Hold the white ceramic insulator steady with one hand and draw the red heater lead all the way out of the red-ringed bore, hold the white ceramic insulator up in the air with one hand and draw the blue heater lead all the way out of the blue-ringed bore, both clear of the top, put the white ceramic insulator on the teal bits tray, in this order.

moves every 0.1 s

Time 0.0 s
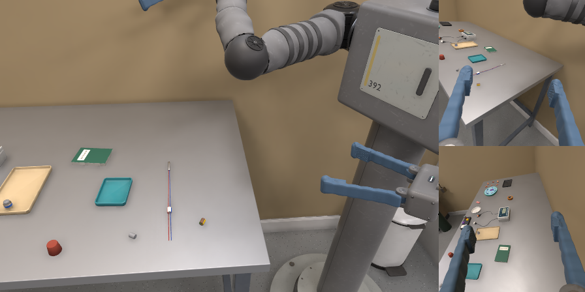C536 R446549487407532482482503598124e515565424 L556597369425516564565503576124e666643337

R500500500500500500496 L500500500500500500494
R500503496501498499500 L494503501499501499500
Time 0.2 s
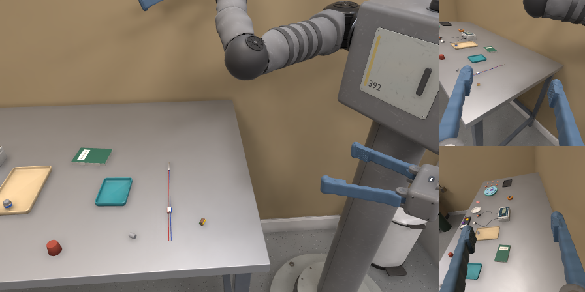C536 R446549487407532482482503598124e515565424 L556597369425516564565503576124e666643337

R501509490502494497488 L484507503497502498483
R501517481504488494500 L469513506494504495500
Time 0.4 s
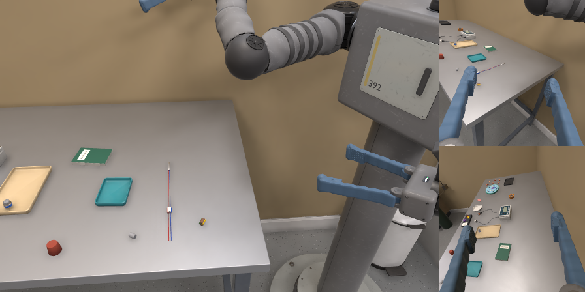C536 R446550485408534479479503598120e515565424 L554598370426518564566503575107e664643335

R502526472507483491478 L456519509492505493484
R503534464509478489500 L446524511490506492500
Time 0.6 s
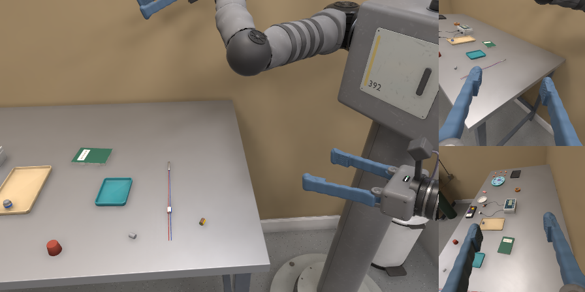C536 R447553482411537474473501596102e516562423 L549600371428522566568504573097e658641331

R504541456511473487489e515459488 L441526512488507491489e434484474
R505546450512469485500e520445488 L438527512488507491500
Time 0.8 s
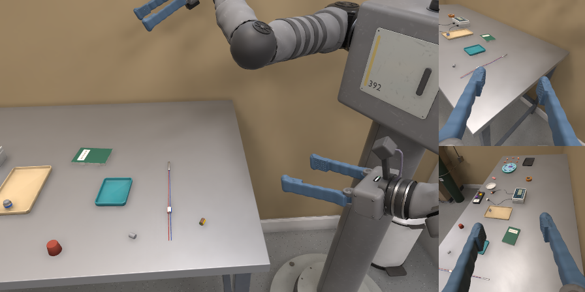C536 R447561474420547463457497590091e518558421 L537605373433531567572505570086e648639327

R506548447513467483490e521441491 L437527512487507491489
R507549445513466483500e520442496 L437527512487507491500
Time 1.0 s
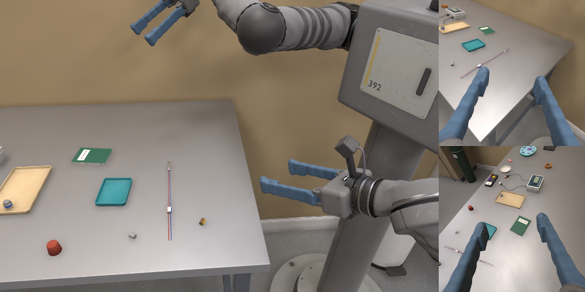C536 R448569466432556453441496581081e521548419 L527609375437538568575506566075e637636324

R508549445514466482489e516453500 L438527513487508490489
R508549446514466483500e512464502 L438527513488507490500
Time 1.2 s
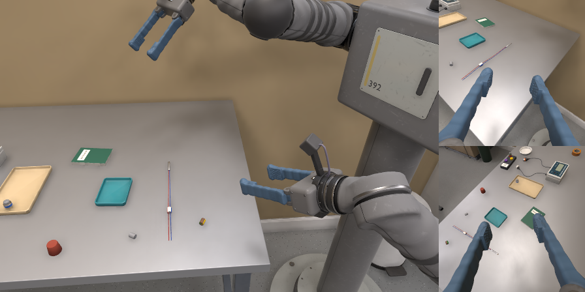C536 R449575459443563448430496572070e524540419 L520613376441544568577506563064e626632322

R508549447514466483489e507471505 L437527512488507490489
R508550448514466483500e504474509 L437528512487507491500
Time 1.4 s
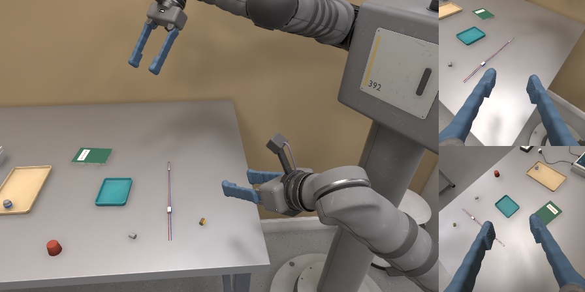C536 R450585449464574443415499553059e525536420 L508618379448553567581505559053e615627322

R507549448514466483490e500476512 L437527512487507491489
R507549449514466483500e495481516 L438527512487507491500
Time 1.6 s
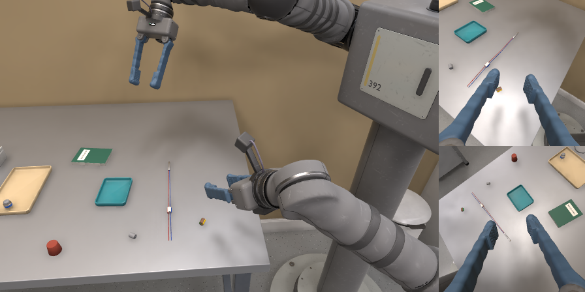C536 R451591442477579443409503541049e525532421 L500621380452558566583505556041e604622323

R507548449513466483490e490487518 L438527512487507491488
R507547450513467484500e484501517 L438528513487507491500
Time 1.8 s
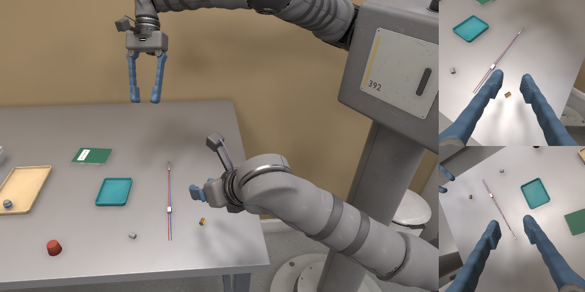C536 R452599434496585447403510524039e524529424 L490626382458565564585504552029e594615326

R506546451513467485492 L439529513487508491497
R505542455512470486500 L446531514487507491500
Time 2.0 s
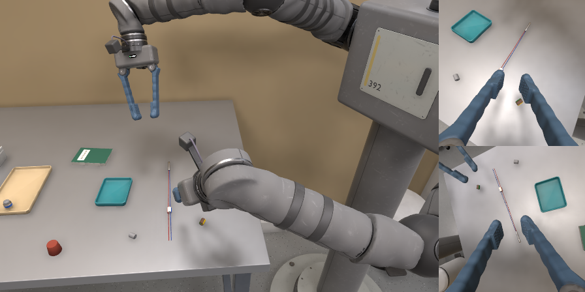C536 R453606426512588454402518507031e521531427 L481630384464571561588503548026e583608332

R505539459511473488497 L457534515487507491500
R504532467509478490500 L470534516489506493500
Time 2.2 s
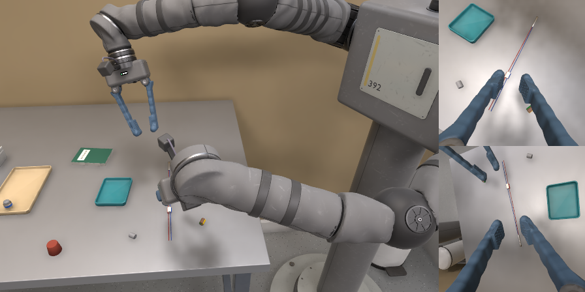C536 R454614418529589465404527490028e517536428 L472637387473578557590501543026e574600339

R504525474506483492500 L482532515490505494500
R503517483504488494500 L491525511493503496500
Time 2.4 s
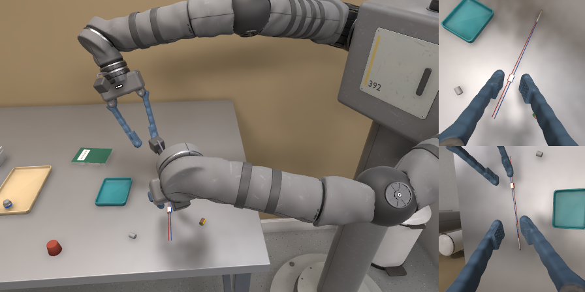C536 R455617415534589470406531483028e514542429 L469640388476580554591500540026e568595346

R501509490 L496515507
hold
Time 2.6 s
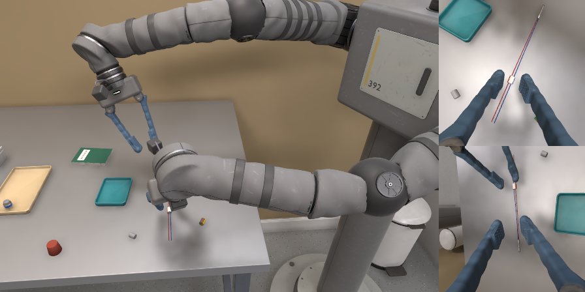C536 R455619413538589474408534479028e512545431 L468644390478583552592500539026e566593350

hold
hold
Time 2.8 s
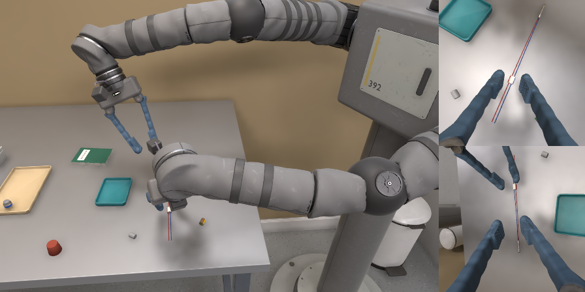C536 R455619412539589474408534479028e512546431 L468644390478583552592500539026e566593350

hold
L500502501500500500497
L499509504
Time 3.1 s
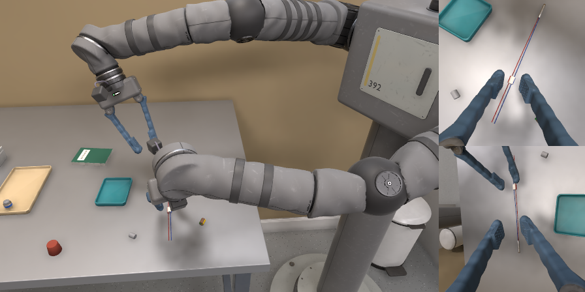C536 R455619412539588474408534479028e512546431 L468644390478583552592500539026e566593350

L499516507
L499520509
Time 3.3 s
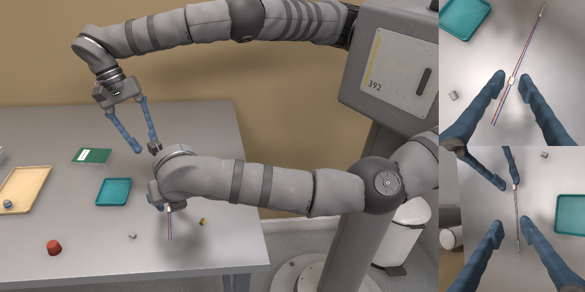C536 R455619412538589474408534479028e512546431 L468646391478583552592500539023e566593351

L499520509
L498518507
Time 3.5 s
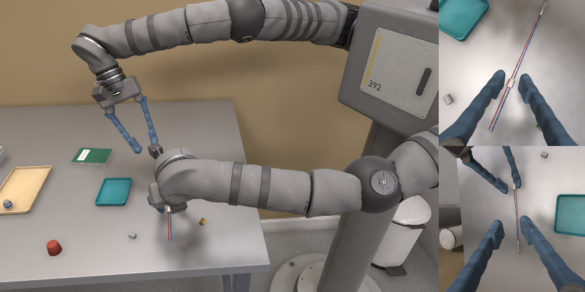C536 R455619412538589474408534479028e512546431 L468649392478583552592500539023e565594353

L498516506
L498511505
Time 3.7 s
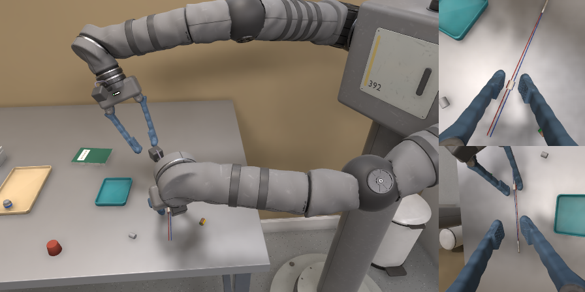C536 R455619412538589474408534479028e512546431 L468652393478583552592500539023e565595355

hold
hold
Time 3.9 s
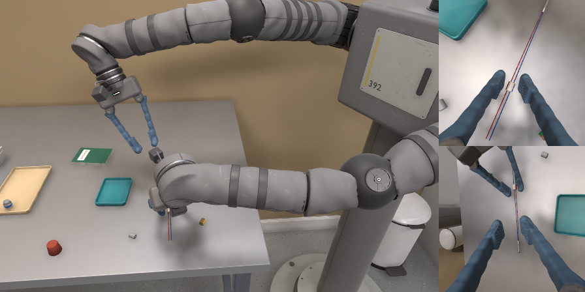C536 R455619412538589474408533479028e512546431 L467653394478583552592500539023e565595355

L500503501500500500477
hold
hold
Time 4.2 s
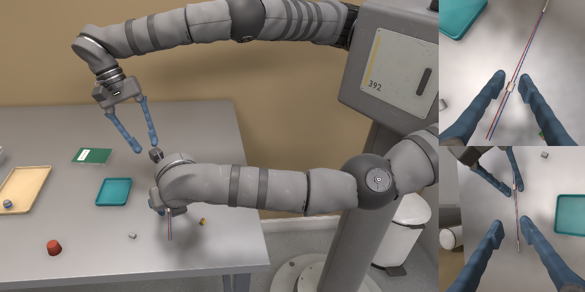C536 R455619412538589474408533479028e512546431 L467653394478583551592500539023e565595355

hold
hold
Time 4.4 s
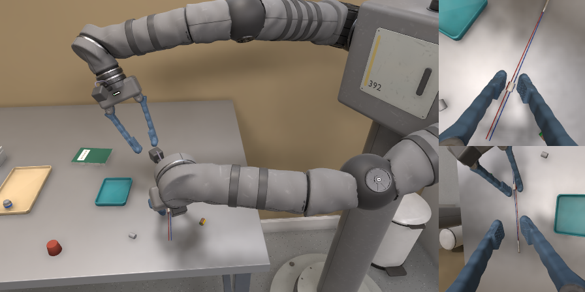C536 R455619412538589474408533479028e512546431 L467653394478583551592500539019e565595355

hold
L500502500500500500500
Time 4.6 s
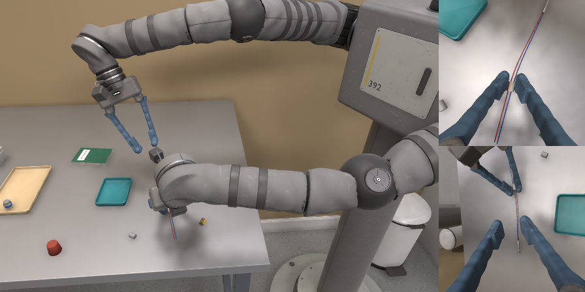C536 R455619413538589474408534479028e512546431 L467653394478583552592500539010e565595355

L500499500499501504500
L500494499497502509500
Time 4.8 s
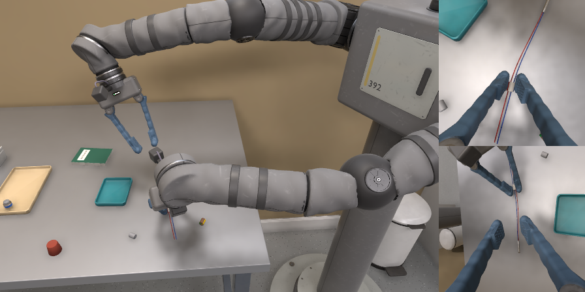C536 R455619413538589474408533479028e512546431 L467653394477583551592501539010e565596355

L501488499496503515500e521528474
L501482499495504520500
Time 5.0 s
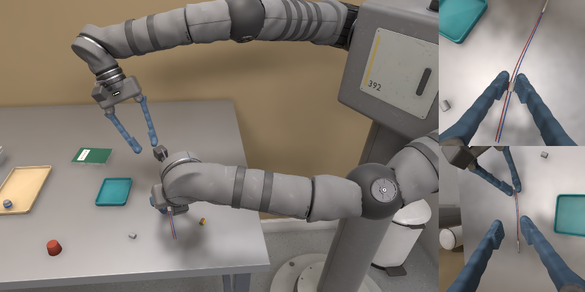C536 R455619412538588474408534479028e512546431 L467652394473582550592508537010e568599351

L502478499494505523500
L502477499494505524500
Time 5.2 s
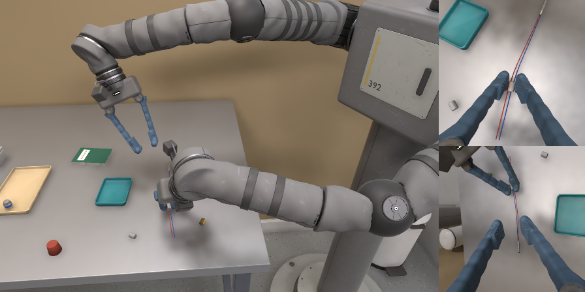C536 R455619412538588474408534479028e512546431 L467650394466581548592517536011e572604346

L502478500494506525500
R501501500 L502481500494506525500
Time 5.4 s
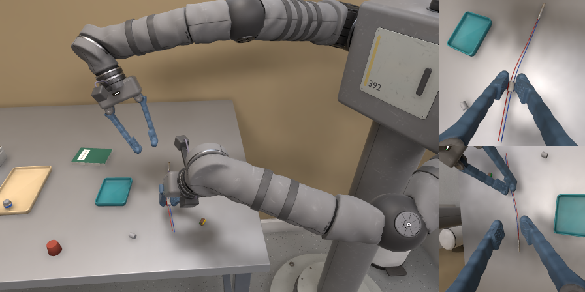C536 R455619412538588474408534479028e512546431 L468645394455577546589533531012e577609342

R503506498501497499500 L501482500494506525500
R507512495502494497496 L501483501494505525500e526527490
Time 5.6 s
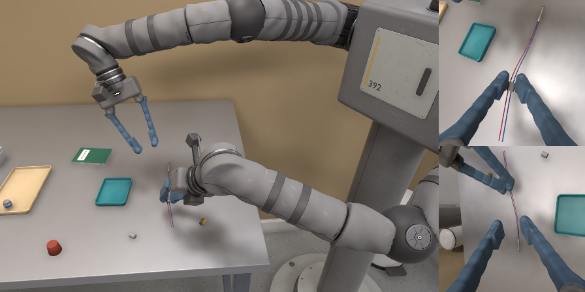C536 R455620412539588474408534479028e512546431 L468643394449573545586543528011e581612339

R511520491503491496500 L501483501494505525500e526527493
R514525488505488494494 L501483501494505525500e526526495
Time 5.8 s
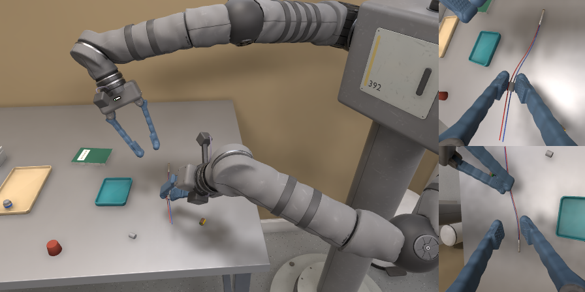C536 R457622411542588477410536475028e511548431 L468640394438565544578558523010e585616338

R517529486505487494500 L501483501494505525500e525524496
R517529486505486493500 L501483501494505525500e524522497
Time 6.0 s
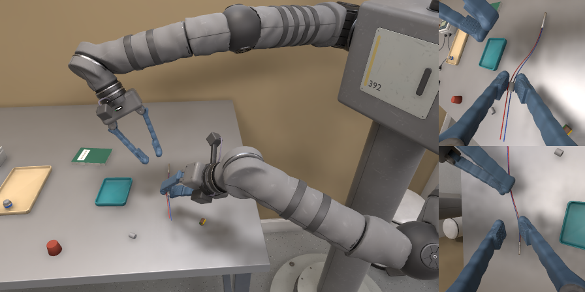C536 R458625410545587481412539471022e510553431 L468638394433560544572566520010e589620337

R515526488504488494500 L501484501494505522500e521519499
R512521490503490495500 L501487501495504518500
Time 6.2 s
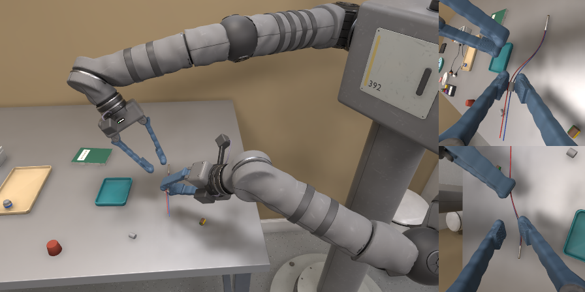C536 R461630407549586487416543466022e509559433 L468635394427552544563576515010e592623337

R508514494502494497500 L501492501497503512500
hold
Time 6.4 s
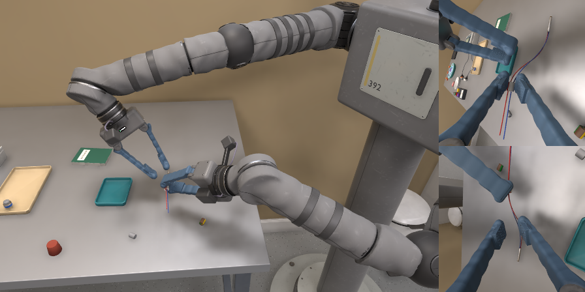C536 R463634406553585492420546462022e508563434 L468633394423545544555583511010e594625337

L500498501
hold
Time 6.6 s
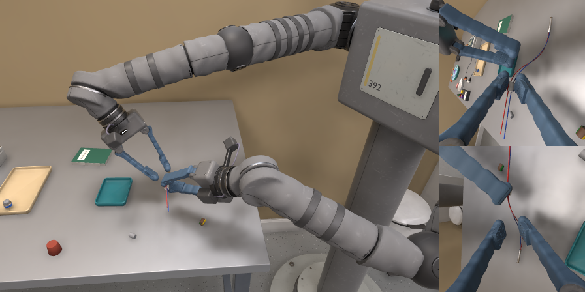C536 R464635405553585493421547461022e508564434 L469633394422544545553584510010e595626337

hold
hold
R502504495500500500495
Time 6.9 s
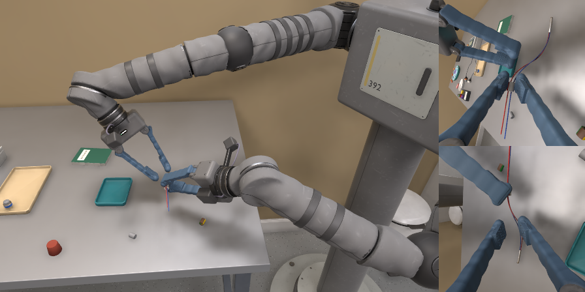C536 R464635405553584493421547461022e508564434 L468632394422544545553584510010e595626337

R505507490
R508509488
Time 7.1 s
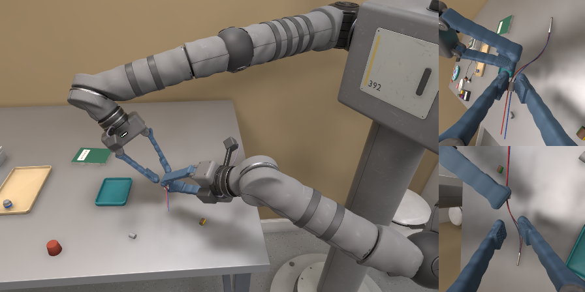C536 R464635404553584493421547461020e508565434 L468632394422544545553584510010e595626337

R508509490
R506507494
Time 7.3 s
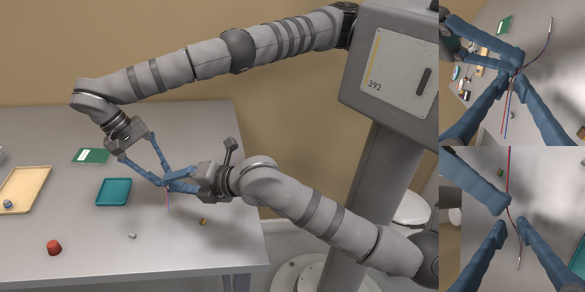C536 R466637402553584493421547461017e509565432 L468632394422544545553584510010e595626337

hold
hold
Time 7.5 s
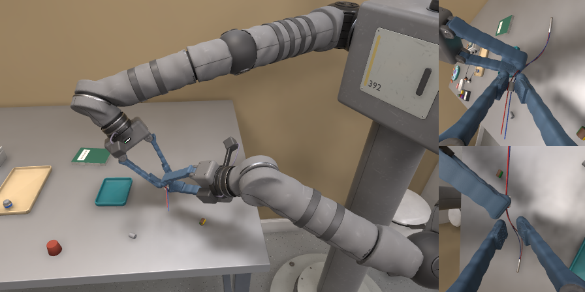C536 R466638402553584493421547461017e509565431 L468632394422544545553584510010e595626337

R501500500500500500484
hold
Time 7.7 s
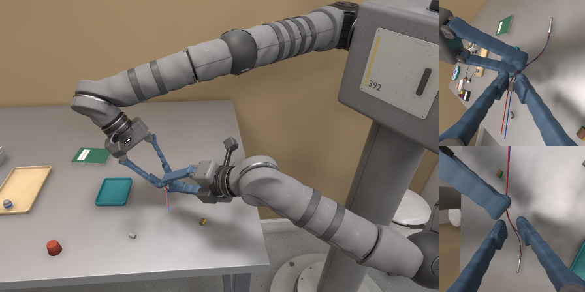C536 R466638402553584493421547461017e510565431 L468632394422544545553584510010e595626337

hold
hold
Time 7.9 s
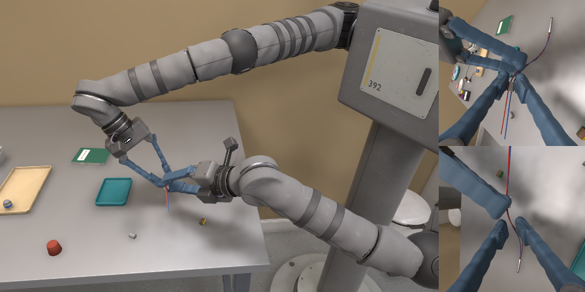C536 R467638402553584493421547461013e510565431 L468632394422544545553584510010e595626337

hold
hold
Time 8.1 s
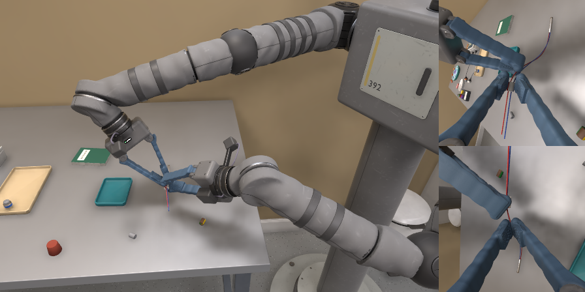C536 R467638402553584493421547461000e510565431 L468632394422544545553584510010e595626337

R499500501
R496498505
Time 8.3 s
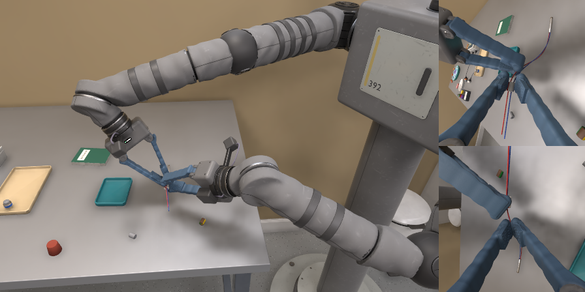C536 R466638402553584493421547461000e510565431 L468632394422544545553584510010e595626337

R493496510
R493496510
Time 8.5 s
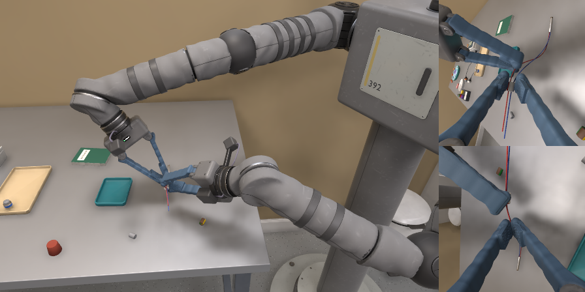C536 R466637403553584493421547461000e509565432 L468632394422544545553584510010e595626337

R496497507
hold
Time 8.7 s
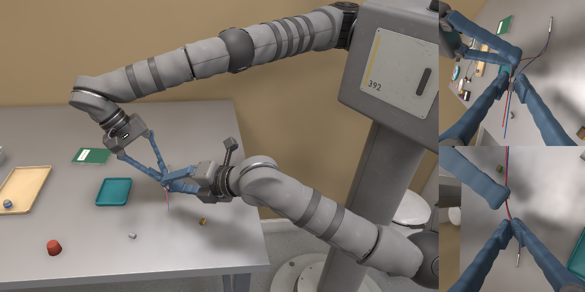C536 R465637405553584493421547461000e508565433 L468632394422544545553584510010e595626337

hold
hold
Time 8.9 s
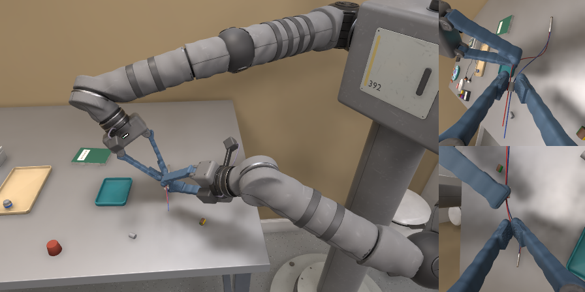C536 R465637405553584493421547461000e508564433 L468632394422544545553584510010e595626337

R498494507
R496489515
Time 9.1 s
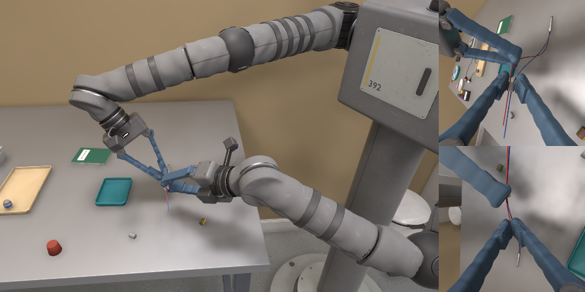C536 R465636405553584493421547461000e508564433 L468632394422544545553584510010e595626337

R493484524
R491483530
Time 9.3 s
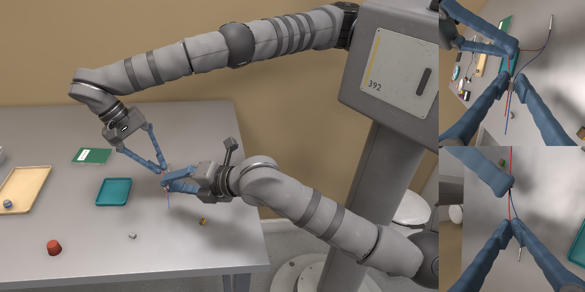C536 R463633409553585493421546461000e508562433 L468632394422544545553584510010e595626337

R489483534
R488484536
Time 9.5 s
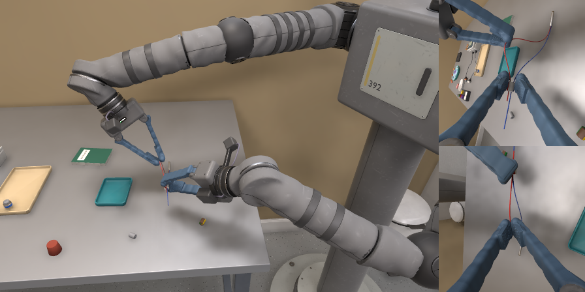C536 R462631413553585493420546461000e508559434 L468632394422544545553584510010e595626337

R488486534
R489489528
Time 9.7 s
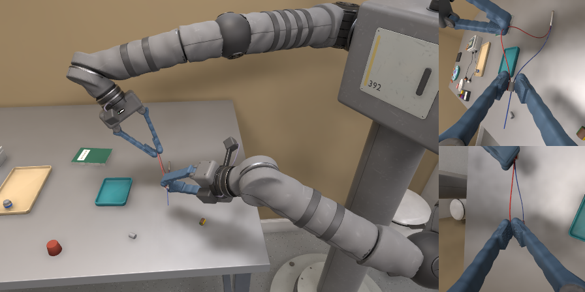C536 R460629419553585493420546461000e506557437 L468632394422544545553584510010e595626337

R492498511500500501500
R494509492500501502500
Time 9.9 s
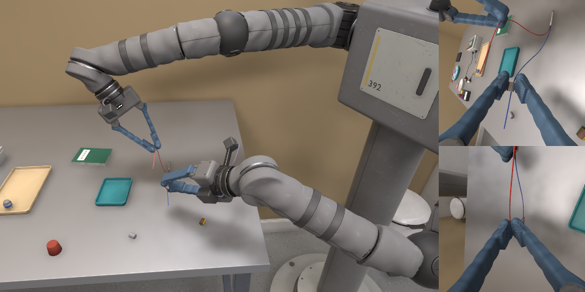C536 R458628422553585492420546461000e505557439 L468632394422544545553584510010e595626337

R495520473500502504500
R494527462500503505500
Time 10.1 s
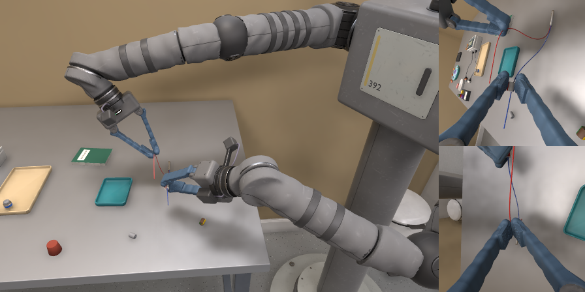C536 R457631418551586492419545462000e505559439 L468632394422544545553584510010e595626337

R496532458499504506500
R499535460499504506500
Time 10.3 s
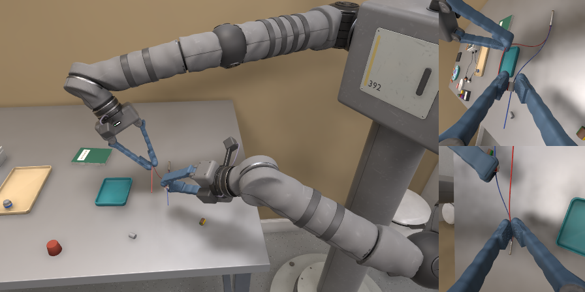C536 R457635413549587492418543463000e505564439 L468632394422544545553584510010e595626337

R503536465499504506500
R507536470499503505500
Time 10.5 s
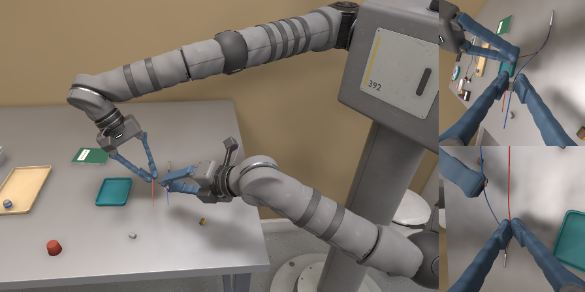C536 R457640407546588490416540465000e506568438 L468632394422544545553584510010e595626337

R508533476499503505500
R508528481499503504528
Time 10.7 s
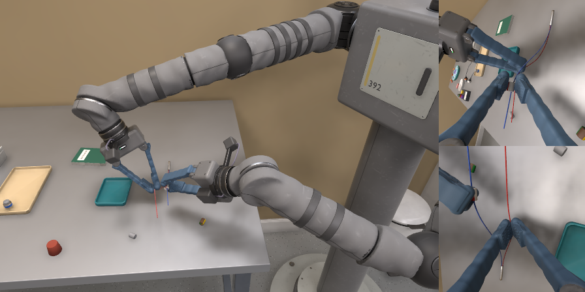C536 R459647402543589489414538466000e508569435 L468632394422544545553584510010e595626337

R505518488499502503500
R503510493
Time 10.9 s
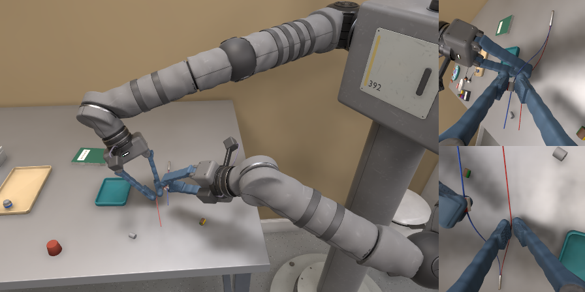C536 R460650400542590488413536467013e509570432 L468632394422544545553584510010e595626337

hold
hold
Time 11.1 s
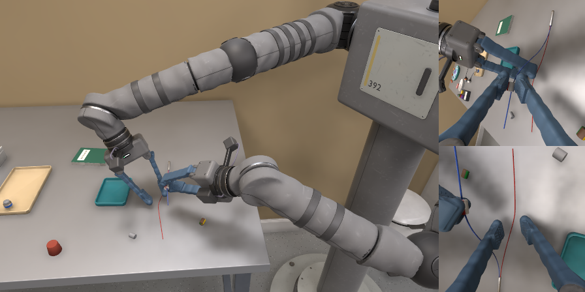C536 R460651400542590488413536467028e510570431 L468632394422544545553584510010e595626337

hold
R499498500
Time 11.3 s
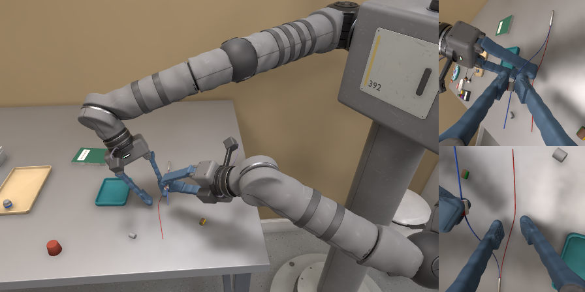C536 R460651400541590488413536467028e510570431 L468632394422544545553584510010e595626337

R495490502
R493480504
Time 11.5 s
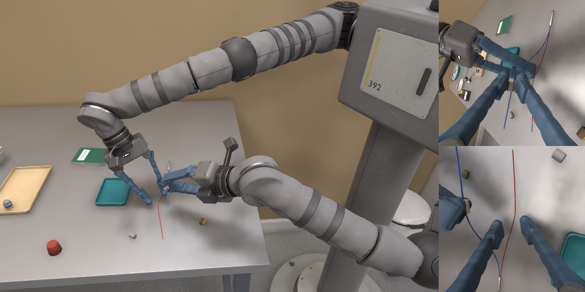C536 R459649400541590488413536467028e510569431 L468632394422544545553584510010e595626337

R498470507500499499497
R508465509500499499496
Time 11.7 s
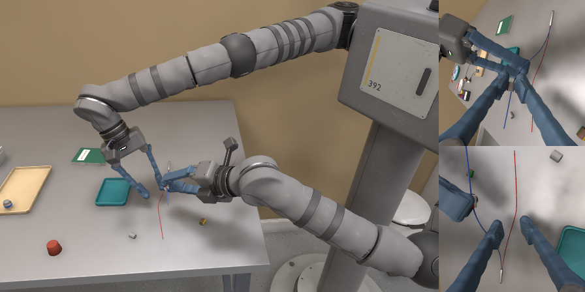C536 R459645401542590488413536466028e509567431 L468632394422544545553584510010e595626337

R516466509
R520471509
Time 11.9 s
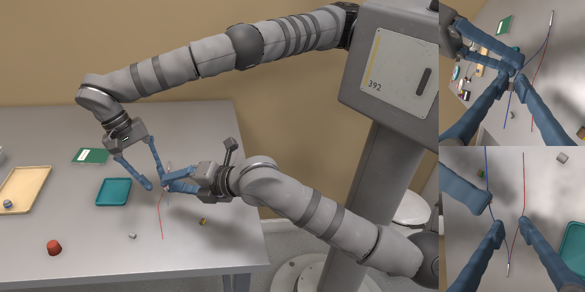C536 R460640402542590487413536466024e512561427 L468632394422544545553584510010e595626337

R516482507
hold
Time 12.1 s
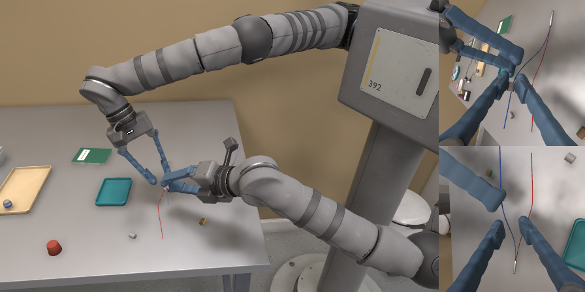C536 R464636404542590488413536466024e516555424 L468632394422544545553584510010e595626337

R504497502
hold
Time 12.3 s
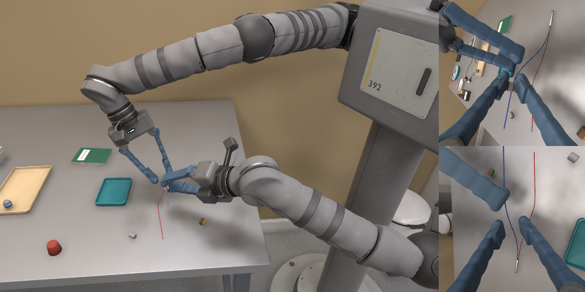C536 R464636404542590488413536466024e517554423 L468632394422544545553584510010e595626337

hold
hold
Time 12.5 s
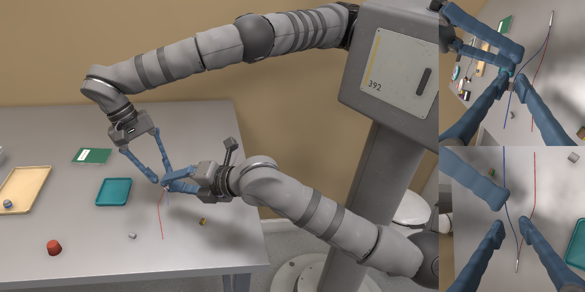C536 R464636404542590488413536466024e516554423 L468632394422544545553584510010e595626337

R500500500500500499500
hold
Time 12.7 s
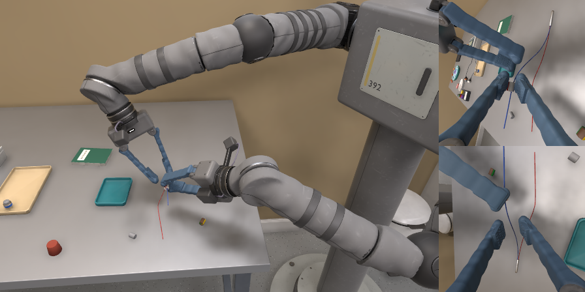C536 R464636404542590488413536466024e516555423 L468632394422544545553584510010e595626337

hold
hold
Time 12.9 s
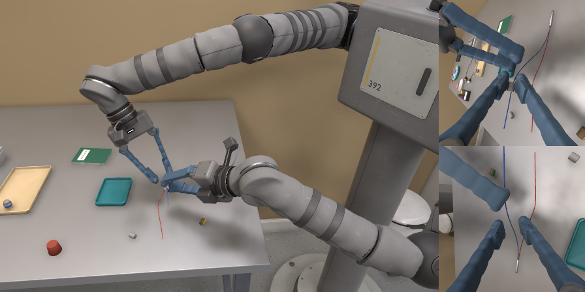C536 R464636404543590488414537466024e516555423 L468632394422544545553584510010e595626337

hold
hold
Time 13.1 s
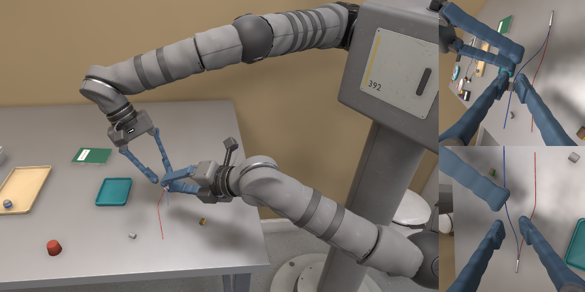C536 R464636404543590488414537466024e516555423 L468632394422544545553584510010e595626337

hold
hold
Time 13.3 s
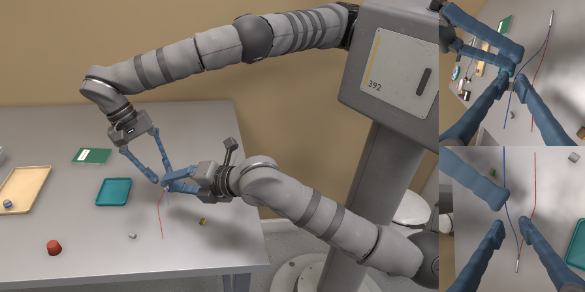C536 R464636404543590488414537466024e516555423 L468632394422544545553584510010e595626337

hold
hold
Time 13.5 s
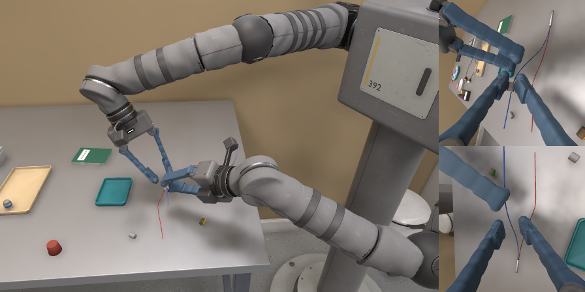C536 R464636404543590488414537466024e516555423 L468632394422544545553584510010e595626337

hold
hold
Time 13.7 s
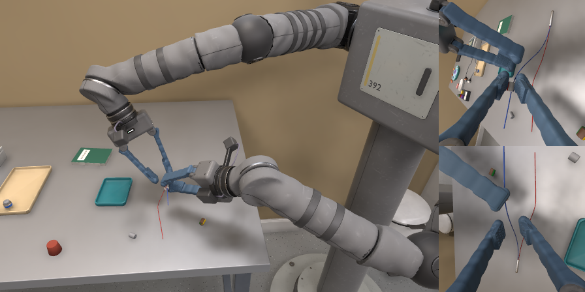C536 R464636404543590488414537466024e516555423 L468632394422544545553584510010e595626337

hold
hold
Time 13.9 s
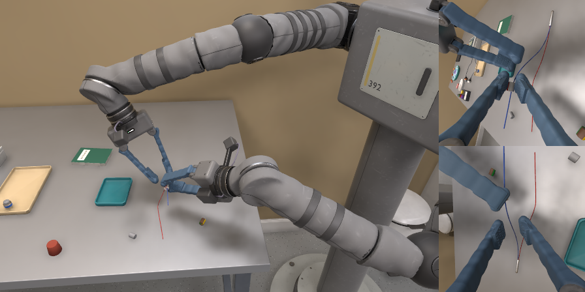C536 R464636404543590488414537466024e516555423 L468632394422544545553584510010e595626337

hold
hold
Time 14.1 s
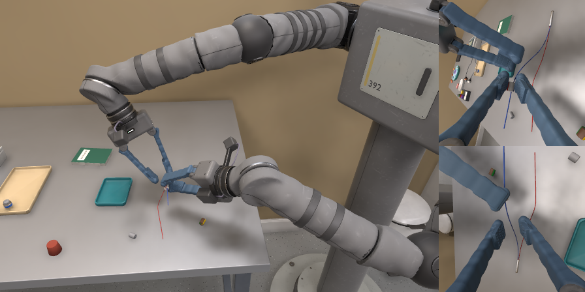C536 R464636404543590488414537466024e516555423 L468632394422544545553584510010e595626337

hold
hold
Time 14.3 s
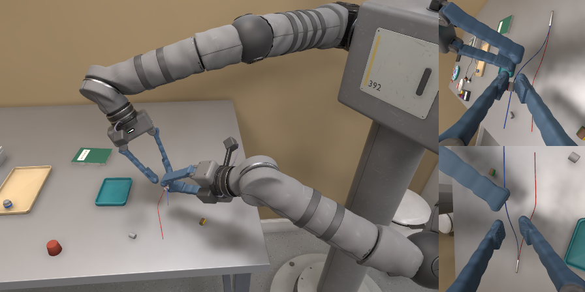C536 R464636404543590488414537466024e516555423 L468632394422544545553584510010e595626337

R501501500500500500496
R504503498
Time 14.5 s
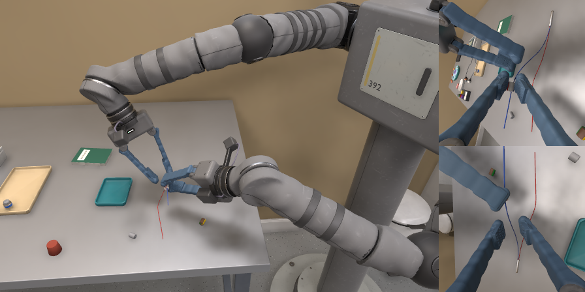C536 R464636404543590488414537466023e516555423 L468632394422544545553584510010e595626337

R508507496
R510510494
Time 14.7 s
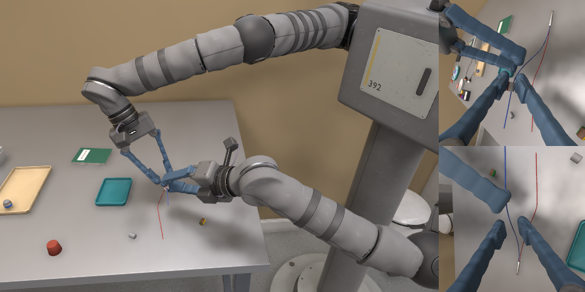C536 R466637403543590488414537466020e517555423 L468632394422544545553584510010e595626337

R510511493
hold
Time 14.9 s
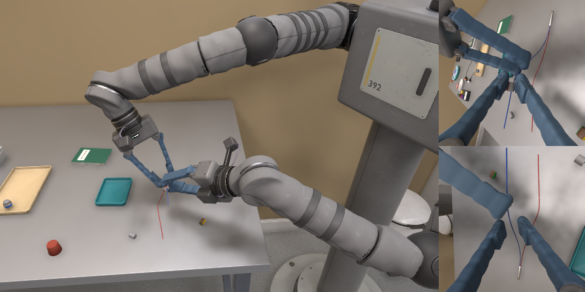C536 R467639402543590488414537466020e518555421 L468632394422544545553584510010e595626337

R503505497
R501502499
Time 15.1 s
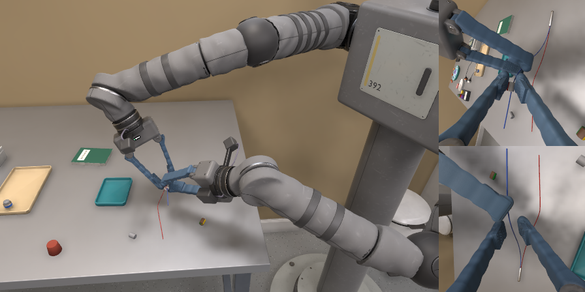C536 R468639402543590488414537466020e519556420 L468632394422544545553584510010e595626337

R501501499500500500480
hold
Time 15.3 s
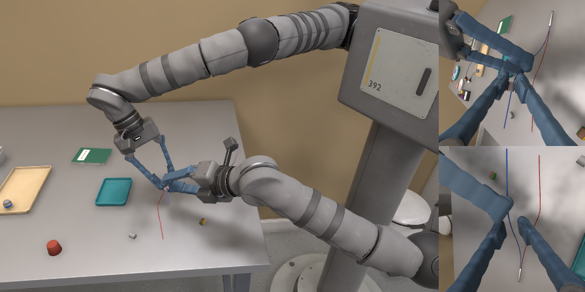C536 R468640402543590488414537466020e519556420 L468632394422544545553584510010e595626337

R500500500
hold
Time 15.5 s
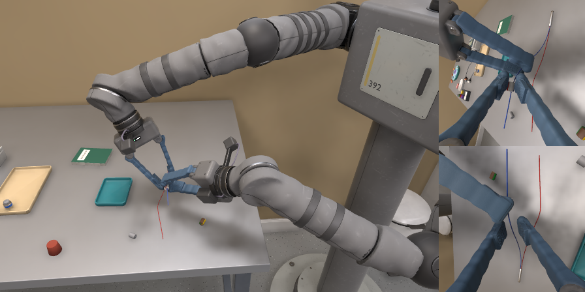C536 R468639402543590488414537466011e519556420 L468632394422544545553584510010e595626337

hold
R500500500
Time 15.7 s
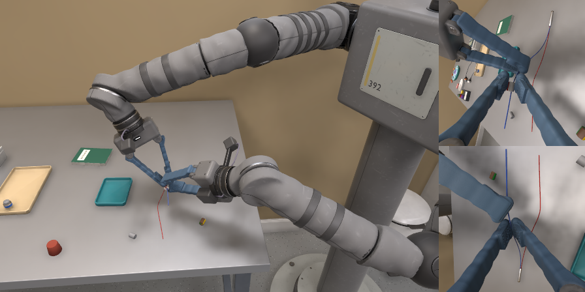C536 R468639402543590488414537466000e519556420 L468632394422544545553584510010e595626337

R499499501
R495496506
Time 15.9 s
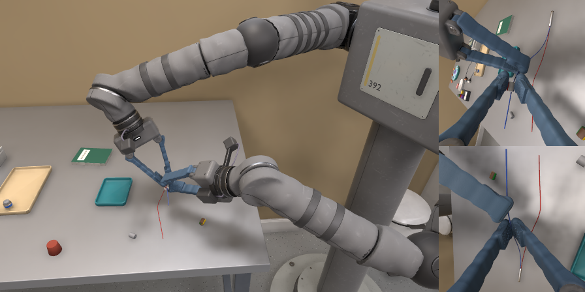C536 R468639402543590488414537466000e519556420 L468632394422544545553584510010e595626337

R489491512
R483487518
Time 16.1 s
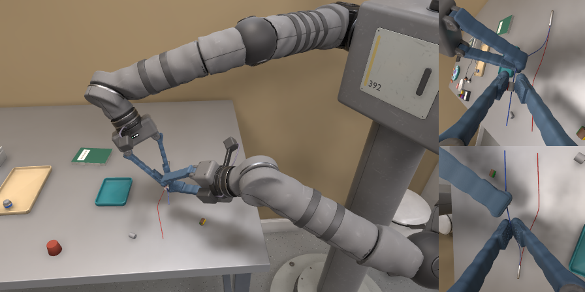C536 R466638404543590488414537466000e518555421 L468632394422544545553584510010e595626337

R479484521
R478483523
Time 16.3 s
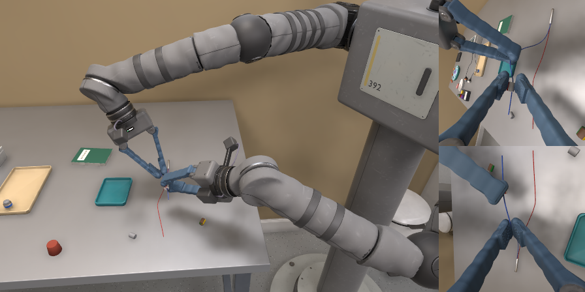C536 R463635407543590488414537466000e515555424 L468632394422544545553584510010e595626337

R477482525
R476481527
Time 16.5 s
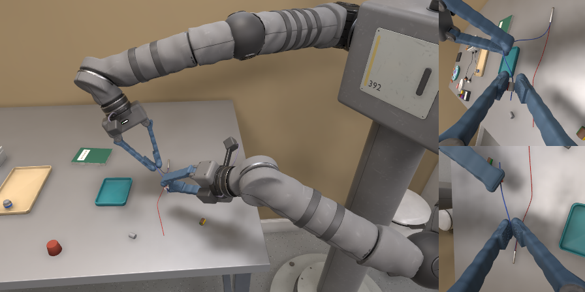C536 R459633411543590488414537466000e512555428 L468632394422544545553584510010e595626337

R476481528
R478483526
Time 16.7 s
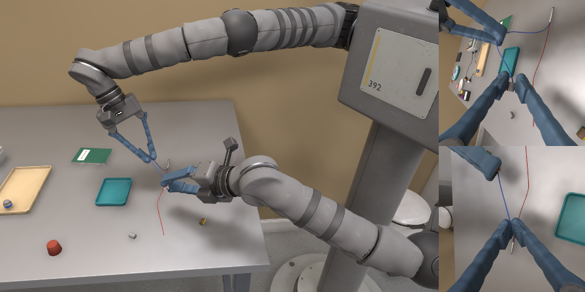C536 R455630415543590488414537466000e509555433 L468632394422544545553584510010e595626337

R482487521
R490498507
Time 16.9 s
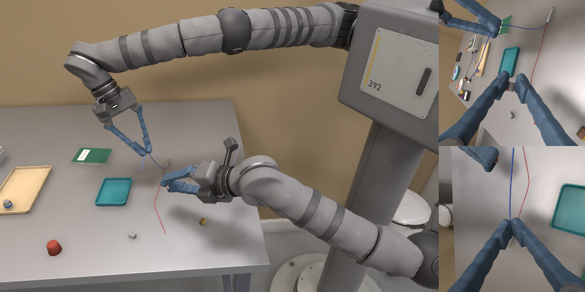C536 R452627419543590488414537466000e506555437 L468632394422544545553584510010e595626337

R499510491499500500500
R506524475498500500500
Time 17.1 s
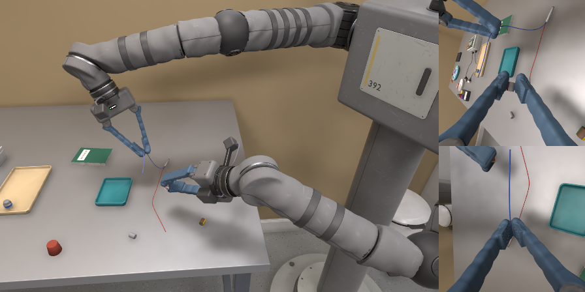C536 R452629417543590488414537466000e505556439 L468632394422544545553584510010e595626337

R511533465497500500500
R515537463496501501500
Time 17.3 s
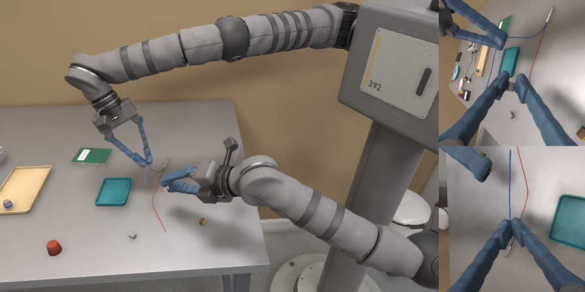C536 R454634411543589487414536465000e506559437 L468632394422544545553584510010e595626337

R519537466496501501500
R522535471496501501500
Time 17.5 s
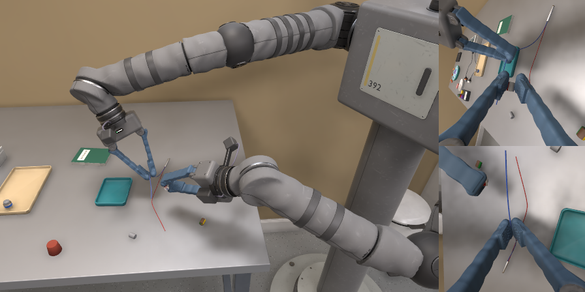C536 R457640406543589484413535465000e508562434 L468632394422544545553584510010e595626337

R525533477
R524529482497500500500
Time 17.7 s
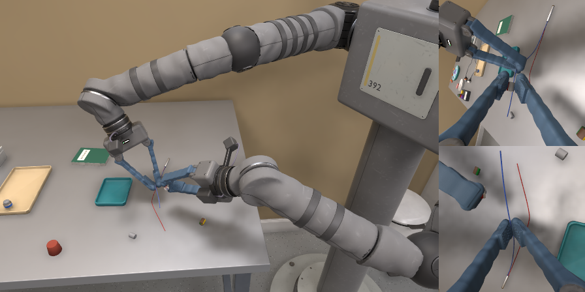C536 R461645403543589483413535465000e511563429 L468632394422544545553584510010e595626337

R522524486498500500528
R515516491
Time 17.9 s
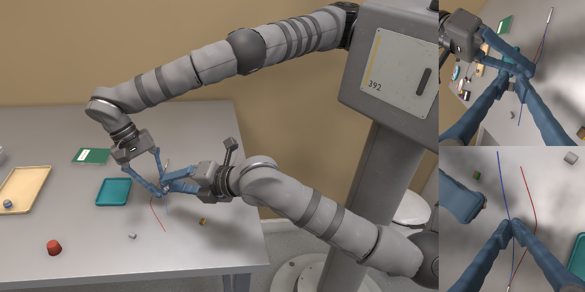C536 R464649400543589482413534464000e513563426 L468632394422544545553584510010e595626337

hold
hold
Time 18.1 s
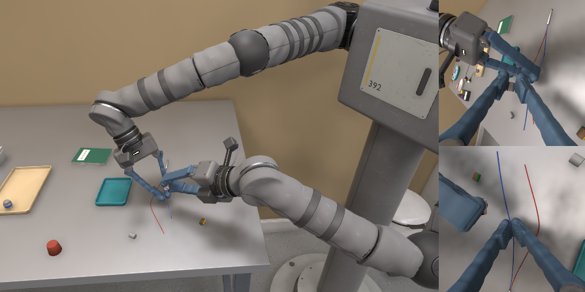C536 R465650400542589481413534464000e515563424 L468632394422544545553584510010e595626337

hold
hold
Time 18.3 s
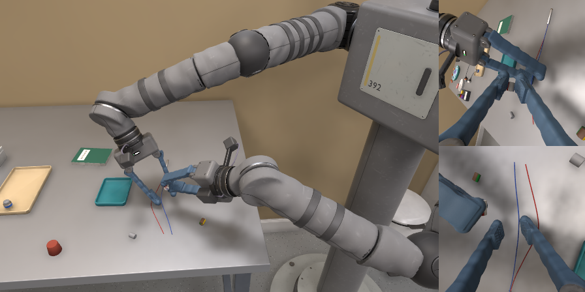C536 R466651400542589481413534464028e515563424 L468632394422544545553584510010e595626337

R500499500
R496492502
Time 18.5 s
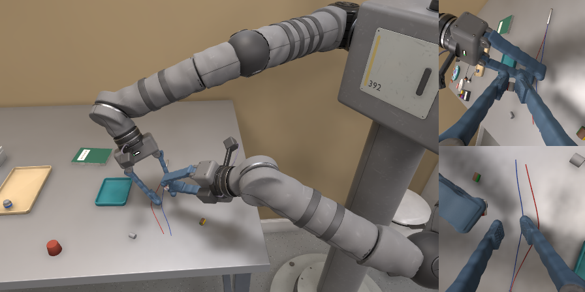C536 R466651400542589481413534464028e515563424 L468632394422544545553584510010e595626337

R493484503
R490478505
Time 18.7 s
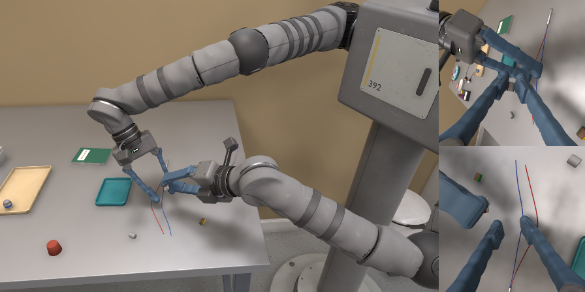C536 R465649400542589481413534464028e515562425 L468632394422544545553584510010e595626337

R489478505
R492484504
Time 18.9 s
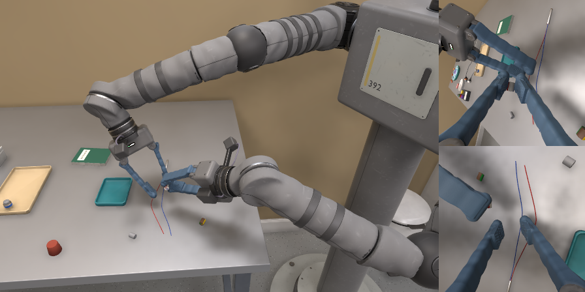C536 R463644401542589481413534464028e514561426 L468632394422544545553584510010e595626337

R495491502
hold
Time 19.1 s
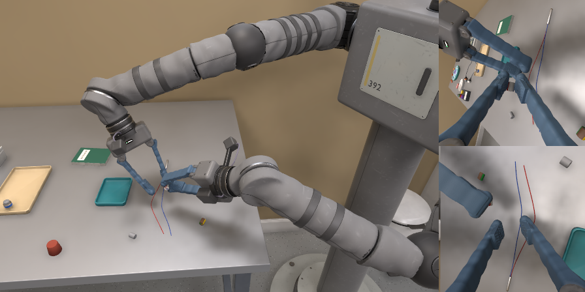C536 R462643401542589481413534464028e513560427 L468632394422544545553584510010e595626337

hold
hold
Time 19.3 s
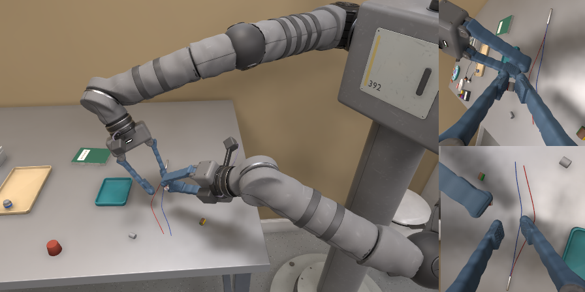C536 R462643401542589481413534464028e513560427 L468632394422544545553584510010e595626337

hold
hold
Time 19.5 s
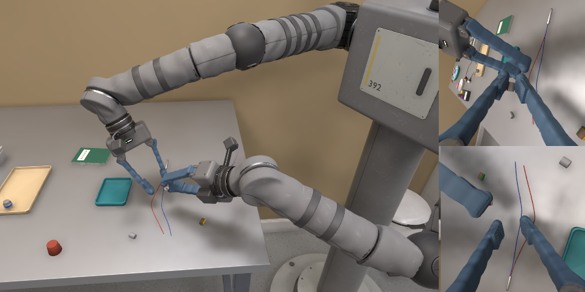C536 R462643401542589481413534464028e513560427 L468632394422544545553584510010e595626337

hold
hold
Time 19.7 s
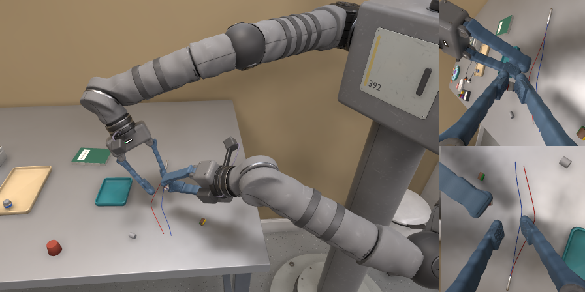C536 R462643401542589481413534464028e513560427 L468632394422544545553584510010e595626337

hold
hold
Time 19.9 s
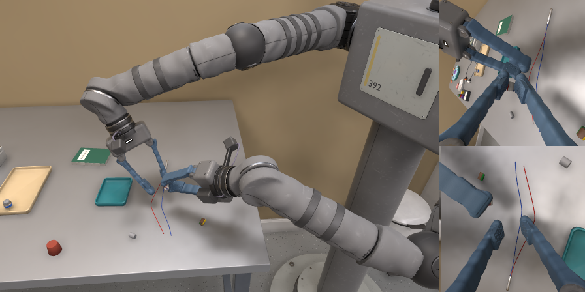C536 R462643401542589481413534464028e513560427 L468632394422544545553584510010e595626337

hold
hold
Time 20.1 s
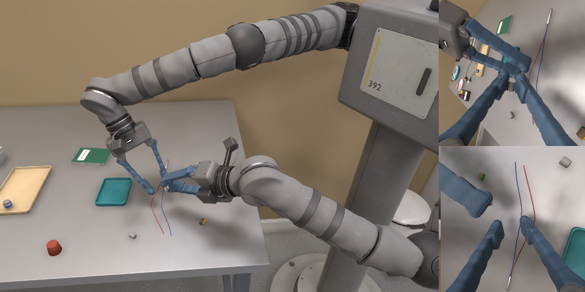C536 R462643401542589481413534464028e513560427 L468632394422544545553584510010e595626337

hold
hold
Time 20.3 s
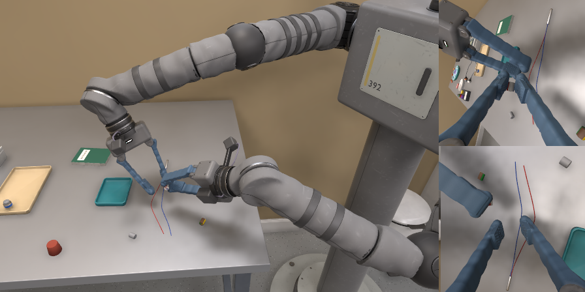C536 R462643401542589481413534464028e513560427 L468632394422544545553584510010e595626337

hold
hold
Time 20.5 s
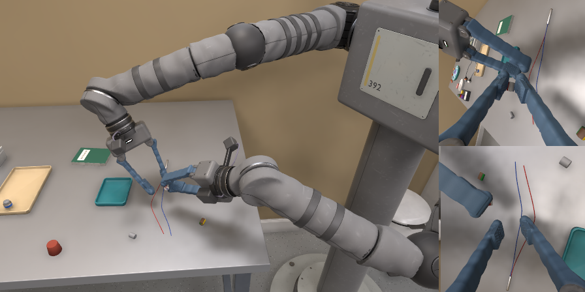C536 R462643401542589481413534464028e513560427 L468632394422544545553584510010e595626337

hold
hold
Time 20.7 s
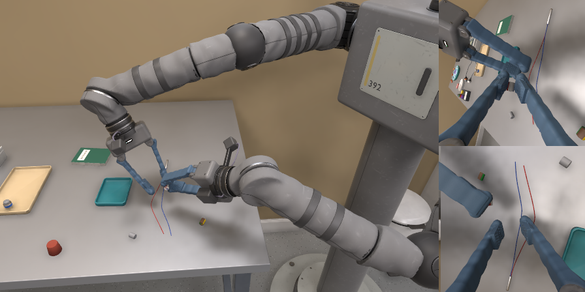C536 R462643401542589481413534464028e513560427 L468632394422544545553584510010e595626337

R494494509500500504503
R488487518500500508508e507476494 L499500500501499500500
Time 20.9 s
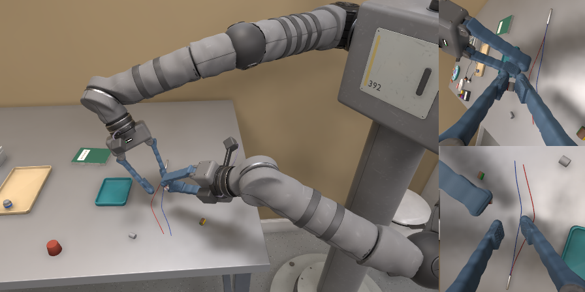C536 R462643402542589481413534464028e513560427 L468632394422544545553584510010e595626337

R480478530501500513500e511464492 L496500501503497499500
R475473539501500517514 L491500502506494497500
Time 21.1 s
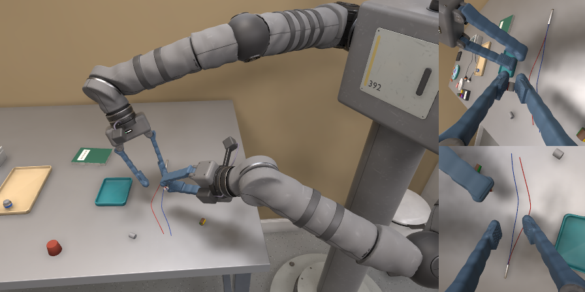C536 R458639407534592481410526464042e514555425 L468632394421543544553584513010e595626338

R471469545502500520500 L485501504511490494500
R469467549502500521505 L479502506516486492500
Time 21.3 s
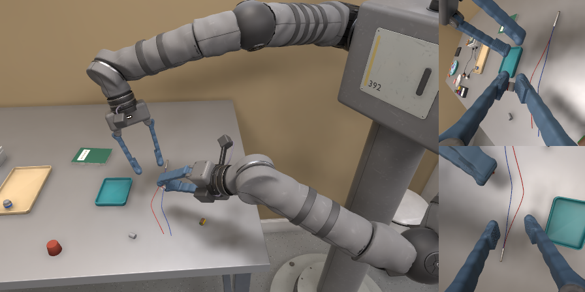C536 R453634414524595482408516464046e516548424 L465632395421543543555581520010e594627340

R469466548502499521500 L474503508520483491500
R469467547502499520503 L470503509522480490500
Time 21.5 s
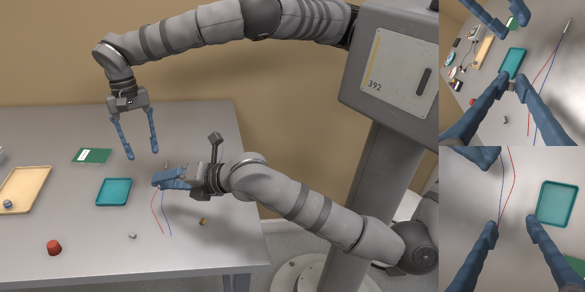C536 R450630420516597482407509464047e519542424 L462633396420543541556577531010e592628345

R473471541502500518500 L468503510523479489500
R478476534502500515500 L467503510524478488500
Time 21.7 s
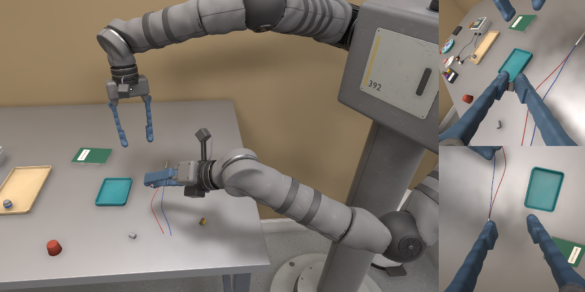C536 R445625427506598483407499464050e520538424 L457633397418543538557569546010e589628352

R486485522 L467503510525478488500e477490534
R493492512501500505500 L467503510525477488500e474478517
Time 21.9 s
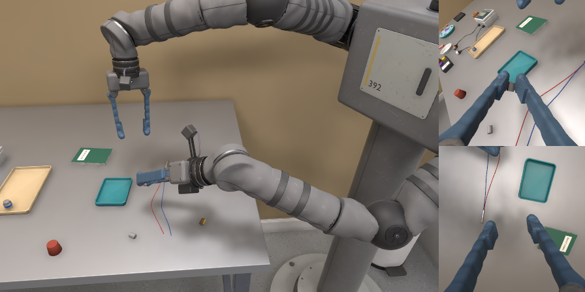C536 R442622432498599484407492464050e521535424 L451634399416544533554554564010e585628359

R497497505 L467503510525477488500e471468503
L467502510525478488500e469462500
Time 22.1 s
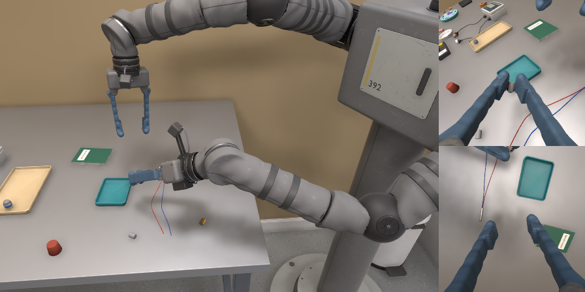C536 R441621432497599484407492464050e521535424 L447634401416545530550545574010e581623360

L468503509524479488500e469461505
L469506508524479489500e471463514
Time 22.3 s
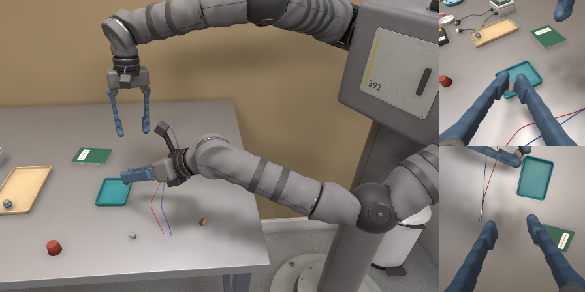C536 R441621433497599484407491464050e521535424 L440635403415547525541527587010e576617360

L470514508522481489500e473466523
L472522508519483491500e475468529
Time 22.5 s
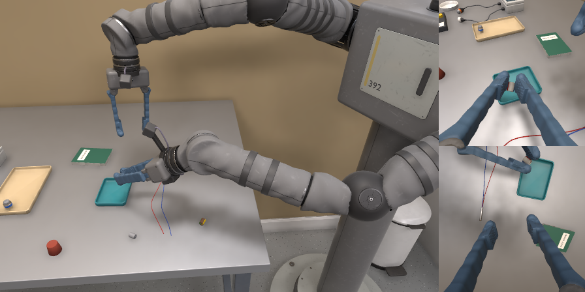C536 R441621433497599484407491464050e522535424 L436637404416549522533514593010e571612363

L476525507515486492500e479471531
L481524506511489494500e483475529
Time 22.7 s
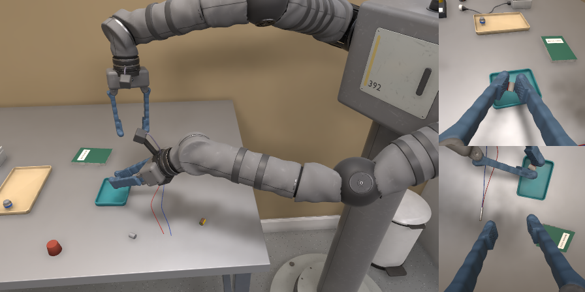C536 R441621433497599484407492464050e522535424 L432641405416551520526505596010e567607368

L488516503507493497500
hold
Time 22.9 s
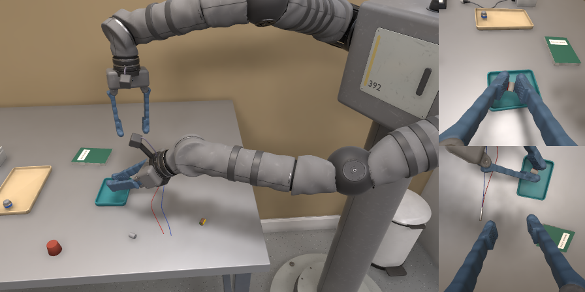C536 R441621433497599484407492464050e522535424 L430644406416551519523501597010e565603372

hold
hold
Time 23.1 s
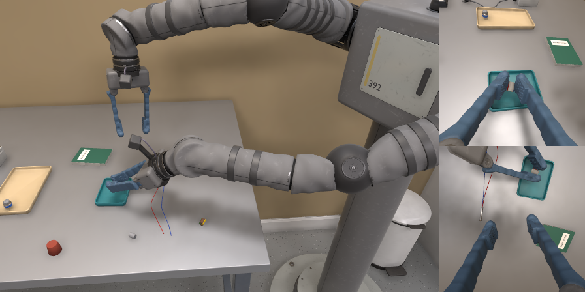C536 R441621433497599484407492464050e521535424 L430644406416551519522500598010e565603373

hold
hold
L500508500
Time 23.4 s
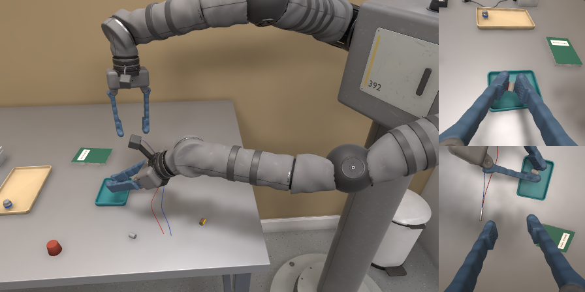C536 R441621433497599484407492464050e521535424 L430644406416551519522500598010e565603373

L500515500e498497503
L500519500e498496504
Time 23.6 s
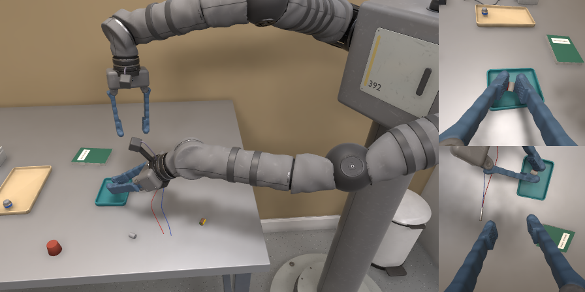C536 R441621433497599484407492464050e521535424 L430647406416551519522500598010e565603374

L500516499500500500514
L501511499
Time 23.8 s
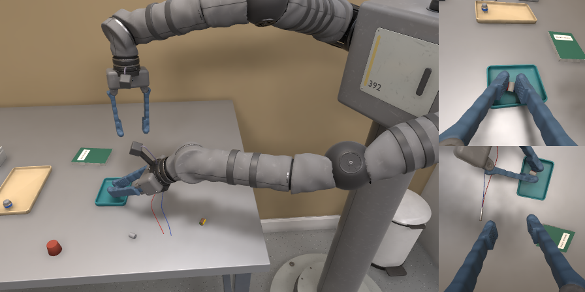C536 R441621433497599484407492464050e521535424 L430650406416551519522500598010e564602375

hold
hold
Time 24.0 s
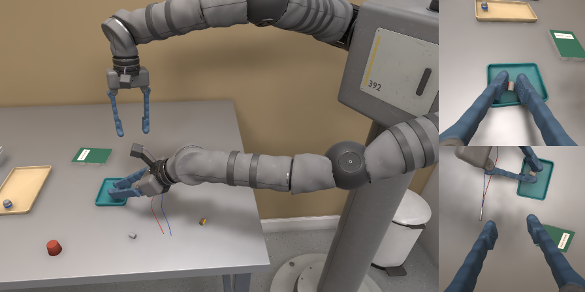C536 R441621433497599484407492464050e521535424 L430650406416551519522500598021e564602375

L500501500
hold
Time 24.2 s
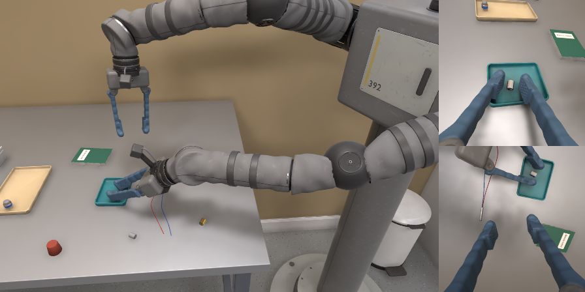C536 R441621433497599484407492464050e521535424 L430651406416551519522500598024e564602375

L500498500
L501491499
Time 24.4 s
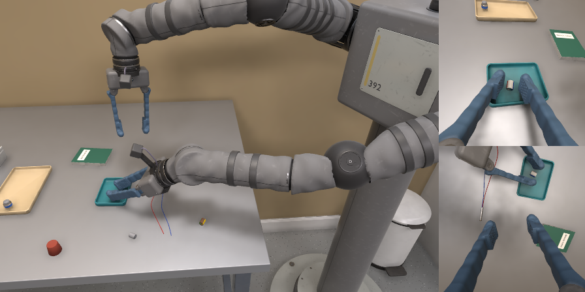C536 R441621433497599484407492464050e521535424 L430651406416551519522500598024e564602375

L504483499500500500507e501497478
L510476497e503496462
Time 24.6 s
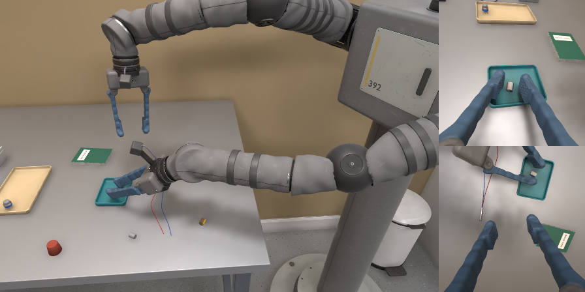C536 R441621433497599484407492464050e521535424 L430647406416551519522500598025e565602373

L518472496500500500519e506497452
L528472494
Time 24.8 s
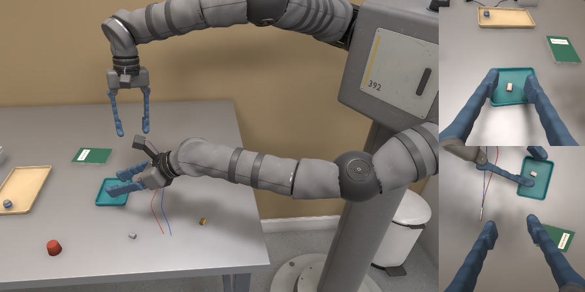C536 R441621433497599484407492464050e521535424 L433643405416551518522500598043e565601366

L535471493500501499507
L534475493
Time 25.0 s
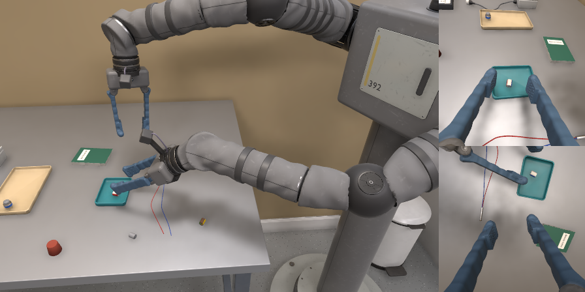C536 R441621433497599484407492464050e521535424 L438638404416551519522500598050e567602357

L528480494
L518487496
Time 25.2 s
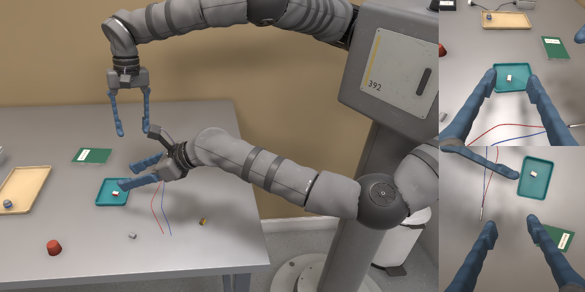C536 R441621433497599484407492464050e521535424 L443635403416552519522500598050e570602350

hold
hold
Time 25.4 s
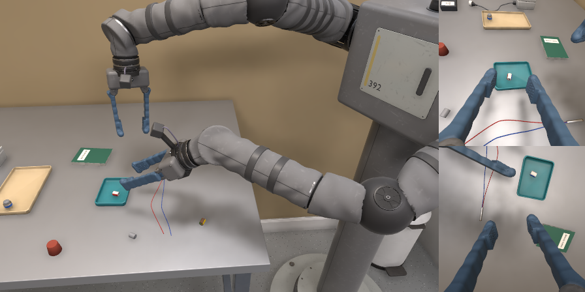C536 R441621433497599484407492464050e521535424 L444634402417552519522500597050e571602348

hold
hold
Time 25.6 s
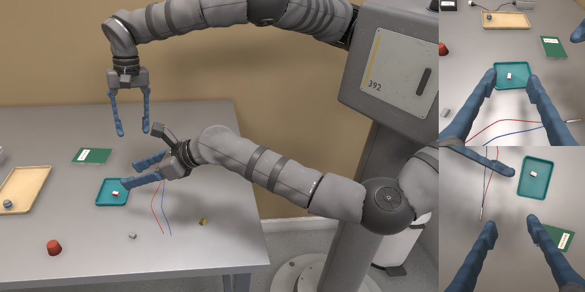C536 R441621433497599484407492464050e521535424 L444634402417552519522500597050e571602348

hold
hold
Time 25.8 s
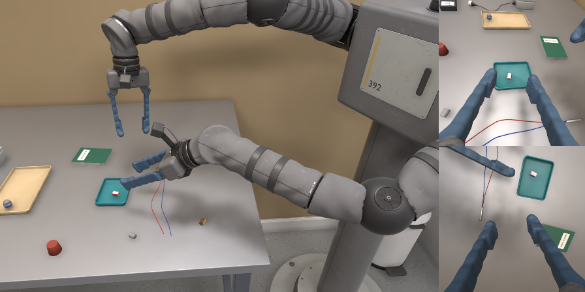C536 R441621433497599484407492464050e521535424 L444634402417552519523500597050e571602348

hold
hold
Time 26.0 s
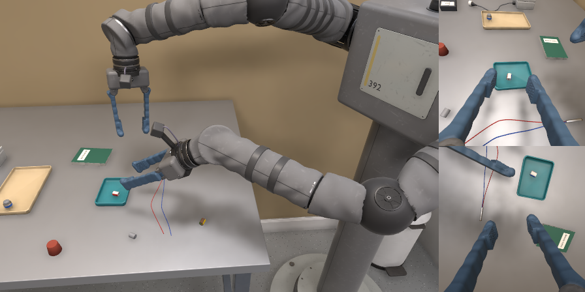C536 R441621433497599484407492464050e521535424 L444634402417552519523500597050e571602348

hold
hold
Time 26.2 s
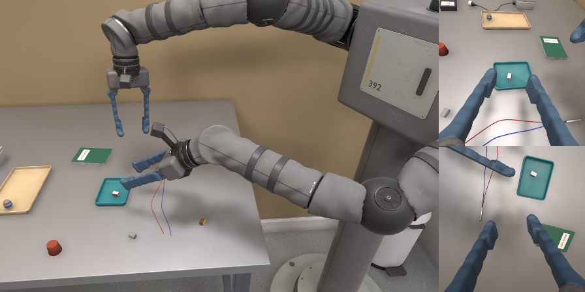C536 R441621433497599484407492464050e521535424 L444634402417552519523500597050e571602348

done
